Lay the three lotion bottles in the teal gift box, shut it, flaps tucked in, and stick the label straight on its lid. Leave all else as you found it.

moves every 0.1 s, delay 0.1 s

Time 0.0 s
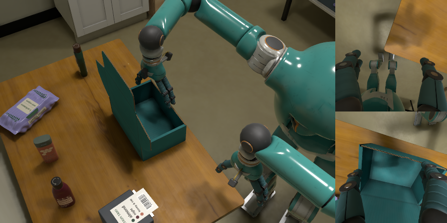C552 R486736448499600500576501435126t500425646i512574647m488574647e518690514 L551743365500600500424501565126t500575645i512426647m488426647e609691319

hold
R498495497499500500500 L500497500502495502500
R494488493498500500500 L501491500505488505500
R489484486498500500500 L501485499507481508500
R483483480498500501500 L501481499510475510500
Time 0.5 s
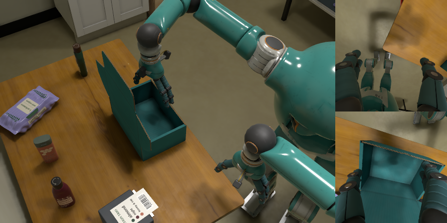C552 R483732445500600498576499435126t500425646i512574647m488574647e516690511 L551739365493600505415491551126t500575645i512426647m488426647e613690315

R483485481500500501500 L502479499512472512500
R488487487503500500500 L502478499512471512500
R494491493 L502478500512471512500
R498497497501500500500 L502479500512471512500
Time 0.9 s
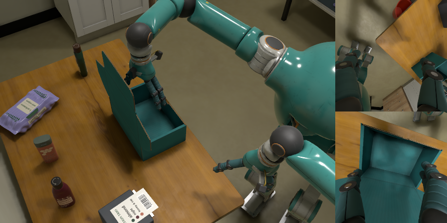C552 R478726439499600500576500435126t500425646i512574647m488574647e511688503 L551729365470594515405469507126t500575645i512426647m488426647e624689308

L502482500511475510500
L501486500509482507500
L500492499506490504500
L500497500
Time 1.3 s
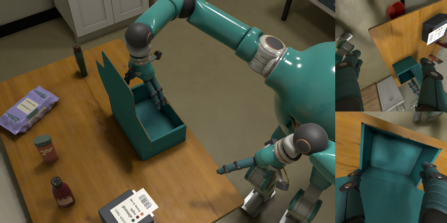C552 R478726438499600500576501435126t500425646i512574647m488574647e511688503 L551723365455588516412459476126t500575645i512426647m488426647e631688305

L500500500500499500500
L500500500
hold
B500499499
B502496495
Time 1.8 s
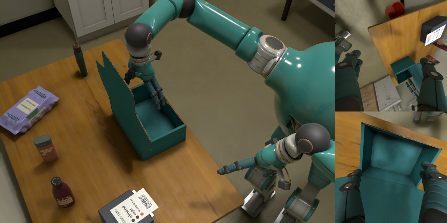C552 R478726438499600500576501435126t500425646i512574647m488574647e511688503 L551723365454588516412459475126t500575645i512426647m488426647e630688306

B503491489
B505486484
B506482479
B507478475
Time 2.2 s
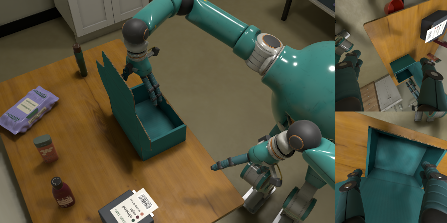C552 R473726446499600500573501432126t500425646i512574647m488574647e508688511 L544723370455588517411459479126t500575645i512426647m488426647e619688308

B508474471
R500500501 B509471467
B510469463
B511467461
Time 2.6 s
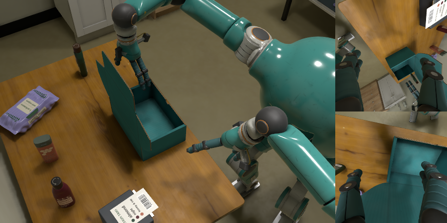C552 R464726466499600500566501425126t500425646i512574647m488574647e505688529 L527723384457588521410459487126t500575645i512426647m488426647e594688316

B511465459
B511463458
B512462457
B512463457
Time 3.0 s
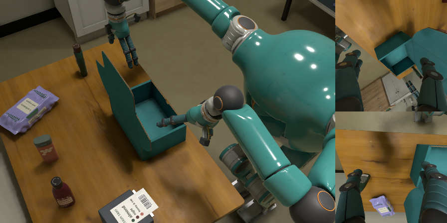C552 R454726495499600500556501417126t500425646i512574647m488574647e502688552 L506723405460588527409459499126t500575645i512426647m488426647e563688329

B511464457
B511464459
B511465461
B510468463
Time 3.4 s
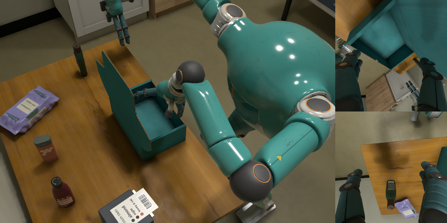C552 R448726525499600500545501411126t500425646i512574647m488574647e503688575 L487723429464588532409459511126t500575645i512426647m488426647e535688346

B509471466
B508474469
B507477473
B507481478
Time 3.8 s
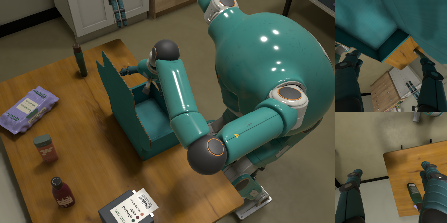C552 R446726549500600500536501407126t500425646i512574647m488574647e506688592 L475723449467588535411459520126t500575645i512426647m488426647e516688361

B505485483
B504489487
B502494492
hold
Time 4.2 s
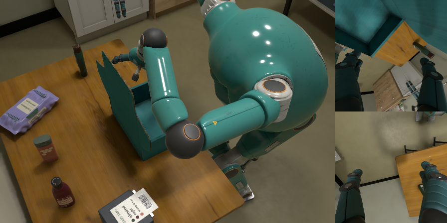C552 R446726561500600500531500405126t500425646i512574647m488574647e507688599 L470723460469588537412459524126t500575645i512426647m488426647e507688368

hold
hold
hold
hold
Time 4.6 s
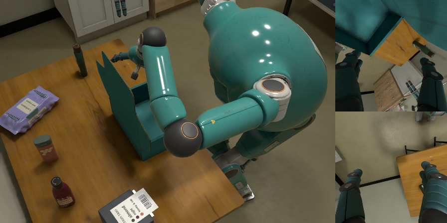C552 R446726561500600501531501405126t500425646i512574647m488574647e508688599 L470723460469588537412459524126t500575645i512426647m488426647e508688368

hold
R499503499494497505500t500501500i500499500m500499500
R497508498486494510500t500510500i500490500m500490500
R495511497480491514500t500512500i500488500m500488500
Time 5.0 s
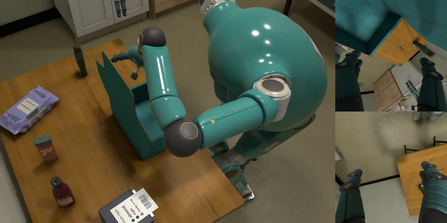C552 R445727560495600494534496406126t500426646i512573647m488573647e512689602 L470723460469588537412459524126t500575645i512426647m488426647e508688368

R494514494476489517500t500511500i500489500m500489500
R492515492474488519500t500508499i500490499m500490499
R490516491474487520500t500506500i500489500m500489500
R487517488475486519500t500506500i500489500m500489500
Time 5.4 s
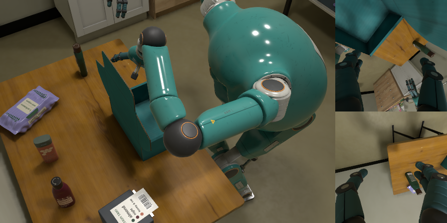C552 R442733557474587457553476419101t500440646i512558647m488558647e527698608 L470723460469588537412459524126t500575645i512426647m488426647e508688368

R485518485476484519500t500506500i500488500m500488500
R481518481477483519500t500507500i500489500m500489500
R478517478479482518500t500508500i500489500m500489500
R479514477484482516500t500508500i500495500m500495500e469518492 Le500500500
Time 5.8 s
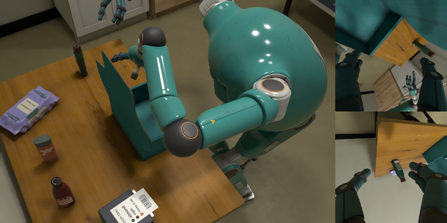C552 R434741549469557424578469446080t500447646i512544647m488544647e524712608 L470723460469588537412459524126t500575645i512426647m488426647e508688368

R481511478489483513500t500509500i500495500m500495500
R482510479491484512500t500509500i500496500m500496500
R483507480493485510500t500509500
R484504481496486508500t500503499i500494499m500494499
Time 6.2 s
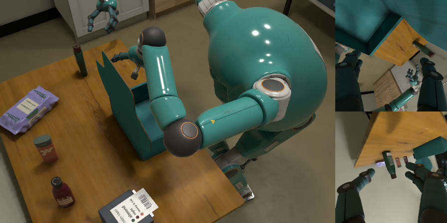C552 R426745539482537409594479473064t500457646i512538647m488538647e508717603 L470723460469588537412459524126t500575645i512426647m488426647e508688368

R485503481498487507500t500502500i500499500m500499500
R486503481498488507500t500506499i500496499m500496499
R485502481499487507500t500502500i500501500m500501500e467514478
R483501479501486506500
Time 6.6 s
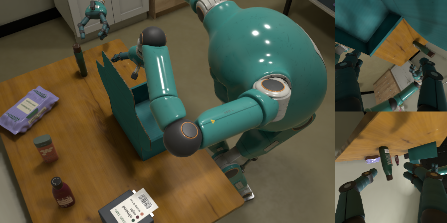C552 R420746531497532405599489493055t500463645i512535646m488535646e493722594 L470723460469588537412459524126t500575645i512426647m488426647e508688368

R483499477502486506500
R483499476502486506500
R485498479502487505500
R488498483502490504500
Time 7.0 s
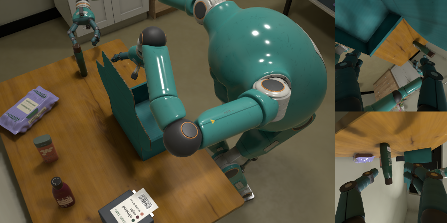C552 R413746521515535407599497515057t500462645i512536646m488536646e477727579 L470723460469588537412459524126t500575645i512426647m488426647e508688368

R492498489502494503500
R496499494502497502500
R498499497501498501500
hold
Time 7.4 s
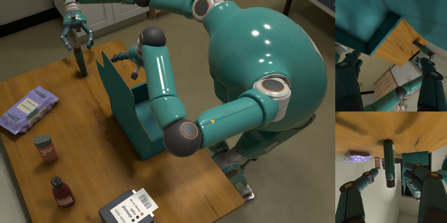C552 R410746517522538410597500523057t500462645i512536646m488536646e471727572 L470723460469588537412459524126t500575645i512426647m488426647e508688368

hold
hold
R501506490t500502500i500498500m500498500
R501512480t500505500i500495500m500495500
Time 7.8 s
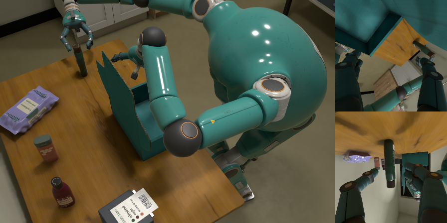C552 R410746516522538410597500524057t500462645i512536646m488536646e471727572 L470723460469588537412459524126t500575645i512426647m488426647e508688368

R503514476
R504511476t500505500i500495500m500495500
R505509479i500498500m500498500
R505508482t500508498i500494499m500494499
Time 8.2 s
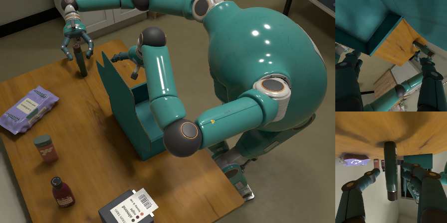C552 R411751506522538410597500524047t500467645i512531646m488531646e472731571 L470723460469588537412459524126t500575645i512426647m488426647e508688368

R503505489t500503500i500498500m500498500
Rt500499500i500500501m500500501
R500500500t500497501i500502501m500502501
Rt500503500i500496500m500496500
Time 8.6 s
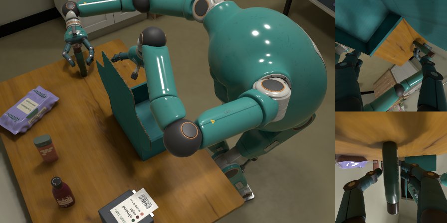C552 R412753502522538410597500524043t500470645i512530647m488530647e472732571 L470723460469588537412459524126t500575645i512426647m488426647e508688368

Rt500511501i500487500m500487500
Rt500511500
Rt500508500i500492500m500492500
Rt500503498i500498498m500498498
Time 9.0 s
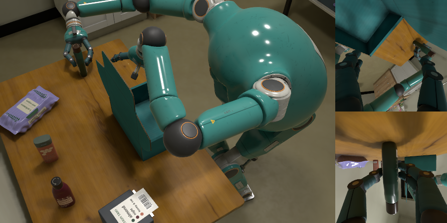C552 R412753502522538410597500524028t500476646i512521648m488521648e472732571 L470723460469588537412459524126t500575645i512426647m488426647e508688368

Rt500510495i500494496m500493496
Rt500517493i500489495m500488495
Rt500516494m500489496
Rt500516494i500487496m500487496
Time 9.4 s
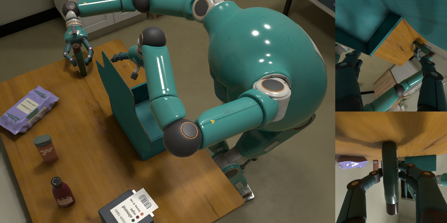C552 R412753502522538410597500524026t500478645i512521646m488521646e472732571 L470723460469588537412459524126t500575645i512426647m488426647e508688368

hold
hold
R500487500 L498487499501499502500
R502475499500499501500 L495473497503498503500
R510470493503495505500 L492459494505496505500
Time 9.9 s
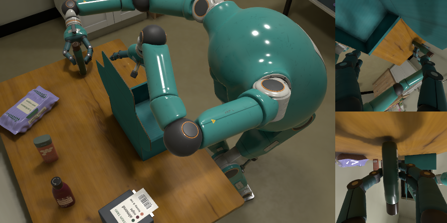C552 R412748502522538410597501524026t500478645i512521646m488521646e472730572 L469717459467586538413456522126t500575645i512426647m488426647e508686367

R520472486506491509500 L490451491506495506500
R530472479508487513500 L490448486507493506500
R537472475510485517500 L489449481508491506500
R541472472510484520500 L490455471509489504500
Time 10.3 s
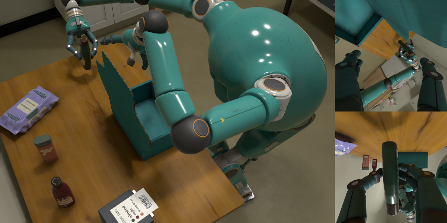C552 R425736493529553420589515542026t500478645i512521646m488521646e472722574 L464695453455578543416447508126t500575645i512426647m488426647e514679364

R543473471509484520500 L491463462510486501500e524492479
R543475469509484521500 L492473454510484499500
R542477468508484522500 L493480450509483498500
R542479467506484522500 L494486449508482497500
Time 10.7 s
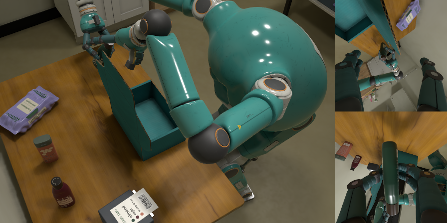C552 R443725480526573436568533565026t500478645i512521646m488521646e469713571 L460681434445572542417448480126t500575645i512426647m488426647e525677354

R542481466504484522500 L496490452508484496500
R542485464502484522500 L497493463506488497500
R541490462501484522500 L497496476504491498500
R539496460500484521500 L498498489502495499500
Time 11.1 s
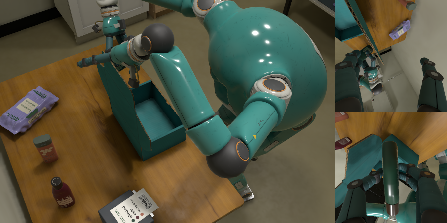C552 R461719464513582445535548580026t500478645i512521646m488521646e462708559 L458678418441571537420455460126t500575645i512426647m488426647e533679348

R537502458499484520500 L500499496
R535509457498483520500
R533514457497483519500
R530517456495483517500
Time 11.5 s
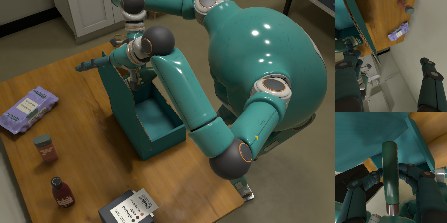C552 R477722444501584445498555584026t500478645i512521646m488521646e455707539 L458678416440571537421455458126t500575645i512426647m488426647e533679348

R526520456494484516500
R522521458495485516500
R519519461495486514500
R513514471495490510500
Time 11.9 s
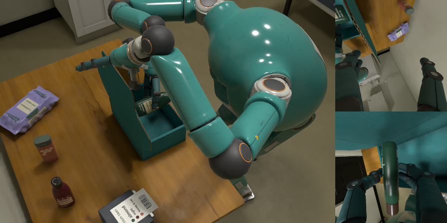C552 R487731425495579439465556575026t500478645i512521646m488521646e454712521 L458678416440571537421455458126t500575645i512426647m488426647e533679348

R507509483497494506500
R503505491498497504500
R501502495
R500501498
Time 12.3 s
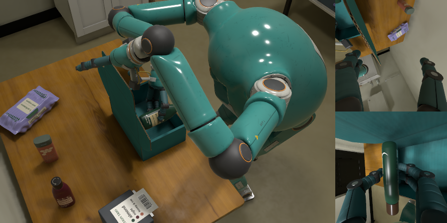C552 R489733420494576436457556571026t500478645i512521646m488521646e455714516 L458678417440571537421455458126t500575645i512426647m488426647e533679348

hold
hold
hold
R492507496502500501500
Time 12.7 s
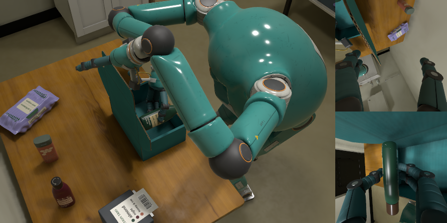C552 R489734420494576436457556571026t500478645i512521646m488521646e455714516 L458678417440571537421455458126t500575645i512426647m488426647e533679348

R485516493504499501500
R488527494
R494535497501500500500e501518506
R498538499
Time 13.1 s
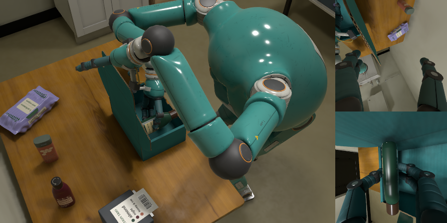C552 R484745417494579439456553573026t500478645i512521646m488521646e455719517 L458678416440571537421455458126t500575645i512426647m488426647e533679348

R499535500
R499528498
R498519496t500512496i500491497m500490497
R498509499t500504499i500497499m500497499
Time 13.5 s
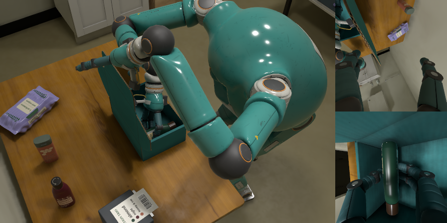C552 R484758417494579439456553573026t500478645i512521646m488521646e457727518 L458678416440571537421455458126t500575645i512426647m488426647e533679348

R498500502t500499500i500501500m500501500
R498497504t500498500i500502500m500502500
R497497504t500497500i500503500m500503500
R497498504t500496500i500504500m500504500
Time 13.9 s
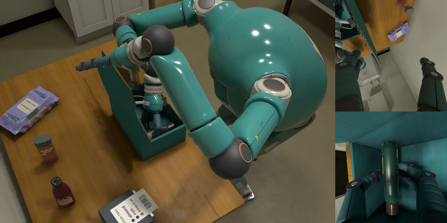C552 R483757418493579439456553573031t500476645i512524646m488524646e456727520 L458678417440571537421455458126t500575645i512426647m488426647e533679348

R498499505t500491500i500509500m500509500
R498499505
R497499506
R496499507
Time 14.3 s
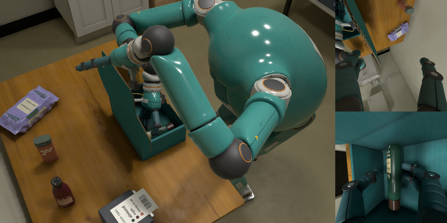C552 R481757420493579439456553573048t500467645i512532646m488532646e456727522 L458678417440571537421455458126t500575645i512426647m488426647e533679348

R496499507t500499500
R496499507
R495499507
R495499507
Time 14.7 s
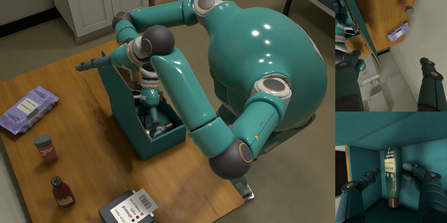C552 R480756423493579439456553573049t500467645i512532646m488533646e456726526 L458678416440571537421455458126t500575645i512426647m488426647e533679348

R496499506
R500500500
R505500493
R507500490
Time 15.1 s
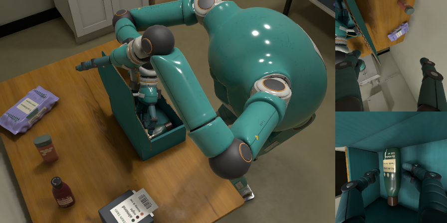C552 R480756423494579439456553573049t500467645i512532646m488533646e456726526 L458678417440571537421455458126t500575645i512426647m488426647e533679348

R506499490
R505499490
R505499491
R504500494
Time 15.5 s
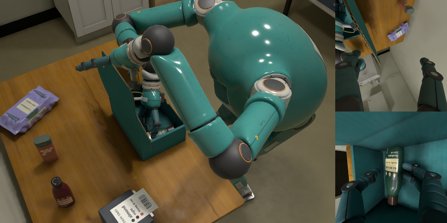C552 R482756419493579439456553573049t500467645i512532646m488534646e456726521 L458678417440571537421455458126t500575645i512426647m488426647e533679348

R501500498
Rm500499500
hold
R500499500 L500499499501499500500t500496500i500504500m500504500
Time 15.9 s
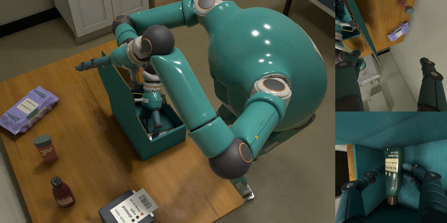C552 R482756419493579439456553573049t500467645i512532646m488534646e456727520 L458678417440571537421455458126t500575645i512426647m488426647e533679348

R498492503 L500492497505496500500t500488500i500512500m500512500
R497483506 L500485492509492499500t500488500i500512500m500512500
R497476505e497481502 L495480482515486499500t500490500i500511500m500511500
R499472504 L487481473519482501500t500493500i500511500m500511500
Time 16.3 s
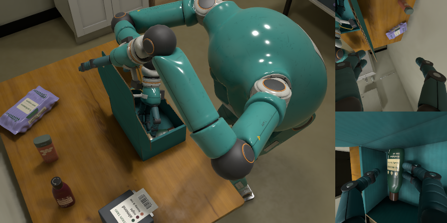C552 R481749420493579439456553573049t500467645i512532646m488533646e455722522 L457672413436566538427463443107t500563646i512439647m488439647e536678347

R503469504 L479498465517481502500t500494500i500511500m500511500
R507469506 L474517462514482503500t500494500i500511500m500511500
R509473506 L475532465511483504500t500494500i500511500m500511500e522517485
R509479505 L480541468508485504500t500493500i500511500m500511500e524516486
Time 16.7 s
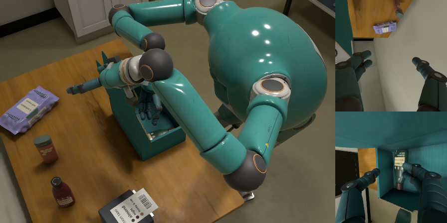C552 R484736423493579439456553573049t500467645i512532646m488533646e454713521 L447677397423555533448476418086t500555646i512452647m488452647e544684341

R505488503 L484546471506486503500t500492500i500511500m500511500
R501496501 L486548473505486502500t500491500i500505500m500505500
L488549475505486501500t500491500i500505500m500505500
R500500500 L490550475506487501500t500491500
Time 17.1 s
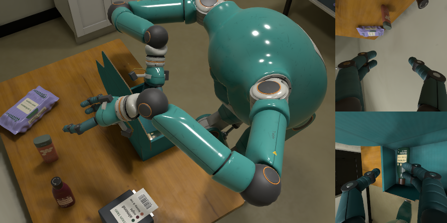C552 R485733423494579439456553573049t500467645i512532646m488533646e454711520 L440698384416550520467482407068t500546646i512460647m488460647e551691337

L492551476506486501500t500496500i500501500m500501500
L494551476506485500500t500495499i500507499m500507499
L496551477506485499500i500501500m500501500e503515497
L497551478506484499500t500494499i500505499m500505499e500514498
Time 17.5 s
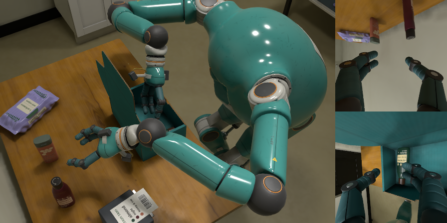C552 R485733423494579439456553573049t500467645i512532646m488533646e454711520 L438721373413549506488491401057t500539645i512465646m488465646e554698335

L498550480506484499500t500498500i500498500m500498500
L499546482505485499500
L499534487504488500500
L500521492503492500500
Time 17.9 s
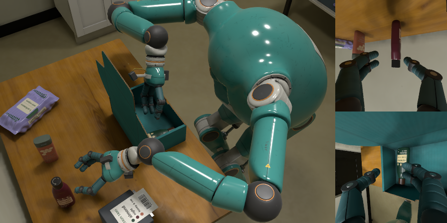C552 R485733423494579439456553573049t500467645i512532646m488533646e454711520 L437740366414550491510499400056t500537645i512464646m488464646e553706335

L500511496501495500500
L500506498500497500500
L500503499
hold
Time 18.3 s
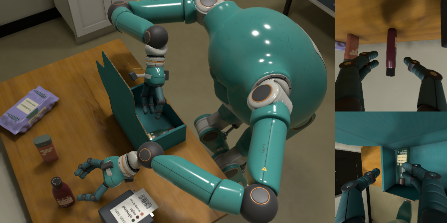C552 R485733423494579439456553573049t500467645i512532646m488533646e454711520 L437744364414550487515500401056t500537645i512464646m488464646e552709335

hold
L490508498
L480517496t500496500i500504500m500504500
L477520495t500495500i500505500m500505500
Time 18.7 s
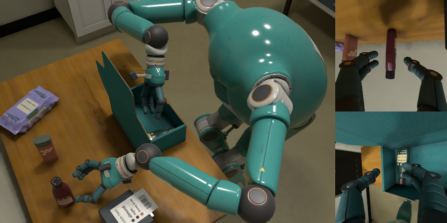C552 R485733423494579439456553573049t500467645i512532646m488533646e454711520 L433747363414550487515500401055t500537645i512464646m488464646e549712336

L478516496t500495500
L479512496t500499500i500501500m500501500
L482510497t500494499i500504499m500504499
L489506499t500498500i500502500m500502500
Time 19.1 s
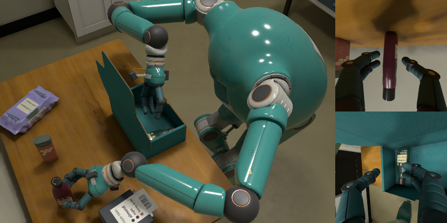C552 R485733423494579439456553573049t500467645i512532646m488533646e454711520 L424753362414550487515500401047t500532645i512468646m488468646e542718339

Lt500494499i500504499m500504499
Lt500501501i500501501m500501501
Lt500497501i500503501m500503501
Lt500490501i500511501m500511501
Lt500488500i500512500m500512500
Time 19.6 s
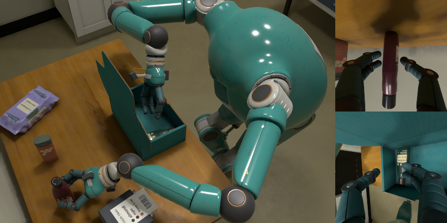C552 R485733423494579439456553573049t500467645i512532646m488533646e454711520 L423754362414550487515500401040t500528646i512471647m488471647e541718339

Lt500495500i500509500m500509500
Lt500496498i500503499m500502499
Lt500489495i500507497m500505497
Lt500481492i500511495m500510495
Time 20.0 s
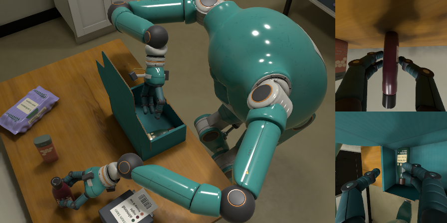C552 R485733423494579439456553573049t500467645i512532646m488533646e454711520 L423754362414550487515500401027t500523646i512478647m488479647e541718339

Lt500483493i500512495
Lt500483493i500514495m500512496
Lt500483494
hold
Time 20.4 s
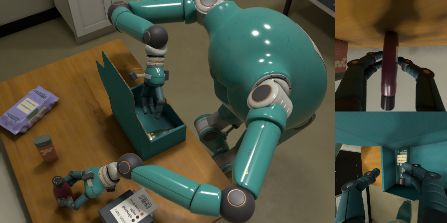C552 R485733423494579439456553573049t500467645i512532646m488533646e454711520 L423754362414550487515500401025t500521645i512478646m488479646e541718339

L500500500
hold
R499499501501501500500 L500498500
R495494508502504498500 L501487500
R490487516504507496500 L503473500499501499500e503481497
R484479526507512493500 L513467501496505495500
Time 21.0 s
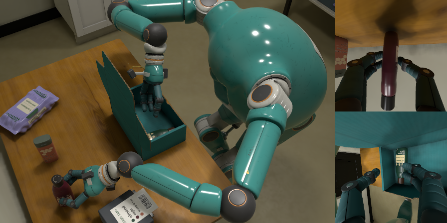C552 R483730427493581442462552577049t500467645i512532646m488533646e454709522 L423748362415550487514499401025t500521645i512478646m488479646e541714338

R479473533509517490500 L525467501492509491500
R476470538509521489500 L537466502488512488500
R475469539508523489500 L544465503486515485500
R474468539507525489500 L547464503485517484500
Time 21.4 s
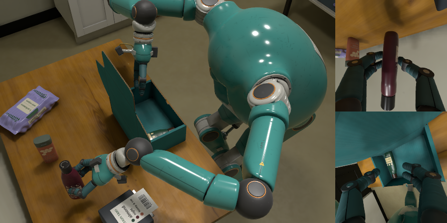C552 R473717443491589455496545589049t500467645i512532646m488533646e455699532 L438733362423563492495482402025t500521645i512478646m488479646e551700336

R473469538506526488500 L549465504486518484500
R470471535504528488500 L549467505486519485500
R466474531503529489500e508481520 L549468506486520486500
R464480521503527489500e508478513 L549469508487521486500
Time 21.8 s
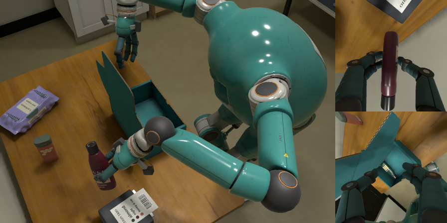C552 R459705459491593464541536584049t500467645i512532646m488533646e458690543 L460719365437577497463466414025t500521645i512478646m488479646e563690335

R465486512504524490500e506479503 L550470511487522486500
R471492505504519493500e504482497 L550473514487523486500
R480496501504513496500e503486495 L549476519487525487500
R490498500502506498500e502491497 L546482527487527487500
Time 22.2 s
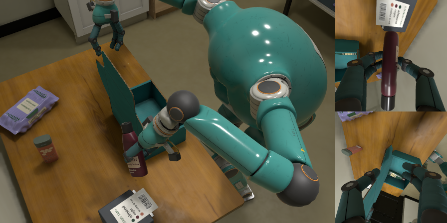C552 R447700463493596472568525569049t500467645i512532646m488533646e460682543 L482707371453588500429462440025t500521645i512478646m488479646e570684336

L541489534487528488500
L531497543487529490500
R500501500 L520505550488530491500e463494506
L506512554488529494500e449494511
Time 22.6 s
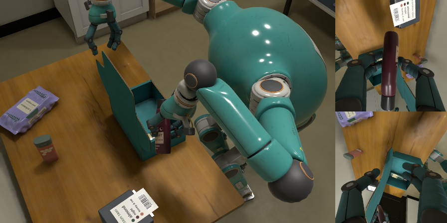C552 R446700463493596472568525569049t500467645i512532646m488533646e460682543 L497705389467594500407467484025t500521645i512478646m488479646e560682338

L494516555489528497500e441496516
L486519554490527500500e441497521
L481521553490525503500
L479523551490524505500
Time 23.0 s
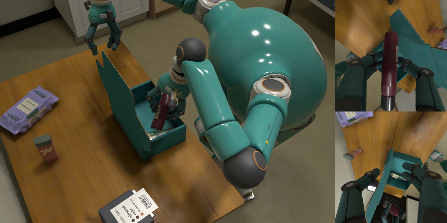C552 R446700463493596472568525569049t500467645i512532646m488533646e460681543 L492714413466594497409469528025t500521645i512478646m488479646e534680347

L478524549491523507500
L476525547491522509500
L475526545492522511500e463510532
L475526542492521513500
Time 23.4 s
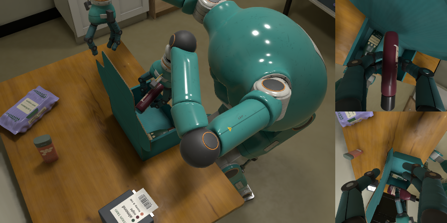C552 R446700463493596472568525569049t500467645i512532646m488533646e460682543 L481725434454589497429465562025t500521645i512478646m488479646e514684362

L477524536493519513500
L483518525495514510500
L489511515497508506500
L494505507499504503500
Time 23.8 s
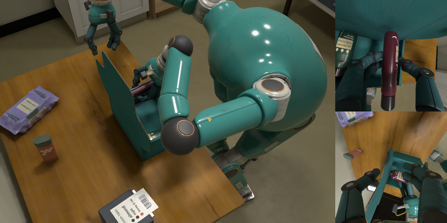C552 R446700463493596472568525569049t500467645i512532646m488533646e460682543 L473733446441581501450462578025t500521645i512478646m488479646e505689371

L497502503500502502500
L498501501500501501500
hold
hold
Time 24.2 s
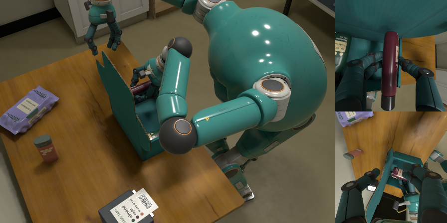C552 R446700463493596472568525569049t500467645i512532646m488533646e460682543 L472734447440580503452462579025t500521645i512478646m488479646e505690371

hold
L496509495497499500500
L491519491494498500500
L492529493495498500500
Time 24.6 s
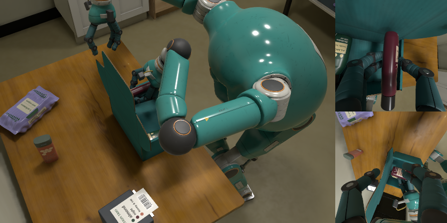C552 R446700463493596472568525569049t500467645i512532646m488533646e460682543 L471738445440580498451465580025t500521645i512478646m488479646e504692371

L496536496e496519502
L499539498e497521502
L499536500500500500500
L498529500
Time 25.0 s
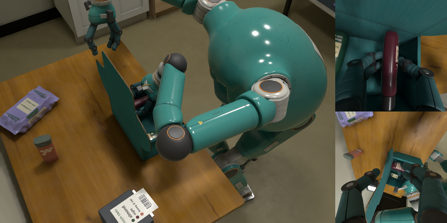C552 R446700463493596472568525569049t500467645i512532646m488533646e460682543 L469754444440580496451467580025t500521645i512478646m488479646e502701372

L497520500t500487496i500511497m500509498
L498509499t500496498i500504499m500503499
R500500500 L501501497t500501500i500499500m500499500
L503498496t500502500i500498500m500498500
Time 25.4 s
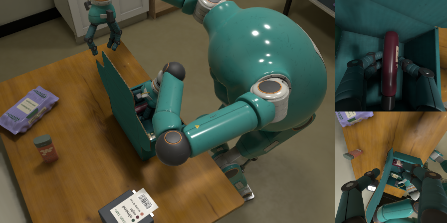C552 R446700463493596472568525569049t500467645i512532646m488533646e460682543 L469759444440580496451467580027t500522645i512477646m488478646e503705371

L503498496t500503500i500497500m500497500
L503498495t500504500i500496500m500496500
L503498495t500511500i500491500m500490500
L503499494t500509500i500493500m500492500
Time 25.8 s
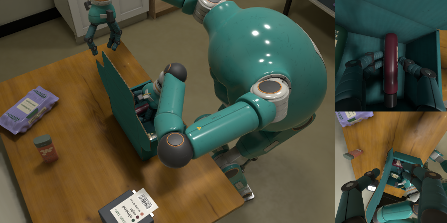C552 R446700463493596472568525569049t500467645i512532646m488533646e460682543 L470758442440580496451467580037t500527645i512472647m488473646e504704369

L504500493i500495500m500494500
L505500493
L505500492t500501500
L505500492
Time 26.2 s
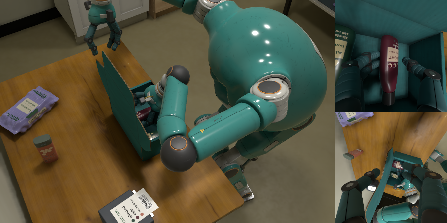C552 R446700463493596472568525569049t500467645i512532646m488533646e460682543 L472758438440580496451467580049t500534645i512468647m488468646e506704366

L504500494
L499500501
L495500509
L493499512e491497514
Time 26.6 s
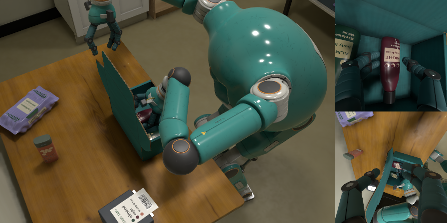C552 R446700463493596472568525569049t500467645i512532646m488533646e460682543 L472758439440580496450467580049t500534645i512468647m488467646e506705366

L493499512
L493500512
L493499511
hold
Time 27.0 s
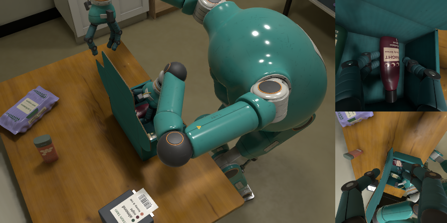C552 R446700463493596472568525569049t500467645i512532646m488533646e460682543 L469758444440580496450467580049t500534645i512468647m488467646e502704372

L499500502
Lm500500501
hold
hold
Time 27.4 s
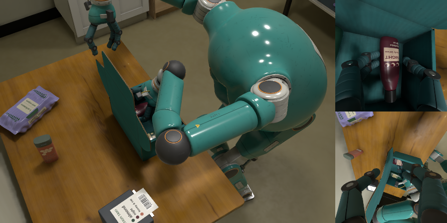C552 R446700463493596472568525569049t500467645i512532646m488533646e460682543 L469758444440580496450467580050t500534645i512468647m488466647e502704372

hold
L500498499m500502500
L502490497
L504480494m500501499
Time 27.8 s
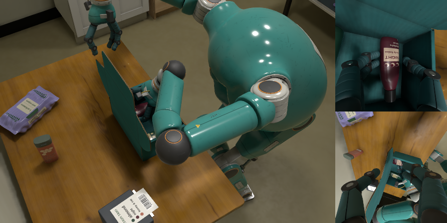C552 R446700463493596472568525569049t500467645i512532646m488533646e460682543 L469756444440580496450467580049t500534645i512468647m488467647e503703371

L504472495
L504466498
Re500499500 L508461502e503472503
L512457504501500499500t500504500i500496500m500496500e505468504
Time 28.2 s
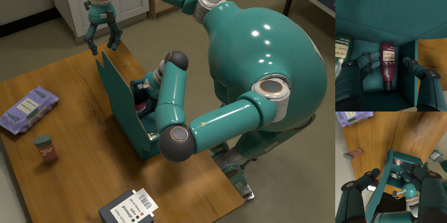C552 R446700463493596472568525569049t500467645i512532646m488533646e460682543 L471741443440580496451467580049t500534645i512468647m488467646e505693370

L512451496504499497500t500513500i500487500m500487500
L510448485508498495500t500513500i500487500m500487500
L508446476512497495500t500510500i500490500
L508446472514497494500
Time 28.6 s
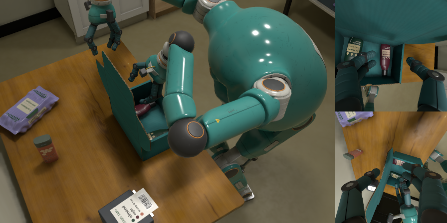C552 R446700463493596472568525569049t500467645i512532646m488533646e460682543 L476719437445583504446461575073t500546645i512456647m488455647e514683362

L507446470515498494500
L507448469516498494500
L506450465517497494500e539497474
L504453461518496493500e537499478
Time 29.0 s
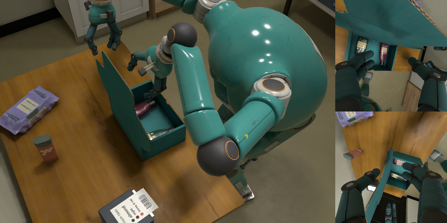C552 R446700463493596472568525569049t500467645i512532646m488533646e460682543 L479696424452585523439450561076t500547645i512454647m488454646e531680349

L498461455521495491500e534505480
L491474449523494489500e528511483
L481494448523492487500
L471513451523491486500
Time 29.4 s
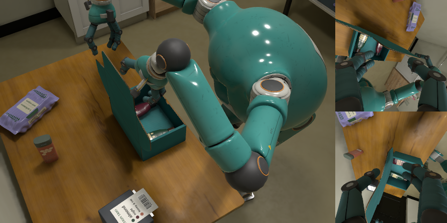C552 R446700463493596472568525569049t500467645i512532646m488533646e460682543 L476684403463580547425444536076t500547645i512454647m488454646e544685341

L463527460522490486500
L459535469520489486500
L457539479518488487500
L456541486517487489500
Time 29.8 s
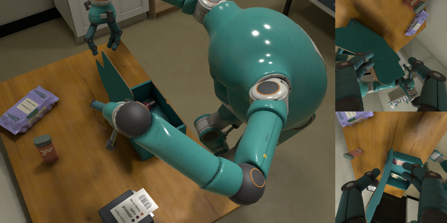C552 R446700463493596472568525569049t500467645i512532646m488533646e460682543 L458698389470569565411455506076t500547645i512454647m488454646e540695340

L456543490517487490500
L457544493516487491500
L457544496515487491500
L457544498515486492500
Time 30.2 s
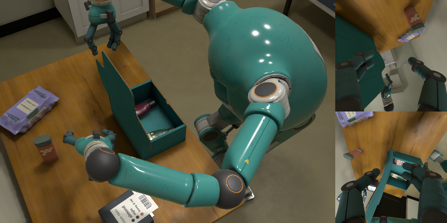C552 R446700463493596472568525569049t500467645i512532646m488533646e460682543 L439717386465556575407471479076t500547645i512454647m488454646e531707344

L457545499515485492500
L458545500515485493500
L461543501514485493500
L464540502513486494500
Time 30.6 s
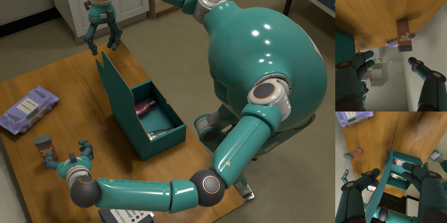C552 R446700463493596472568525569049t500467645i512532646m488533646e460682543 L421737386454544577412490454076t500547645i512454647m488454646e521719351

L473530502510489496500
L483519501506493497500
L492510500503496498500
L496505500501497499500
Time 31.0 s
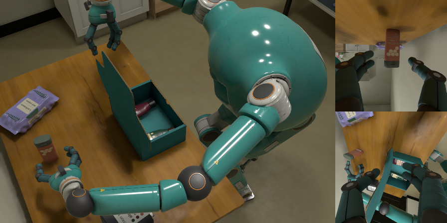C552 R446700463493596472568525569049t500467645i512532646m488533646e460682543 L412746387447538576418500443076t500547645i512454647m488454646e516725357

L498502500
hold
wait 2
L493506509500503500500
L486512517499505500500t500496500i500504500m500504500
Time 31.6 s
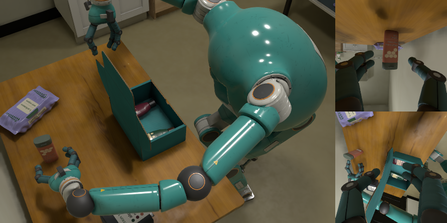C552 R446700463493596472568525569049t500467645i512532646m488533646e460682543 L411747387447538576418500442076t500547645i512454647m488454646e514725359

L484513522499504499500t500495500i500505500m500505500
L486511520499502499500t500495500m500505500
L488510519t500498500i500501500m500502500
L489508517t500492500i500506500m500506500
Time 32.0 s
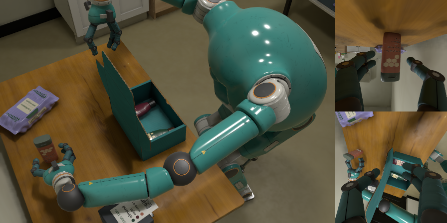C552 R446700463493596472568525569049t500467645i512532646m488533646e460682543 L405752396451539578415500447067t500543646i512458647m488458646e505724371

L493505510t500497500i500502500m500502500
Lt500491499i500507499m500507499
Lt500502500i500499500m500499500
Lt500497500i500504500m500504500
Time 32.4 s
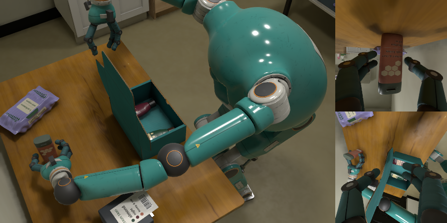C552 R446700463493596472568525569049t500467645i512532646m488533646e460682543 L403754400451539578415500447056t500537645i512463646m488463646e503724374

Lt500490500i500511500m500511500
Li500512500m500512500
Lt500498500i500502500m500501500
Lt500494498i500504499m500503499
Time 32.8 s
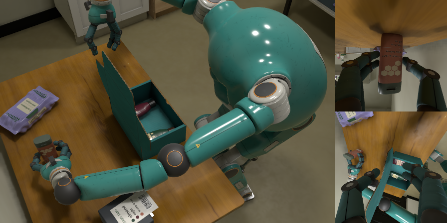C552 R446700463493596472568525569049t500467645i512532646m488533646e460682543 L403754399451539578415500447044t500531646i512469647m488470646e503724374

Lt500487496i500509498m500507498
Lt500483495i500512497m500512497
Li500513497
Lt500484496i500516497m500512498
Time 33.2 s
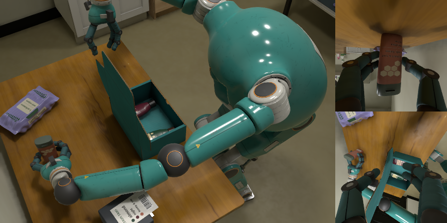C552 R446700463493596472568525569049t500467645i512532646m488533646e460682543 L403754399451539578415500447041t500529645i512469646m488472646e503724374

hold
hold
L500487500m500509498
L501473499498501501500
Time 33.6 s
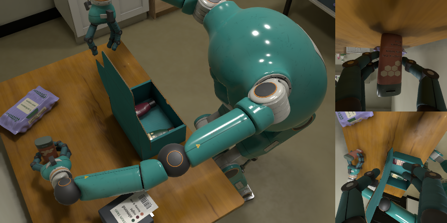C552 R446700463493596472568525569049t500467645i512532646m488533646e460682543 L403754399451539578415500447040t500529645i512469646m488474646e503723373

L506466493489502504500t500482495m500510497
L512467487479503506500
L520466482473503509500
L527467480470503510500
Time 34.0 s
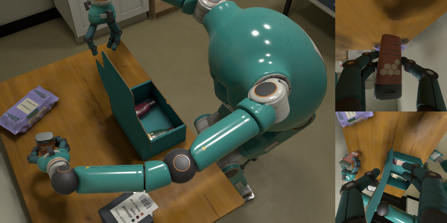C552 R446700463493596472568525569049t500467645i512532646m488533646e460682543 L406740395451552569414483452038t500528645i512468647m488475646e511714360

L534467480469504511500
L540466481469505511500
L545467482471507510500e542464472
L549468484473508509500e544468477
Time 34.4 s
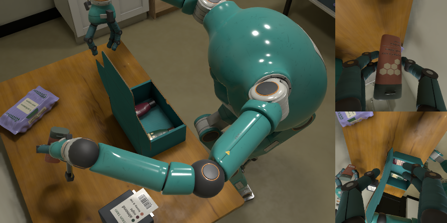C552 R446700463493596472568525569049t500467645i512532646m488533646e460682543 L422725385443570543418450473038t500527645i512468647m488475645e529699345

L551470487476509507500
L553471490479510506500
L554472493482512504500
L555473497483513503500
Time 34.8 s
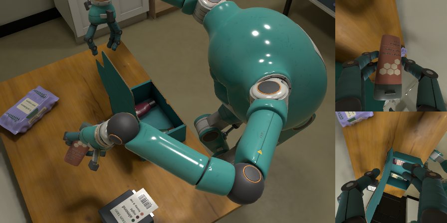C552 R446700463493596472568525569049t500467645i512532646m488533646e460682543 L444712379439575525423436504038t500527645i512468647m488475645e549690338

L555474503485514501500
L556476509486515499500
L554480517487515498500
L552483526487515497500
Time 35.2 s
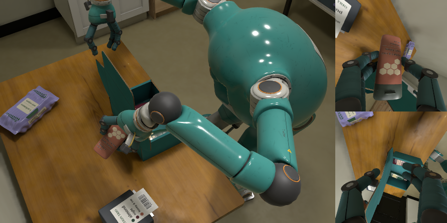C552 R446700463493596472568525569049t500467645i512532646m488533646e460682543 L469701380442579519428440534038t500527645i512468647m488475645e564685336

L549487534487514496500e505489503
L545493541487514494500e491488504
L535503548486514492500e469487508
L523514553484513492500
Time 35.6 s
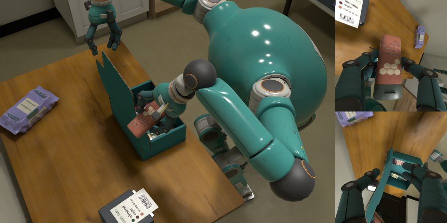C552 R446700463493596472568525569049t500467645i512532646m488533646e460682543 L490697395451586513435453560038t500527645i512468647m488475645e561680338

L507527552484511492500
L494536548484509492500
L486541544485508493500
L481543541485507495500e435501543
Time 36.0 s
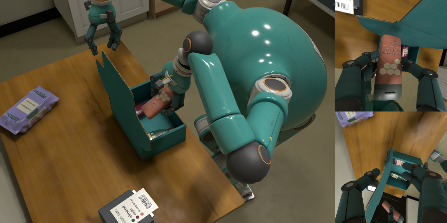C552 R446700463493596473568525569049t500467645i512532646m488533646e460682543 L492710416462592497441478578038t500527645i512468647m488475645e530676351

L479544537486505497500e444504545
L480541533488504499500e456503544
L485531524491503500500e473496535
L491520516494502500500e484496524
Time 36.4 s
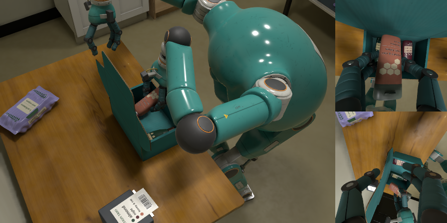C552 R446700463493596473568525569049t500467645i512532646m488533646e460682543 L483729432465592481447497585038t500527645i512468647m488475645e511676370

L495511509497501500500e491500512
L497506504499501500500
hold
hold
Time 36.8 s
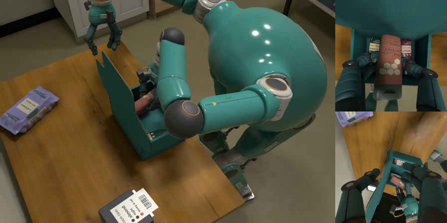C552 R446700463493596472568525569049t500467645i512532646m488533646e460682543 L481733435465591477449501586038t500527645i512468647m488475645e508677374

hold
L500500500
hold
hold
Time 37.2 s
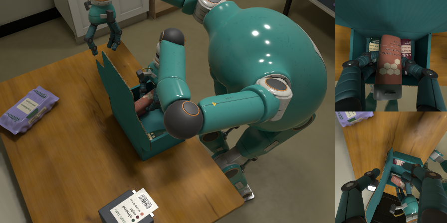C552 R446700463493596472568525569049t500467645i512532646m488533646e460682543 L481734435465591478449501586038t500527645i512468647m488475645e508677373

L494507496497498503500
L489515492495496506500
L492526493496497504500
L496535497498498502500
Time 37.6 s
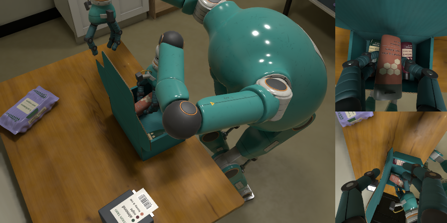C552 R446700463493596472568525569049t500467645i512532646m488533646e460682543 L478738433461588472445502584038t500527645i512468647m488475645e506680375

L498538499
L499537500
L499530499e495516500
L498523499e497510500
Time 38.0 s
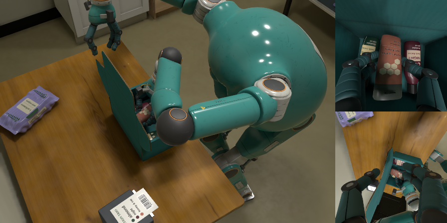C552 R446700463493596472568525569049t500467645i512532646m488533646e460682543 L477754432460587471444502583038t500527645i512468647m488475645e502689376

L497516501
L498511502
L499505501
hold
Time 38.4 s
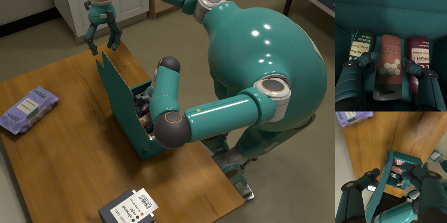C552 R446700463493596472568525569049t500467645i512532646m488533646e460682543 L476761432460587471444502583038t500527645i512468647m488475645e501692376

hold
Lt500492498i500509498m500505499
Lt500499500i500501500m500501500
Lt500502500i500499500m500499500
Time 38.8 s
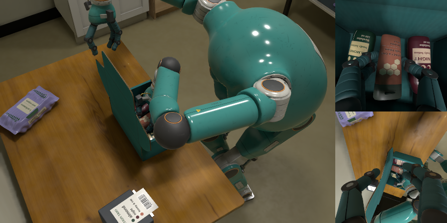C552 R446700463493596472568525569049t500467645i512532646m488533646e460682543 L476761432460587471445502583039t500527645i512468647m488475646e501692376

Lt500503500i500498500m500497500
Lt500504500i500497500m500496500
Lt500507500i500495500m500492500
Lt500508500m500491500
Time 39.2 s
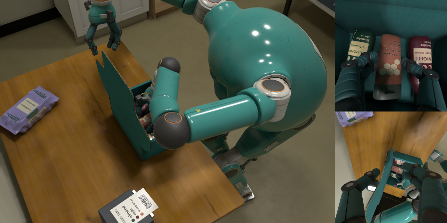C552 R446700463493596472568525569049t500467645i512532646m488533646e460682543 L476761432460587471445502583045t500530645i512465647m488472646e501692376

Lt500508500i500500499m500491500
Lt500506501m500493501
Lt500505501i500502500m500495501
L500494500i500501500
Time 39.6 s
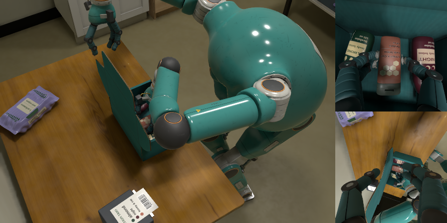C552 R446700463493596472568525569049t500467645i512532646m488533646e460682543 L476761432460587471445502583058t500538645i512464646m488463646e501692376

L500483501
L501474501t500499500m500502500
L502469501t500497500m500503500
L505465503m500504500
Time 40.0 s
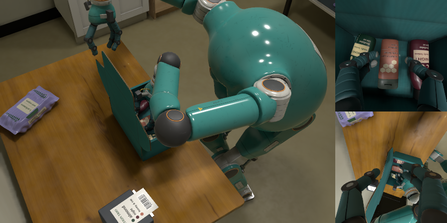C552 R446700463493596472568525569049t500467645i512532646m488533646e460682543 L476753433460587471445502583060t500540646i512464647m488461647e503686376

L508460505t500497500e508471503
L509461505e511465505
L508469504e511469505
L505481503e507482503
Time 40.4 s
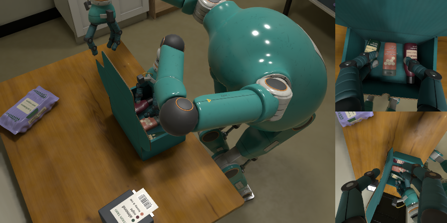C552 R446700463493596472568525569049t500467645i512532646m488533646e460682543 L480736434460587471444502583055t500537646i512464646m488464647e507673378

L502492501
hold
hold
hold
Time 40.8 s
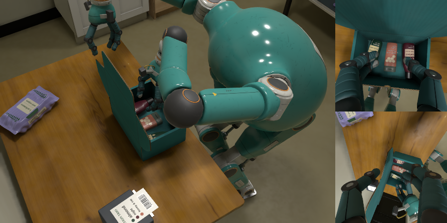C552 R446700463493596472568525569049t500467645i512532646m488533646e460682543 L481733435460587471444502583055t500537646i512464646m488464647e508671378

hold
B496498504
B485492516
B471485530
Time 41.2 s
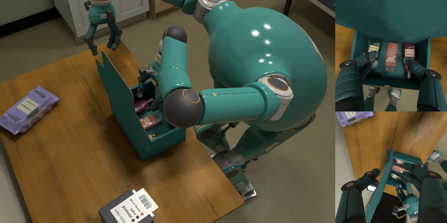C552 R447701462493596472568525569049t500467645i512532646m488533646e461682542 L482733435461587471444502583055t500537646i512464646m488464647e512672379

B460478541
B454474546
B455474546
B461478541
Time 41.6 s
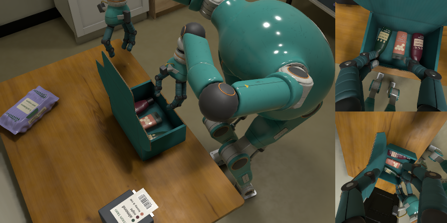C552 R464700462497596472558525577049t500467645i512532646m488533646e467682542 L502733438464587466434502575055t500537646i512464646m488464647e540671387

B471484531
B484491517
hold
hold
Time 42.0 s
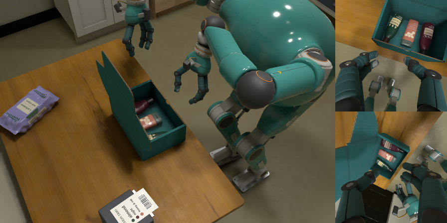C552 R474700462499596471552525582049t500467645i512532646m488533646e470682543 L514732442467587463428502569055t500537646i512464646m488464647e552671392

hold
hold
hold
hold
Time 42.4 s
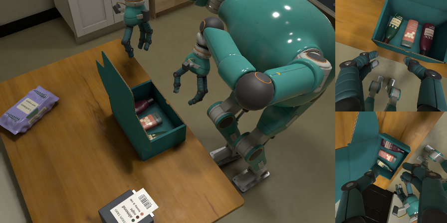C552 R473700462499596471552525582049t500467645i512532646m488533646e470682542 L513733441467587463428502569055t500537646i512464646m488464647e551671391

hold
hold
hold
hold
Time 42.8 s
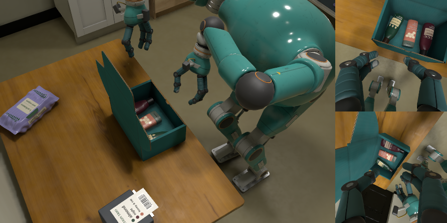C552 R473700462499596472552525582049t500467645i512532646m488533646e470682542 L513733442467587463428502569055t500537646i512464646m488464647e552671392

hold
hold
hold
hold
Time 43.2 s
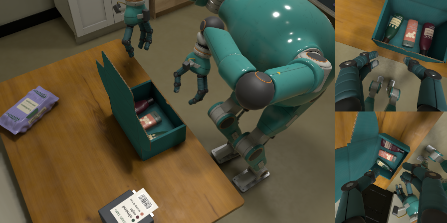C552 R473700462499596472552525582049t500467645i512532646m488533646e470682542 L513733442467587463428502569055t500537646i512464646m488464647e552671392

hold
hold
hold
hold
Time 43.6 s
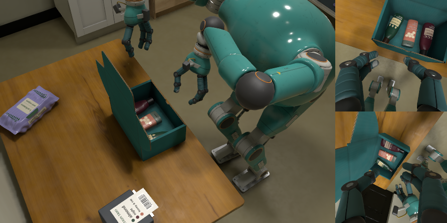C552 R473700462499596472552525582049t500467645i512532646m488533646e470682542 L513733442467587463428502569055t500537646i512464646m488464647e552671392

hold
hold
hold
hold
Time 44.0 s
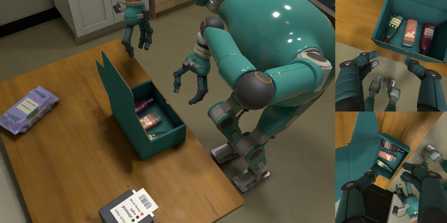C552 R473700462499596472552525582049t500467645i512532646m488533646e470682542 L513733442467587463428502569055t500537646i512464646m488464647e552671392

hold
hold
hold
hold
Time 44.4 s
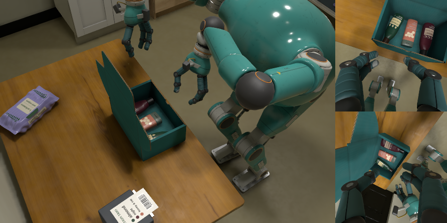C552 R473700462499596472552525582049t500467645i512532646m488533646e470682542 L513733442467587463428502569055t500537646i512464646m488464647e552671392

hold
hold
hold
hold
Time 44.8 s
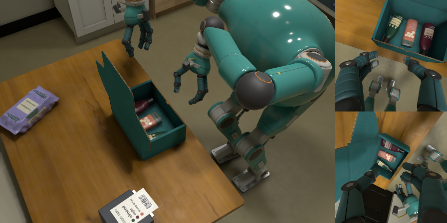C552 R473700462499596472552525582049t500467645i512532646m488533646e470682542 L513733442467587463428502569055t500537646i512464646m488464647e552671392

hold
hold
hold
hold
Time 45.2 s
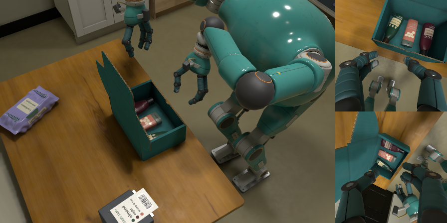C552 R473700462499596472552525582049t500467645i512532646m488533646e470682542 L513733442467587463428502569055t500537646i512464646m488464647e552671392

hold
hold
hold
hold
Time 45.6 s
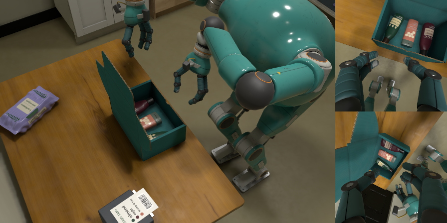C552 R473700462499596472552525582049t500467645i512532646m488533646e470682542 L513733442467587463428502569055t500537646i512464646m488464647e552671392

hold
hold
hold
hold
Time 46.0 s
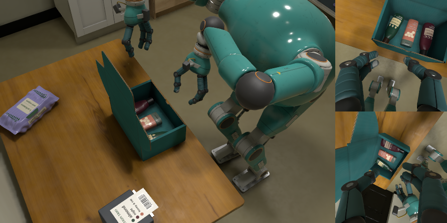C552 R473700462499596472552525582049t500467645i512532646m488533646e470682542 L513733442467587463428502569055t500537646i512464646m488464647e552671392

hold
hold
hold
R489499498500505497500t500503500i500496500m500496500 L497493491503495499500t500495500i500504500m500505500
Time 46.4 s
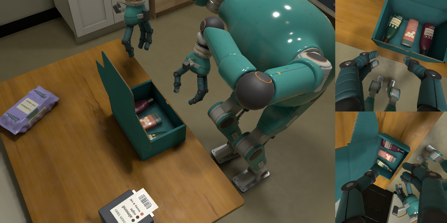C552 R473700462499596472552525582049t500467645i512532646m488533646e470682542 L513733442467587463428502569055t500537646i512464646m488464647e552671392

R476498497499511494500t500511500i500489500m500488500 L492485481506488498500t500488500i500512500m500512500
R461497496500516491500t500504500i500497500m500497500 L487476469510482498500t500488500i500512500m500513500
R450497495501520490500i500499500m500498500 L485469460513477498500t500494500i500511500m500507500
R448502494504521492500t500504500i500496500m500495500 L484466454516473499500t500495500i500505500m500506500
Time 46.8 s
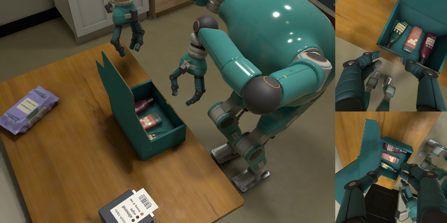C552 R460699461504596471569518570036t500473645i512526646m488526647e470682539 L509725432477592468415497553034t500526646i512474647m488475647e560671384

R452507495507519494500t500504500i500496500m500495500e505489473 L483465452518472500500t500497499i500501500m500503499
R465507499510514495500i500496500m500495500e508485472 L483466451519472501500t500491498i500504499m500507498
R481504503510508496500i500499500m500499500e508487476 L482468452519472503500t500497499i500502499m500503499
R492501503506504498500t500507498i500494499m500494498 L480472453518471503500t500494498i500506499m500505499
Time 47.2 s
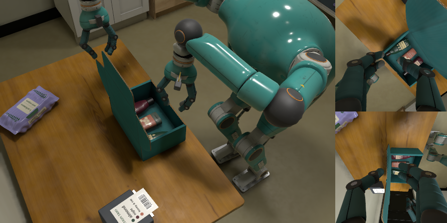C552 R443702460508598481585503552030t500476645i512523646m488522647e473677527 L502710411487598487401489510024t500520645i512478646m488480646e569672377

Rt500502500i500498500m500499500 L477476455517471502500t500503501i500500501m500498501
Rt500504499i500497499m500496499 L473485460516473499500t500503501i500499501
Rt500498501i500501501m500502501 L471494467515475497500
Rm500501501 L476501477510481496500
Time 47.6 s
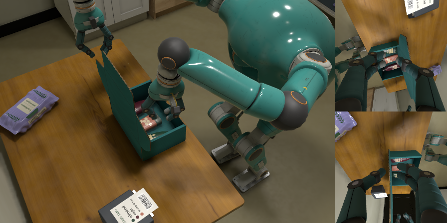C552 R441702461509598484586500550023t500480644i512520646m488519646e473677526 L491701393488599508407492465024t500521645i512480647m488480646e564673379

Rt500498501i500501501 L484502486505488496500
L491501493502494498500
L496500497501497499500
L498500498
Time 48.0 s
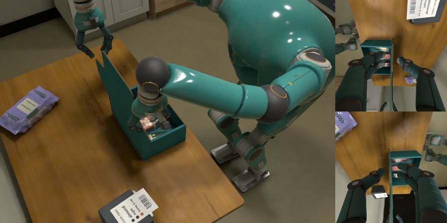C552 R441702461509598484586500550026t500478645i512521647m488521647e473677526 L485702387491598515413500450025t500522645i512479647m488479647e558674384

hold
hold
hold
R498508500t500501500i500499500m500498500e499499502 L500509500
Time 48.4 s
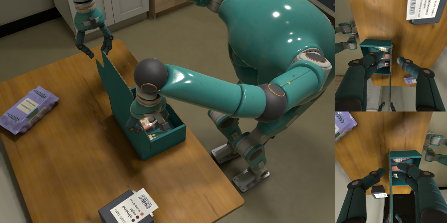C552 R441702461509598484586500550026t500478645i512521647m488521647e473677526 L485702387492599515414500450025t500522645i512479647m488479647e558674384

R496517500501501500500t500506498i500495498m500494498e498502504 L499519499t500497500i500503500m500503500
R496520499t500501500i500498500m500498500e497506505 L499523499t500496499i500503499m500503499
R498521498t500507498i500494498m500494498 L499522501t500498500i500503500m500502500
R501519498t500500501i500499501m500501501 L498520502t500495499i500504499m500504499
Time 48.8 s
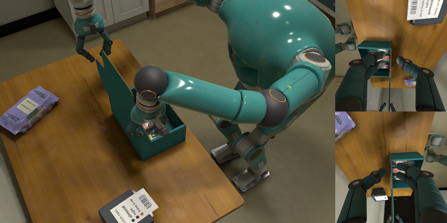C552 R440709461508599485587500550020t500481644i512519646m488518646e472679528 L484710387491599515414500450021t500519645i512481646m488481646e560678380

R502515498t500504499i500497499m500497499 L498516502t500501500i500499500m500499500
R501509499t500497501i500502501m500502501 L499509501500499500500t500500501i500499500m500500501
Rt500498501i500501501 L500503501t500502501i500499501m500499501
R500500500
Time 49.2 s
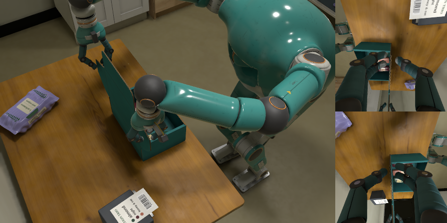C552 R441715460508599485587500550017t500482644i512517646m488516646e471681529 L484715388491599515414500449020t500519645i512482646m488482647e560680379

Rt500502501i500497501m500497501 Lt500496500i500503500m500505500
Rt500504500i500495500m500495500 Lt500495500i500505500m500506500
Rt500505500i500494500 Lt500495500i500506500m500506500
Rt500505500i500494500m500494500 Lt500495500i500505500m500506500
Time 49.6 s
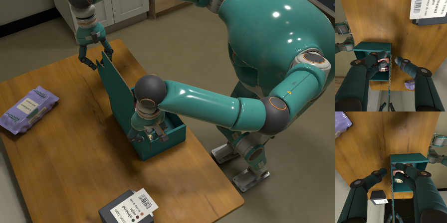C552 R441714460508599485587500550014t500484645i512515647m488514647e471681529 L484715388491599515414500449013t500516646i512485647m488486647e560680379

Rt500505500i500494500m500495500 Lt500495500i500505500m500506500
Rt500505500i500494500m500495500 Lt500495500i500506500m500506500
Rt500505500i500494500m500494500 Lt500495500i500505500m500506500
Rt500505500i500495500m500495500 Lt500495500i500506500m500505499
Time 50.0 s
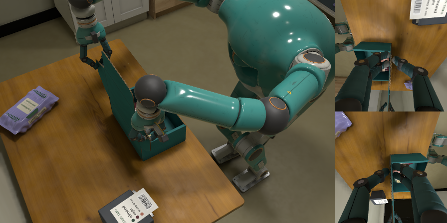C552 R441714460508599485587500550002t500489645i512508647m488509647e471681529 L484715388491599515414500449002t500510646i512491647m488491647e560680379

Rt500503499i500497499m500498499 Lt500497499i500502499m500504498
Rt500508495i500493496m500494496 Lt500491495i500506496m500508495
Rt500514492i500489493m500490494 Lt500485491i500510494m500513493
Rt500515492i500488494m500489495 Lt500485491i500511494
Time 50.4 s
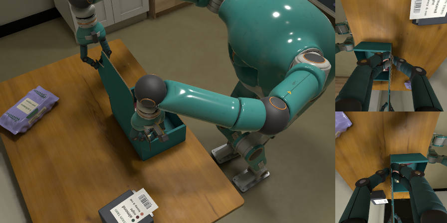C552 R441715460508599485587500550000t500491645i512507647m488507646e471681529 L484716388491599515414500449000t500508645i512493646m488493647e560680379

Rt500515493i500488494m500489495 Lt500485492i500511495m500514494
hold
hold
hold
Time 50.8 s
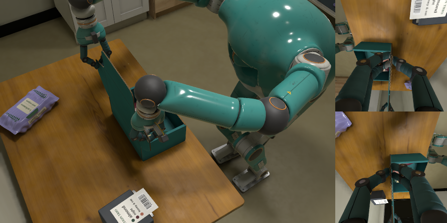C552 R441715460508599485587500550000t500491645i512506646m488506646e471681529 L484716388491599515414500449000t500508645i512493646m488493647e560680379

hold
L500499499
hold
hold
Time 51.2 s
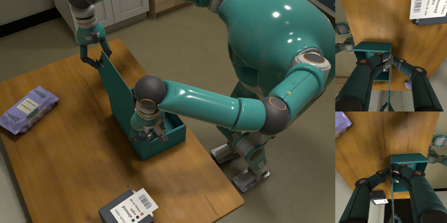C552 R441715460509599485587500550000t500491645i512506646m488506646e471681529 L484716388491598515414500449000t500508645i512493646m488493647e560680379

R502500501500509500500 L502499501500492500500e506495498
R504500502500517500500 L504499502500483500500
R506499503500522500500 L505499504500478500500
R507500503500525500500 L506499504500475500500
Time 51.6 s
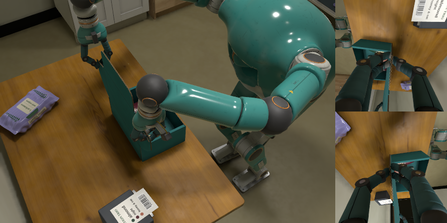C552 R442715460506599484594500534000t500491645i512506646m488507646e471681533 L485715388489599513423500436000t500508645i512494646m488493647e563679377

R508500504500527500500 L507499505500473500500
R509500503500527500500i500490496 L507499507501473500500i500508497m500515493
R511500503500527500500 L508500509501473500500
R514500502500527499500i500492497m500486494 L508500511500473500500
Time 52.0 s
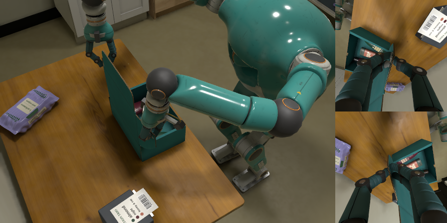C552 R445715461499598482600500495000t500491645i512504646m488508647e471680539 L487715391484598508454500411000t500508645i512495645m488491647e569677375

R516500500499527498500 L507499514501473500500i500506497m500517492
R517500498498527498500 L506499516503473500500
R519500496498526497500e503492504 L505500518504473501500
R520501494497526496500 L505501520506473502500
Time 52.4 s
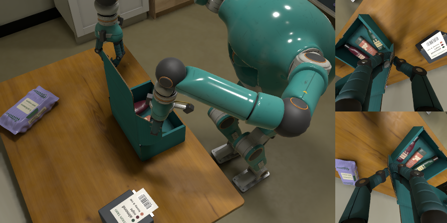C552 R452715461493598482590498456000t500491645i512504646m488508646e472677542 L490716397481598503493502400000t500508645i512495646m488492647e571675374

R521504494494526494500 L505503521508475502500
R522507495491524493500 L506506522511476503500e511497496
R523512498488520493500 L509510522512480507500e520502490
R524516501486516493500i500490495m500489495 L512515519513484510500i500509496m500514494
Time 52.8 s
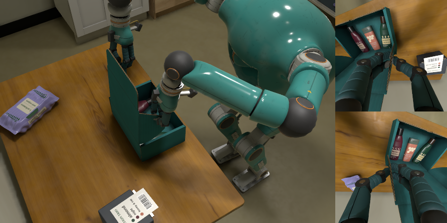C552 R461716458494596473567485428000t500491645i512506647m488506646e472678548 L493718407474596508530515406000t500508645i512493646m488493647e577675372

R522522506485508497500 L516520515510491512500
R520526510486502502500i500488494 L518525512505498513500t500486493i500511495
R517529511488500505500 L517528510501501512500
R515530509491499507500 L515529508498501511500
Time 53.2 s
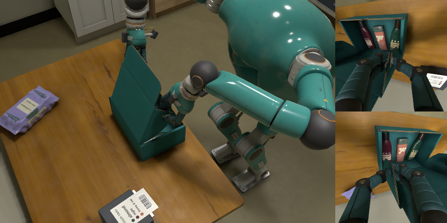C552 R471725461490588454559468426000t500492644i512507647m488507646e473683563 L500726413455588514534532412000t500507644i512492647m488493647e591680365

R511527508493499508500t500513494i500486493 L512526506496500510500
R508522506495499508500 L508521504496500508500t500487494i500513494m500515493
R505513503 L504513502498500505500
R502505500499500501500
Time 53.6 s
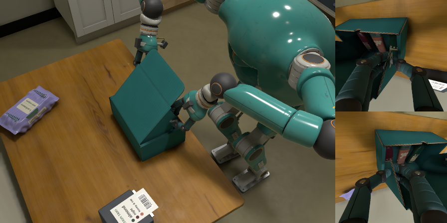C552 R475735464480582446564469430000t500493644i512507648m488507646e474687569 L504736416443582510529532410000t500507644i512492647m488493647e596684363

hold
L500500500
Rt500509496i500489495m500490496
Rt500503499i500496499m500497499
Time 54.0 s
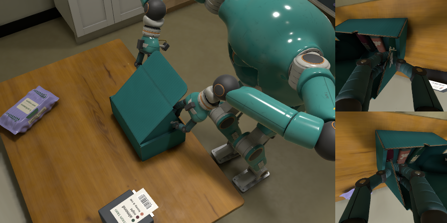C552 R475736464480581445564468430000t500493644i512507648m488507646e474687569 L504737416442581510529532410000t500507644i512492647m488493647e596684363

Rt500499500i500501500m500501500
Rt500498500i500502500m500502500
Rt500497500i500503499m500503500
Rt500496500i500504499m500504500
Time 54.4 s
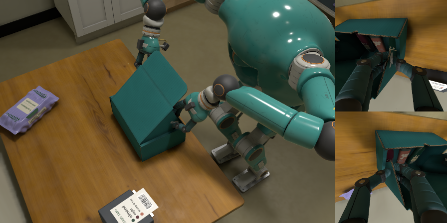C552 R475736464480581445564468430002t500491644i512509648m488509647e474687569 L504737416442581510529532410000t500507644i512492647m488493647e596684363

Rt500491501i500509499m500507500
Rt500489501i500507500
Rt500494501i500505500
Rt500499500
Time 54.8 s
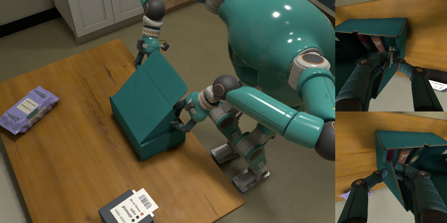C552 R475736463480581445564468430018t500481645i512516647m488515647e474687569 L504737416442581510529532410000t500507644i512492647m488493647e596684363

R501499502m500501500
R507492507
R513485514t500496500i500504499m500505500 Lt500488495
R515485520500498498500t500488500i500512499m500513500
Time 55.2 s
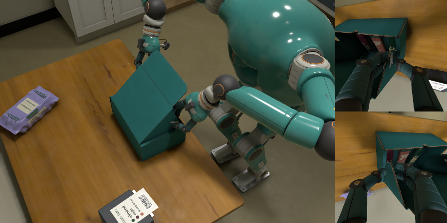C552 R477733466480581445564468430018t500482645i512517647m488517647e475686572 L504737416442581510529532410000t500507644i512492647m488493647e596684363

R511490525500494496500t500480500i500520500m500521500
R495500528498490491500t500475500i500526500m500526500
R478508528495487487500t500478500i500523500m500523500
R463510517490486485500t500485500
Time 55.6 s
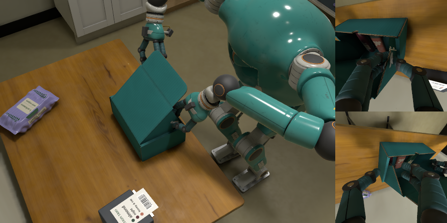C552 R479731477494581442568460438062t500460646i512539647m488539647e484687587 L504737416442581510529532410000t500507644i512492647m488493647e596684363

R452508501486487483500
R450506485483486483500e481515479 Li500513493
R455505472480484485500
R462503468478484488500
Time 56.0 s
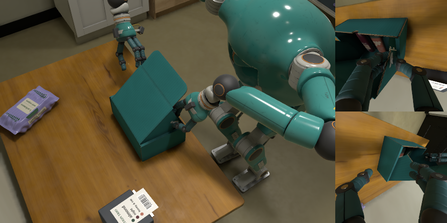C552 R460734475527564428565433464083t500449646i512549647m488550647e477694580 L504737416442581510529532410000t500507644i512492647m488493647e596684363

R468504470477484489500
R474504473476485490500
R480505475477487491500
R486504479481490494500
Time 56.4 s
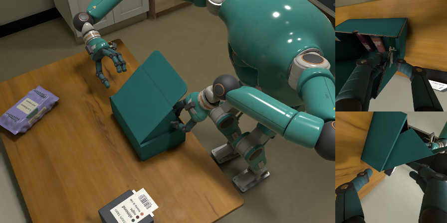C552 R448736463554531422555417506084t500449646i512549647m488550647e468712558 L504737416442581510529532410000t500507644i512492647m488493647e596684363

R493503485486493496500
R497502492491496497500
R498501496
R499500498498500500500
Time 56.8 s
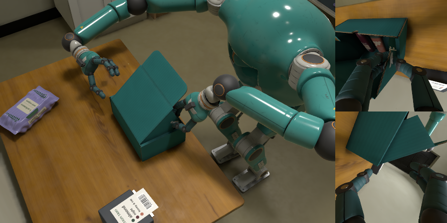C552 R445737457563512424549417527084t500449646i512549647m488550647e467719547 L504737416442581510529532410000t500507644i512492647m488493647e596684363

R499500499499500500500
hold
hold
hold
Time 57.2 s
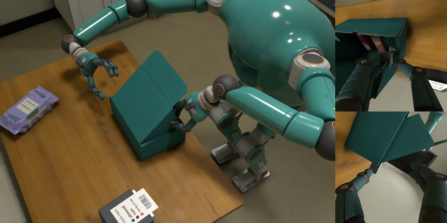C552 R445737457563512423549417528084t500449646i512549647m488550647e467720546 L504737416442581510529532410000t500507644i512492647m488493647e596684363

R506500490
R513500480
R517501475 Lt500489495i500514493
R516501476500500501500
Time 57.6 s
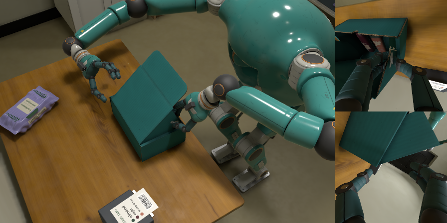C552 R449737451563512423549417527084t500449646i512549647m488550647e467720544 L504737416442581510529532410000t500507644i512492647m488493647e596684363

R514501484500498504500
R512502493500497506500
R507502498
hold
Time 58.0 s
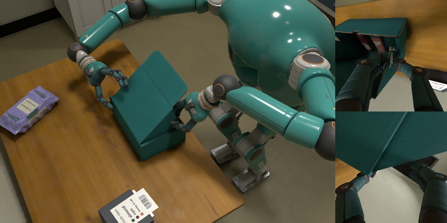C552 R455738445565515425552420529084t500449646i512549647m488550647e467720543 L504737416442581510529532410000t500507644i512492647m488493647e596684363

hold
hold
hold
Lt500492497i500511495m500512495
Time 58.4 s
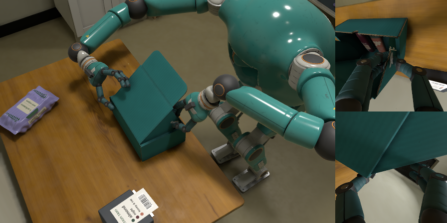C552 R455738445565515425553420529084t500449646i512549647m488550647e467720543 L504737416442581510529532410000t500507644i512492647m488493647e596684363

Lt500497499i500504498m500504498
Lt500501500i500499500m500499500
Lt500502500i500498500m500498500
Lt500503500i500497500m500497500
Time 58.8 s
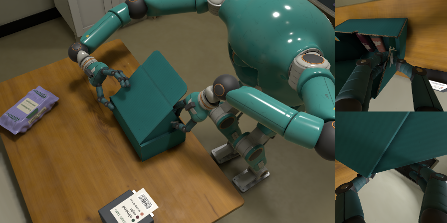C552 R455738445565515425552420529084t500449646i512549647m488550647e467720543 L504737416442581510529532410000t500508645i512491647m488491647e596684363

Lt500504500i500496500m500496500
Lt500509500i500492499m500492499
Lt500510500
Lt500505501i500496500m500496500
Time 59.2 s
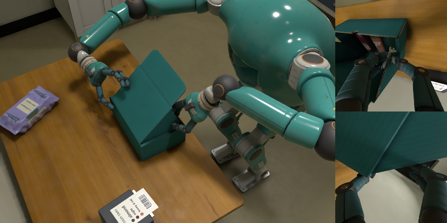C552 R455738445565515425552420529084t500449646i512550647m488550647e467720543 L504737416443581510529532410012t500515645i512486647m488486647e596684363

Lm500498500
L502499501
Ri500501500 L510492503
L519484506500501500500t500499500i500501500
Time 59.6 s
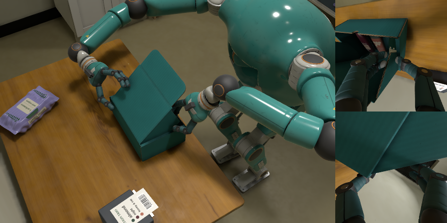C552 R454738445565515425552420529084t500449646i512550647m488550647e467720543 L505736416443581510529532410018t500518646i512483647m488483647e598683363

L525480511499503498500t500496499i500504499m500503500e516488502
L526479516498507496500t500498500i500502500m500502500
R500500500 L521480523496515492500t500496499i500503499m500503499
L517480530494523488500t500501500i500499500m500501500
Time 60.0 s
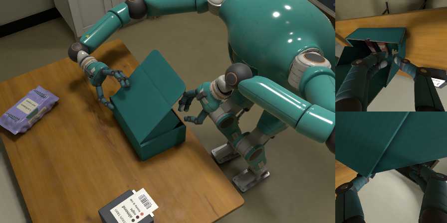C552 R455738445565515425552420529084t500449646i512550647m488550647e467720543 L516728422447584513523529407013t500516645i512485647m488485646e601678364

L513478534493527487500t500501500i500499500
L511476536493528488500i500499500
L506476536493529489500e460480518
L499477535493530491500
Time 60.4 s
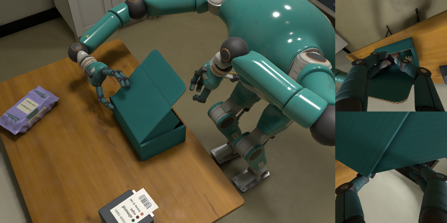C552 R455738445565515425552420529084t500449646i512550647m488550647e467720543 L522718437470593520487517402014t500516645i512485646m488485646e586671370

L491479533493530493500
L484481532492530493500
L478484532492529493500
Ri500499500 L474485532492529494500
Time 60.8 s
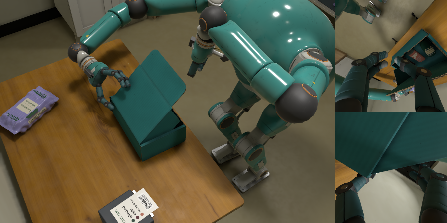C552 R455738445565515425552420529084t500449646i512550647m488550647e467720543 L517709451491598518446510416014t500516645i512485646m488485646e564665385

L473487530492528495500
L475489528493525495500
L481493520495518496500
L488496512497511498500
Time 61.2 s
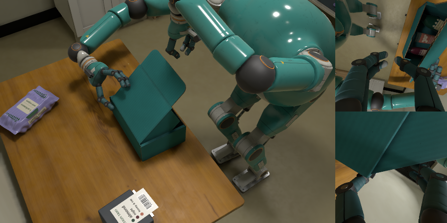C552 R455738445565515425552420529084t500449646i512550647m488550647e467720543 L507703464506600507419509443014t500516645i512485646m488485646e547664404

L494498506498506500500
L497499503499503500500
hold
L499500500
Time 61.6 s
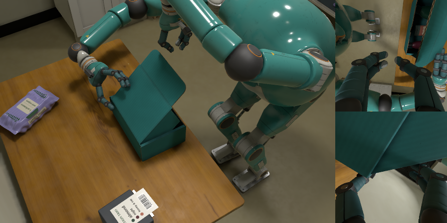C552 R455738445565515425552420529084t500449646i512550646m488550647e467720543 L504702466508600504414509450014t500516645i512485646m488485646e545663408

hold
hold
L495501497
L489502494
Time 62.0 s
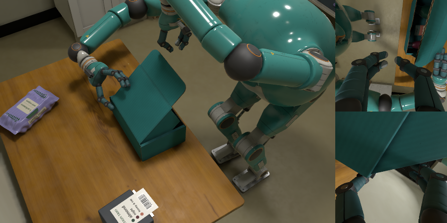C552 R455738445565515425552420529084t500449646i512550646m488550647e467720543 L504702466508600504414509449014t500516645i512485646m488485646e545664408

L489504493
L491506495
L496509498
Ri500499501 L501511501
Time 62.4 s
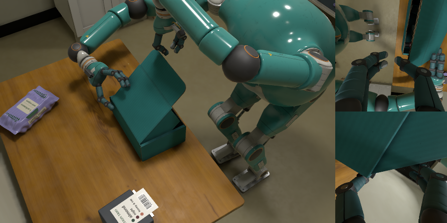C552 R455738445565515425552420529084t500449646i512550646m488550647e467720543 L499705464508600504414509449014t500516645i512485646m488485646e544666408

L504512502
L504514502
L504516502500500500500t500503501
Ri500500499 L504517502500500501500e502502495
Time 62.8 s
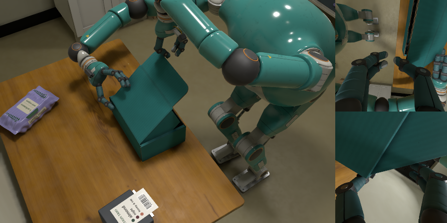C552 R455738445565515425552420529084t500449646i512549647m488550647e467720543 L501709465507600504414508450011t500513644i512485646m488485646e544667406

L504517502499500501500t500505502e502501496
L503516501499499501500e500504496
Rt500501500i500501500 L501517499498499503500t500508503
L499518498497500504500t500509503
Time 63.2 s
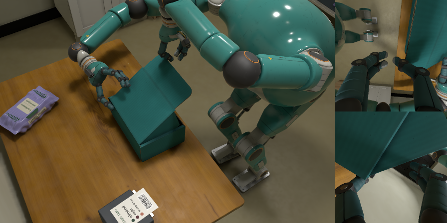C552 R455737445564515425553420529085t500447645i512549646m488550647e467720543 L504716467504600503414505450008t500511644i512485646m488485646e545668404

L497518497497500505500t500511504
Rt500504500 L496518497496499506500t500512504
L495521496495499508500t500514504
Rt500507501 L493524496494499510500t500517504
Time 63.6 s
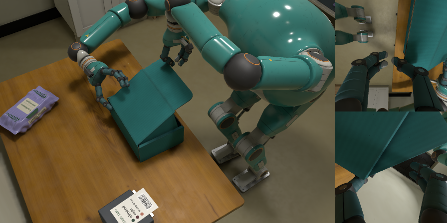C552 R454737445564515425554421529088t500444645i512550647m488550647e467720543 L504722466495600497414494450007t500509643i512485646m488485646e545668404

R502502501501499499500t500508501 L492526495493499511500t500518504
R502502501t500508501 L493525495493500512500t500514503
L491524494493500513500
R503501501500499500500t500507500 L489523493492499513500t500507502
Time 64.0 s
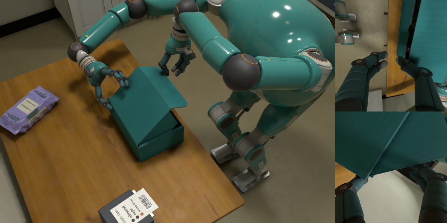C552 R454737445564515425553421529086t500447646i512551647m488550647e467720543 L501732465477596487417474451018t500521646i512485646m488485646e544669404

R504502501499498504500t500505500 L486521492492499513500t500505501
R505503502498497508500t500506500i500496500m500497500 L484518491492500513500t500503501
R506505502498496511500t500508500i500493500m500495500 L485515491493500513500t500502501
R506506502497496512500t500506500 L487511492494500510500t500501500
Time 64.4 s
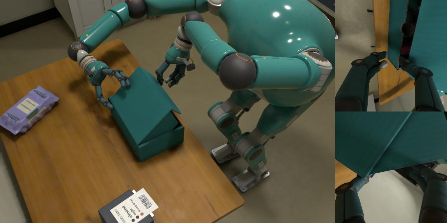C552 R455737445565519426558425532083t500450645i512552646m488549647e467718543 L495741461460588476424453455019t500521647i512485646m488485646e542670407

R506506503497496512500 L492506495497500506500t500501500
R506506503498496512500t500503501i500494501m500499500 Lt500501500
R505506502498497512500t500502501i500496501m500501500e499493504 Lt500501501
R505506502498497511500t500501500i500497500m500502499 Lt500501501
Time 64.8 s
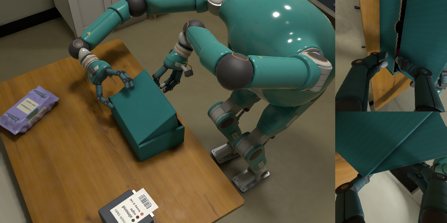C552 R456739446564527428569438537080t500451646i512551647m488545647e466716545 L492743459453584473428446457016t500518646i512485646m488485646e541671407

Rm500503500
Rt500501500i500498500
R502504501500499501500t500501500 Lt500503501
Rm500501500
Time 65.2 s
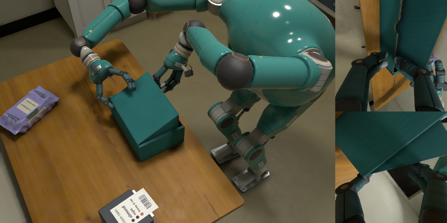C552 R457739446563531429572443539082t500450645i512551646m488548647e466715546 L492743460453584473428446457013t500516646i512485646m488485646e541671407

Rt500501500i500499500
R501504501500499501500
R502505501498499503500t500501500m500501500
R502505502497500506500t500500501 L501499500500500499500
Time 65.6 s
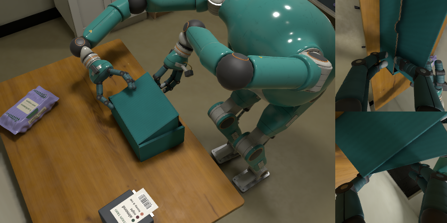C552 R457740446563531429573444540083t500450645i512551646m488548647e466716546 L492743459453584473428446457013t500515646i512485646m488485646e541671407

R502505502497500506500 L509495500503500495500t500504500
R503506502497499506500 L518488499505500491500t500508500i500496500m500496500e511492488
R503506502497499507500t500501500 L523480495505500491500t500509500i500494500m500494500e517486484
R503506502496500509500 L524473491504500493500t500504500m500494500
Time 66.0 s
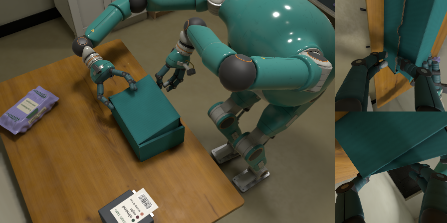C552 R458741446561533427577452543084t500448646i512551646m488549647e467716549 L498740459461589477423454455019t500520646i512484646m488484646e545668403

R503506502495500510500 L520472489
R502506502494500510500 L515476489t500498499
R501505501 L508486493
Lt500499500
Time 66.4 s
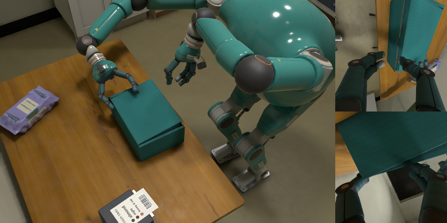C552 R459743447556535425582466545084t500449646i512550646m488549647e467716553 L506729455464591479422459454026t500523645i512479646m488479647e552663397

hold
hold
hold
hold
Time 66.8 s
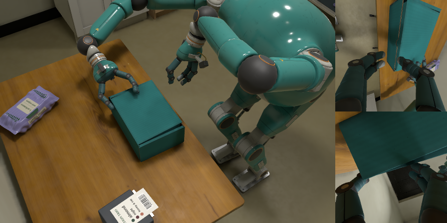C552 R458743447556535425582466546084t500449646i512551646m488549647e467716553 L506729454465591479421459454026t500522646i512479646m488479647e552663397

hold
hold
R501503501499500504500 L496499496508498500500
R502505501497500506500 L493497491517496500500
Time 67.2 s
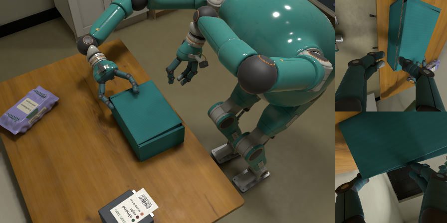C552 R458743447556535425583467546084t500449646i512551646m488549647e467716553 L506729454465591480422460453026t500522646i512479646m488479647e553664395

R502505501497499507500 L490496485524494501500
R500503501497500506500t500503500i500498501m500498500 L487495482529493501500
R497493502498500504500t500513500i500491501m500491500 L487495480532493502500e536530458
R492482506t500523498i500482500m500483499 L487496479532492503500e539530462
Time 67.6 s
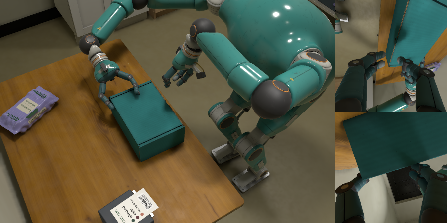C552 R459743447553536423585476547083t500450646i512550647m488548647e467716555 L501727449464592513427481434026t500522646i512479646m488479647e566676377

R487474516t500530495i500477498m500478498 L488498477532491504500e539531468
R485473525t500529492i500475495m500476495 L489499476531491505500
R486477524t500526491i500475494m500476494 L490501475531490506500
R489483518t500498504i500499502m500499502 L491502474531489506500
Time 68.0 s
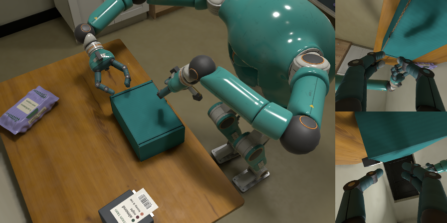C552 R453732455552537423585477547025t500482641i512524644m488524644e468711560 L496726440455574549438513423026t500522646i512479646m488479647e584690364

R495491509t500494507i500501504m500502504 L491503472530488507500
Rt500493507i500502504m500503504 L493504474525489507500
R500500500t500501502i500497501m500497501 L496503486514493504500
Rt500505500i500495500m500495500 L499501497504498501500
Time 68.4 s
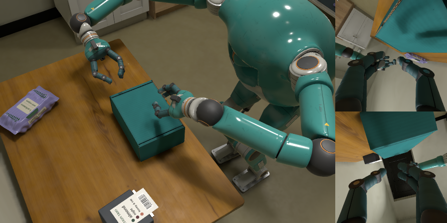C552 R451729458552537423585477547024t500481646i512521647m488522647e468709561 L492727429439546565448539424026t500522646i512479646m488479647e596700360

Rt500506500i500494500m500495500
Rt500506500i500494500m500495500
Rt500505500i500494500m500495500
R500500500t500506500i500494500m500495500 L500500500
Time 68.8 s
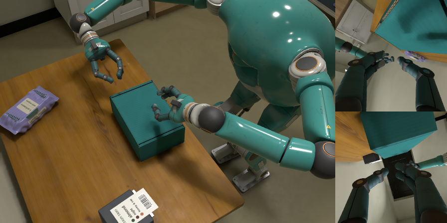C552 R451729459552537423585477547011t500487646i512515647m488516647e468710560 L492726429439545565449540424026t500522646i512479646m488479647e596700360

Rt500505500i500494500m500495500
Rt500505500i500494500m500495500
Ri500494500m500495500 L499501496503498501500
Ri500495500m500495500 L498503488508495502500
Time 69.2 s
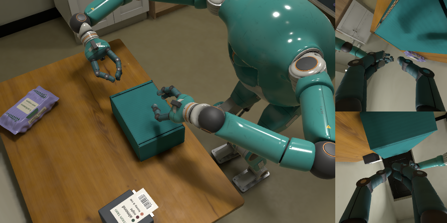C552 R451729459552536423585477547000t500493646i512508647m488510647e468709560 L492726429439545565449540424026t500522646i512479646m488479647e597701360

Rt500501500m500495500 L498506478514491503500
Rt500508496i500494497m500494497 L497510468519487505500
Rt500515492i500488494m500489495 L496511463521482505500
Rt500520488i500484491m500486492 L496512462522479504500
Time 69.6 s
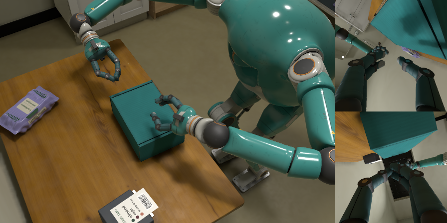C552 R451729459552537423585477547000t500496645i512504647m488505646e468710561 L490729418426526562458555428026t500522646i512479646m488479647e606711359

Rt500519489i500484492m500486493 L498512463522478504500
Rt500512494i500489495m500492496 L499512464522477503500
Rt500504498i500495498m500497499 L501512466521476502500
Rt500498500i500500501m500502501 L502513469520475502500
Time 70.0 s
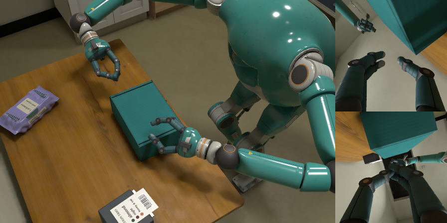C552 R451729459552537423585477547000t500499644i512503646m488504645e468709561 L489733401408505538479576439026t500522646i512479646m488479647e616727361

Rt500498500i500501500m500502501 L503513470519475502500
Ri500500499 L504512472519474501500
Ri500499499 L504510473519474500500e500522508
L505509473519474499500e496517506
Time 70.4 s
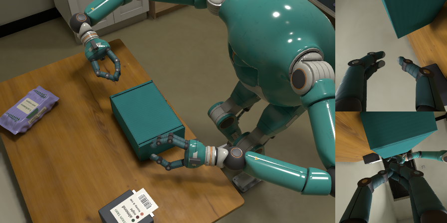C552 R451729459552537423585477547000t500496644i512504646m488505646e468710560 L490738387400498500498591459026t500522646i512479646m488479647e620740365

L505509473519474498500e490516505
L506508474518474496500
L506507475518475495500
L506506476518476495500
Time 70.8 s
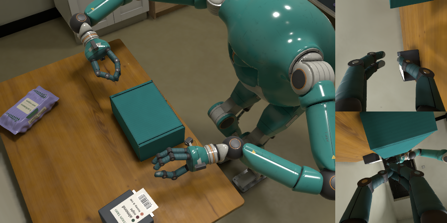C552 R451729459552537423585477547000t500496644i512504646m488505646e468710560 L493742374408507463512599489026t500522646i512479646m488479647e614747367

Rm500499500 L505505480515480495500
L504503487510486496500
L503502492506492497500
L501501495503495498500
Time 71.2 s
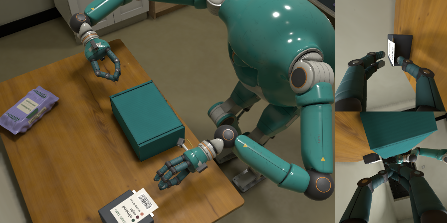C552 R451729459552537423585477547000t500496644i512504646m488505646e468710560 L495744366421522443519597512026t500522646i512479646m488479647e607750369

hold
hold
hold
L495505494500499500500
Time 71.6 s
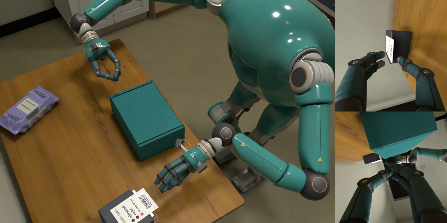C552 R451729459552537423585477547000t500496644i512504646m488505646e468710560 L495745365423524441520597514026t500522646i512479646m488479647e605750369

L488509488500498500500t500497500i500503500m500503500e494501501
L485509486t500495498i500503499m500503499
L485506486t500497500i500503500m500503500
L486504488t500495498i500503499m500503499
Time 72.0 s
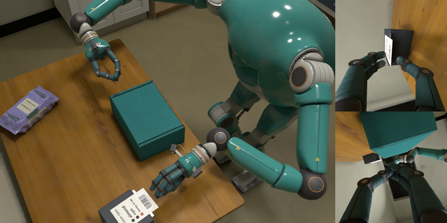C552 R451729459552537423585477547000t500496644i512504646m488505646e468709560 L490748360424524440519597515020t500519645i512481646m488481646e602750370

L488501490t500501501i500500501m500501501
L493501494
Rt500501500 Lt500502501
hold
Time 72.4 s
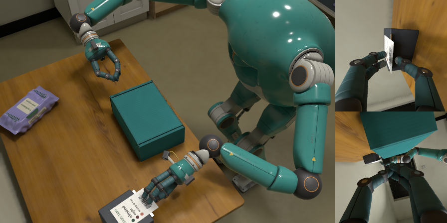C552 R451729459552537423585477547000t500496644i512504646m488505646e468709560 L486749357424524440519597515019t500519645i512482647m488482647e600751370

Lt500496500i500505500m500505500
Lt500495500i500506500m500506500
Lt500495500i500506500m500506500
Lt500495500i500506500m500506500
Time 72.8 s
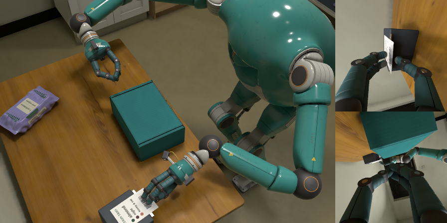C552 R451729459552537423585477547000t500496644i512504646m488505646e468709560 L486749357424524440519597515012t500515645i512486647m488486647e600751370

Lt500495500i500506500m500506500
Lt500495500i500506500m500506500
Lt500495500i500506499m500506499
Lt500495500i500505499m500502499
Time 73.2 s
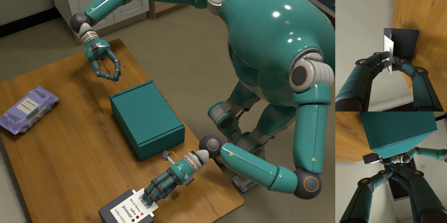C552 R451729459552537423585477547000t500496644i512504646m488505646e468709560 L486749357424524440519597514001t500510645i512492647m488492648e600751370

Lt500497498m500504498
Lt500491495i500508496m500509496
Lt500486492i500512494m500513494
Lt500485492i500512494m500513494
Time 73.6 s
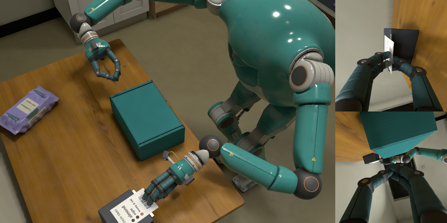C552 R451729459552537423585477547000t500496644i512504646m488505646e468709560 L486748357424524440519597514000t500508645i512493647m488493647e600750370

Li500512494m500513494
R500500500500500501500 L501499501
R502500499498498507500 L503491503
R504501497496495515500 L507480506
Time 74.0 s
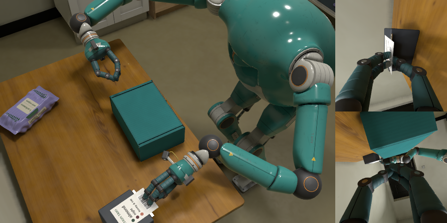C552 R451729459552537423585479547000t500496644i512504646m488505646e468709561 L486748357424524440519597514000t500507645i512494646m488494646e600750370

R507501496494492521500 L512469510e500485492
R508501496492490526500 L513462512501501500500t500488494e500480490
R508502495491490528500 L508462518503506499500t500490495i500509496m500510495
R508502495491490529500 L503464526505513497500t500492496i500507497m500509496
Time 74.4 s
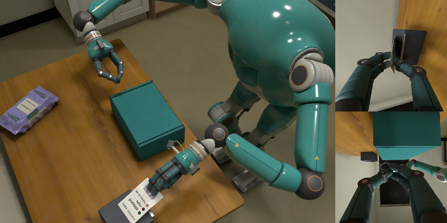C552 R454730457547547425580513559000t500496644i512504646m488505646e469708562 L491734362423525442520597515000t500506644i512495646m488495646e600742366

R508502495492489529500 L498468538508520494500
R507502495492489528500 L495471548511523491500t500491496i500508497
R507502495492489528500 L494475553513521488500e477471495
R507503496492489528500 L494479556513516487500t500489495i500509496m500510495e464474500
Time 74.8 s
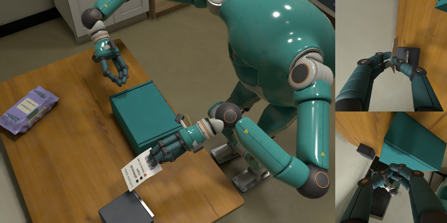C552 R457731454537556426555551566000t500496644i512504646m488505646e469707564 L489721380413540470535591520000t500507644i512495646m488495646e594730363

R507502496492489528500 L494484558510510487500t500488494i500510495m500512495
R506502495492489528500 L493489559507505488500t500489495i500509496m500510495
R506502495492488527500 L491494560502501492500t500492496i500507497m500509496
R506503496493489526500 L490500560497497497500
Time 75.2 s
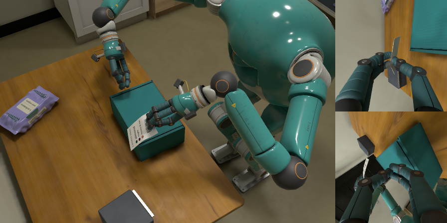C552 R459732452524561425515575565000t500496644i512504646m488505646e470707566 L487715406420558487554580526000t500507644i512495646m488495646e571722369

R505502497494491521500e502497506 L492507559491491503500
R504500498496494515500 L495511556488487509500
R502500499498497508500 L500513543490488510500e460490535
L504514528493490507500e476475521
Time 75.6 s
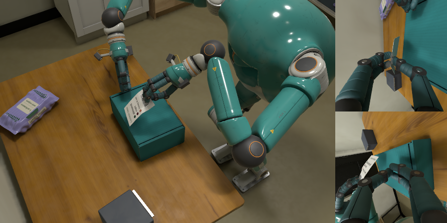C552 R461733451516561422485579559000t500496644i512504646m488505646e470706568 L484718431419549468544587522000t500507644i512495646m488495646e548718385

L505516518494492505500e485456512
L506523510t500491496e494465505
L507529504499498500500e498485502
L507526502e498492503
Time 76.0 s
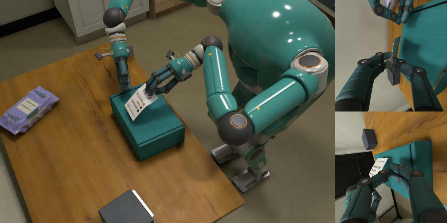C552 R461733451516561422484579559000t500496644i512504646m488505646e470706568 L486726437419541457536591519000t500507644i512495646m488495646e544705389

L506518503e498491503
L505510503e499493501
R500500500 L503506502e499494502
hold
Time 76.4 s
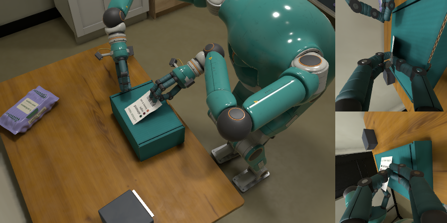C552 R461733451516561422484579559000t500496644i512504646m488505646e470706568 L489733438420541457536591519000t500507644i512495646m488495646e543702390

hold
hold
hold
R506501488 L502504501500498500500
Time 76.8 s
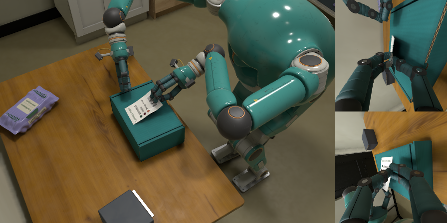C552 R461733451516561422484579559000t500496644i512504646m488505646e470706568 L489734439420541457537591519000t500507644i512495646m488495646e543702390

R512503476 L503508502500497500500e495501506
R515503468 L502506501500498500500
R516503466
R517503466
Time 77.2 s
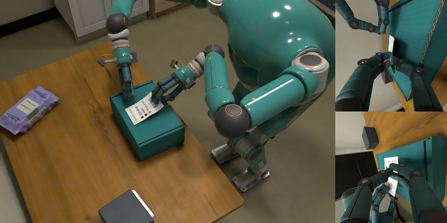C552 R466734440516561422484579559000t500496644i512504646m488505646e467707556 L490736439421541455536591520000t500507644i512495646m488495646e542702391

R515504470 L500500500
R510507478
R506510486
R503512492
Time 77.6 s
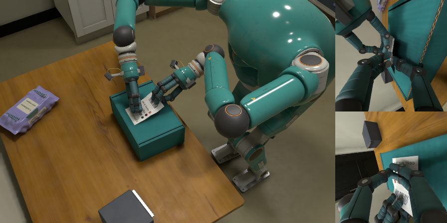C552 R472736428516561422484579559000t500496644i512504646m488505646e466709547 L490736439421541455536591520000t500507644i512495646m488495646e542702391

R502512494
R501507497
R500504499
Rt500501499m500501500
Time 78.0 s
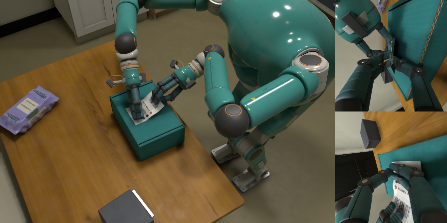C552 R472740426516561422484579559000t500496645i512504646m488504646e466710545 L490736439421541455536591520000t500507644i512495646m488495646e542702391

hold
Lt500494497i500506497m500506497
Lt500498499i500502499m500502499
Lt500501500i500499500m500499500
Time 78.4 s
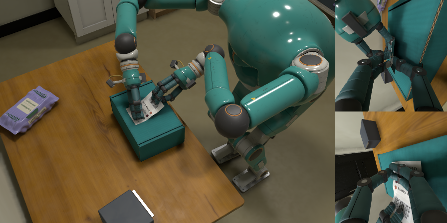C552 R472740426516561422484579559000t500495644i512504646m488503645e466710545 L490736439421541455536591520000t500507644i512495646m488495646e542702391

Lt500502500i500498500m500498500
Lt500503500i500496500m500496500
Lt500504500i500495500m500495500
Lt500507500i500493500m500493500
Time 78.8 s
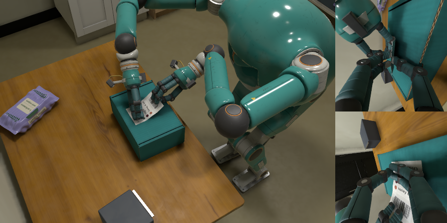C552 R472740426516561422484579559000t500495644i512503646m488503645e466710545 L490736439421541455536591520001t500510645i512492646m488492646e542702391

Rm500502501 Lt500508501m500494500
Lt500508501
hold
Rm500502500
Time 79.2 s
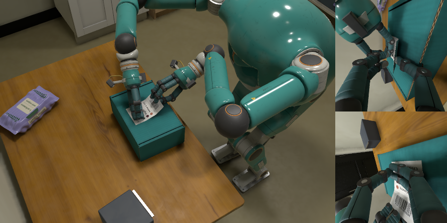C552 R472740426516561422484579559000t500495644i512503646m488503645e466710545 L490736439421541455536591520015t500518645i512486646m488486646e542702391

R501505500
R501508501
R503508501 Lt500499500
R504508502t500501499m500503501
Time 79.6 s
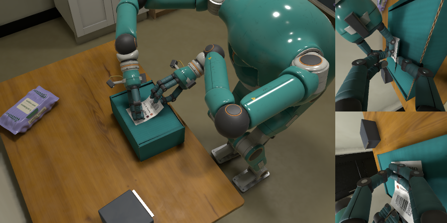C552 R472740426516561422484580558000t500495644i512502646m488503645e466711546 L490736439421541455536591520017t500520646i512486646m488486646e542702391

R506508503 Lt500498500
R506508504 L500500500t500498500
R505508503501500499500 L503501502e498494504
Re500499501 L507501504t500498500e497485506
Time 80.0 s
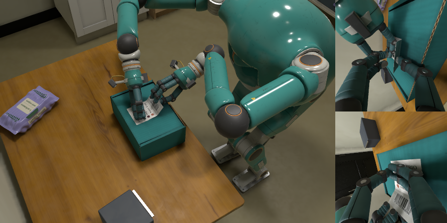C552 R474741427516560422484580558000t500494644i512501645m488501644e466711547 L490736439421541454536591520015t500518646i512486646m488486646e541701392

L511499507t500498500e496476510
Ri500503501e500500501 L515497509e495469515
L520497511t500496499e495465518
L522496512t500495498e495468523
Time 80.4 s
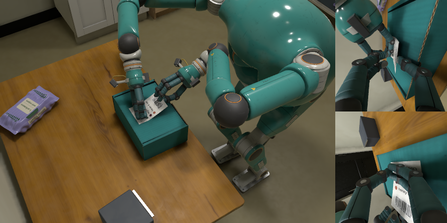C552 R475741427516561422484579559000t500494644i512501645m488501644e466709547 L495736442421541454536591520017t500520647i512486646m488486646e540689397

Rt500502499 L515496509t500494497e497478514
Rm500505502
hold
Rt500501499m500506502
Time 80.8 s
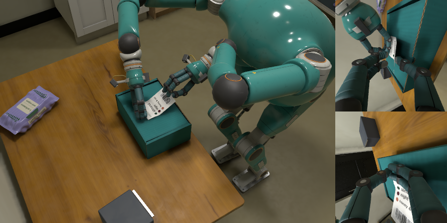C552 R475741427516561422484579559000t500494644i512501645m488501644e466709547 L500735445421541455536591520012t500515645i512486646m488486646e539684401

hold
Ri500503501
Lt500500501
Lt500501500
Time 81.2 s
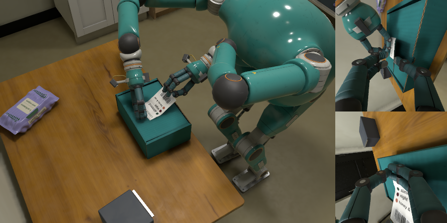C552 R475741427516561422484579559000t500493644i512501645m488501644e466709547 L500734445421541455536591520011t500515644i512486646m488486646e539684401

L499499499t500501500
R499506501 L497493498t500502500e504488502
R499504501 L496485497t500502501e509475503
R498502501 L496482498e512469502
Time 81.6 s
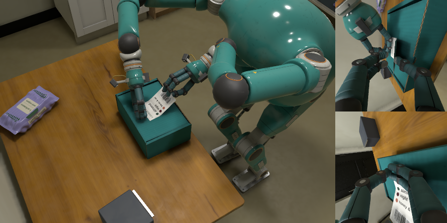C552 R475740427516561422484579559000t500493644i512501645m488501644e466709547 L499732444421541454536591520014t500517645i512486646m488486646e541678401

R498498503i500503501 L496483498e513471502
R496490507 L497489498e509482501
R494482513
R490483525
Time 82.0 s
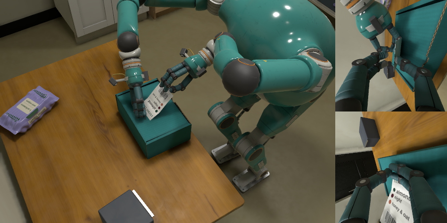C552 R474737429516561422484579559000t500494643i512503646m488506646e466707549 L498726443421541455536591520014t500517646i512486646m488486646e545670402

R486490535500499500500t500501500
R484495540t500510496i500493497m500493497
R485497539500499500500t500519489i500486492m500485492
R488498531t500513493i500489495m500489495
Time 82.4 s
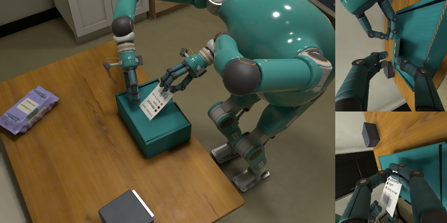C552 R468733444517561423484579559000t500497643i512503646m488505645e470706565 L498726443421542455536591520014t500517646i512486646m488486646e545670402

R492499522500499500500t500505497i500495498m500496498
R494500514t500497501i500501501m500502501 Lt500499500
R496500507t500496501i500502500m500502501
R499500503i500502500m500502501
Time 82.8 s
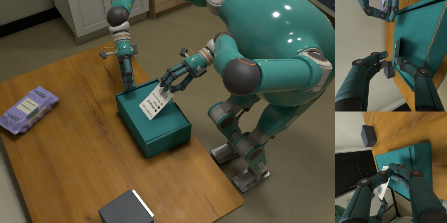C552 R464733453517561423483579559000t500496643i512503646m488505645e472705571 L498726443421542455536591520014t500517646i512486646m488486646e545670402

R500500501i500501500
hold
hold
Rt500500501 L495497497
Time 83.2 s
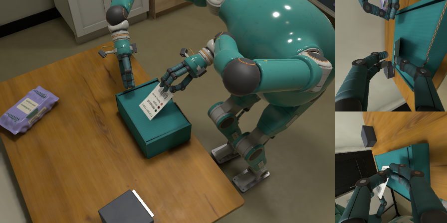C552 R464733454517561423483579559000t500495643i512504646m488506646e472705571 L498726443421542455536591520013t500516646i512486646m488486646e544670402

Ri500499500m500499500 L489495494500501500500t500501500
Rt500509496i500492497m500492497 L488499492500503500500
Rt500512493i500490495m500490495 L490506492500504500500
Rt500506497i500495498m500495498 L496512496
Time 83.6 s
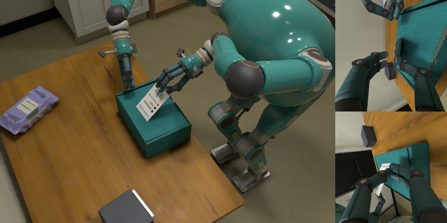C552 R464733454517561423483579559000t500497643i512503646m488504645e472705571 L494726441420542457537591519014t500517646i512486646m488486646e547671397

Rt500498501i500501500m500501500 L503515502
R500500500i500501501m500502501 L506514504
L505512503e494504504
L503508501
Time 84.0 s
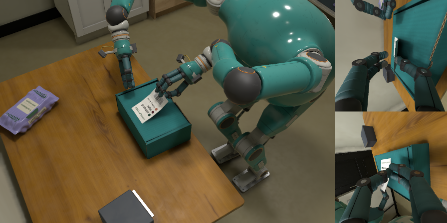C552 R464733454517561423483579559000t500495643i512504646m488505646e472705571 L495732441419542458537591519014t500517646i512486646m488486646e544675399

L501504501
hold
L500501500
hold
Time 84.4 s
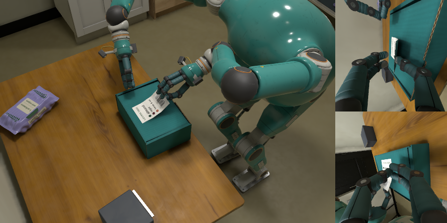C552 R464733454517561423483579559000t500495643i512504646m488505646e472705571 L495733441419541458537591519014t500517646i512486646m488486646e544675399

Lt500499499
R501500498
R507501488t500501501 L500501500502501496500
R513502476 L500502500505501493500
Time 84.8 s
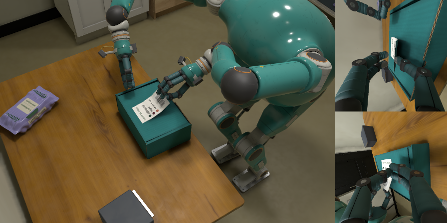C552 R465733453517561423483579559000t500495643i512504646m488505646e471705569 L495734441420542458538591519013t500516645i512486646m488486646e544675398

R517503467t500501500i500499499 L499502499506500491500
R519504463m500499500 L499502499505500490500
R519504465e493498469 L499503500505500491500t500501501
R517504469e495497472 L499503499505500491500
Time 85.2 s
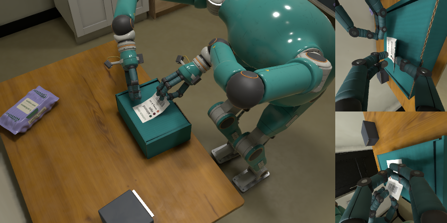C552 R472734438518561423483579559000t500496644i512504646m488506646e467706555 L495735441426556462550583526013t500516645i512486646m488486646e548675394

R511507478e497503479 L499502499505500491500
R506512487 L499502500505500492500
R503513493
R504512496
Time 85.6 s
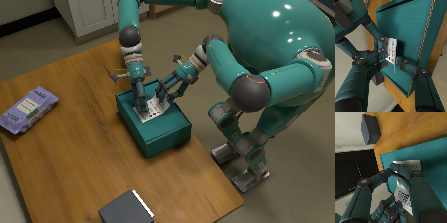C552 R477738429517561423483579559000t500496644i512504646m488505646e466708549 L495737441434567466559574532014t500517646i512486646m488486646e550675391

R506507500
R507505503i500498500
R505505503t500501500
Ri500499500m500502500
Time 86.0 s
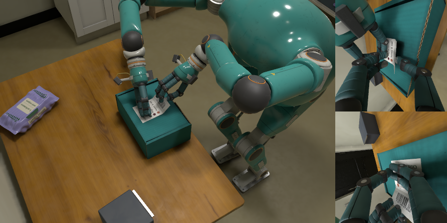C552 R479740429517561422483579558000t500495644i512503646m488503645e466709549 L495736441434567467559574532014t500517646i512486646m488486646e550675391

hold
Lt500499500
L500500500501500498500
R501505501m500503501 L499500499503500493500
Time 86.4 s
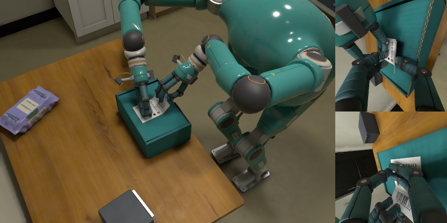C552 R479740429517561422483579558000t500495644i512503646m488502645e466709549 L495737441434568467560574532014t500517646i512486646m488486646e550675391

R501506501 L499500499506500488500
L499499499509500485500e509499492
R501506501 L498499499509500484500t500499499
L500500500508500485500
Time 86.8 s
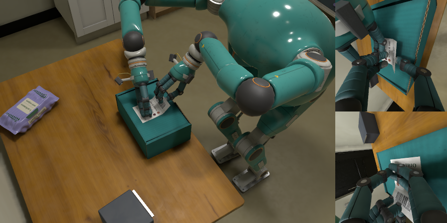C552 R479740429517561422483579558000t500495644i512502646m488502645e466709549 L495737441448582474572558538014t500517646i512486646m488486646e553675388

L502500501508500487500
Rt500501500m500504501 L503500502507500490500
L504500502505500492500
Rt500501499 L503500502
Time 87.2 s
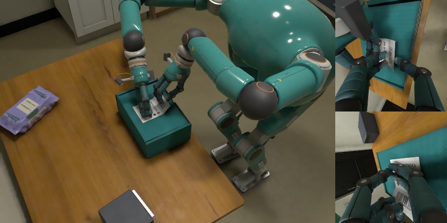C552 R479740429517561422483579558000t500494644i512502646m488502645e466709549 L496737442464592483581539544013t500516645i512486646m488486646e554676387

hold
hold
hold
R506504501 L508494490t500505500i500495500m500495500e511494493
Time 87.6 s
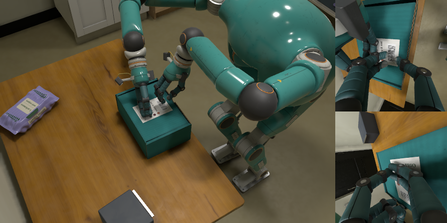C552 R479740429517561422483579558000t500494644i512502646m488502645e466709549 L497737442466593484582537544013t500516645i512486646m488486646e554676387

R512502502 L516488480t500513500i500486500m500486500e523491484
R519502504 L522483473
R522503507 L524482471500500499500
R523503510 L520484475m500496500
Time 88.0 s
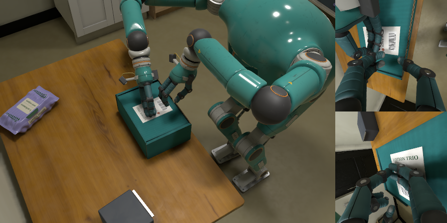C552 R485740430517561423483579559000t500494644i512503646m488503645e466708550 L504731433466593484582537544035t500527645i512474646m488474646e566673378

R523503511 L515488481
R522504511 L508494490
R520504512e501496507 L503498497
R509503516
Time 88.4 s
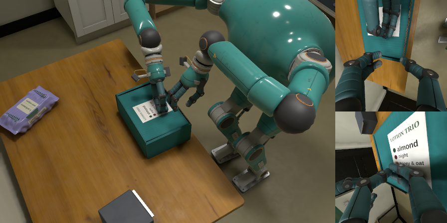C552 R495741435517561422483580558000t500495644i512503646m488503645e467707553 L510727426467593484582537544039t500529645i512472646m488472646e573673375

R496503518
R484502509
R477501498
R475501490m500502501
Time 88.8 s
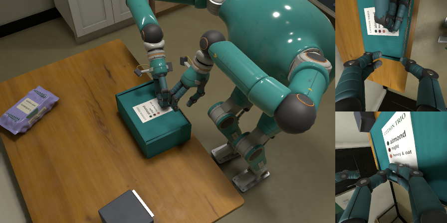C552 R492741439517561422483579558000t500495644i512503646m488503645e468706557 L510727427467593484582537544039t500529645i512472646m488472646e573673375

R475501488
R475501487
R475501487m500502500
R476500487
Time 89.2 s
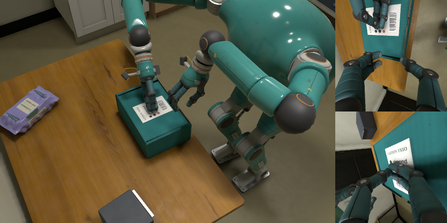C552 R481740434518561423483579559000t500495644i512503646m488503645e467708553 L510727426467593484582537544039t500529645i512472646m488472646e573673375

R477496489t500501500e499499491
R483486499t500494501i500506500m500507501
R488477511t500483502i500516501m500516502
R486475525t500478501i500518500m500521501
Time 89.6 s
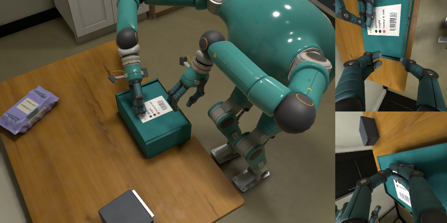C552 R473736432518561423483579559000t500492644i512505646m488507646e467706552 L510727426467593484582536544039t500529645i512472646m488472646e573672375

R481476534t500480500i500520500m500518500
R479479538t500488500m500511500
R480480537
R483483531t500499500
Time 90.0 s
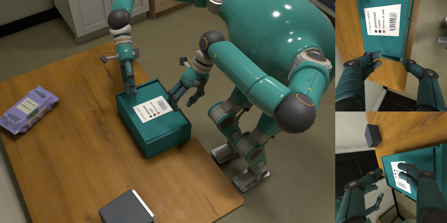C552 R465726447517561423483579559038t500471645i512526646m488526646e470702566 L510727426467593484582537544039t500529645i512472646m488472646e573672375

R487487523m500501500
R493493513
Rt500501500
R499500500
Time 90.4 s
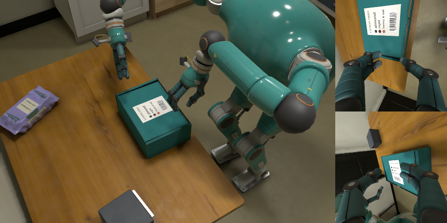C552 R460721455517561423483579559040t500470645i512528646m488528647e472701570 L510727426467593484582537544039t500529645i512472646m488472646e573672375

hold
hold
hold
hold
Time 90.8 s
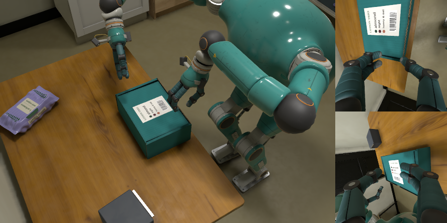C552 R460721455517561423483579559040t500471645i512528646m488528647e472701570 L510727426467593484582537544039t500529645i512472646m488472646e573672375

hold
hold
hold
hold
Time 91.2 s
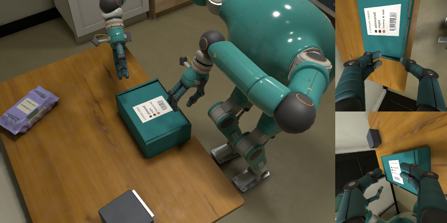C552 R460721455517561423483579559040t500471645i512528646m488528647e472701570 L510727426467593484582537544039t500529645i512472646m488472646e573672375

hold
hold
hold
hold
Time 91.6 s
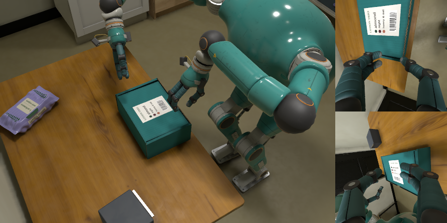C552 R460721455517561423483579559040t500471645i512528646m488528647e472701570 L510727426467593484582537544039t500529645i512472646m488472646e573672375

hold
hold
hold
hold
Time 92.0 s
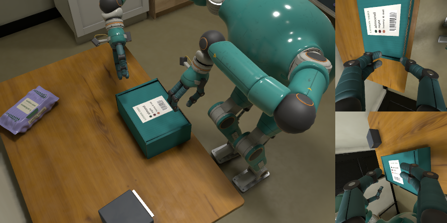C552 R460721455517561423483579559040t500471645i512528646m488528647e472701570 L510727426467593484582537544039t500529645i512472646m488472646e573672375

done
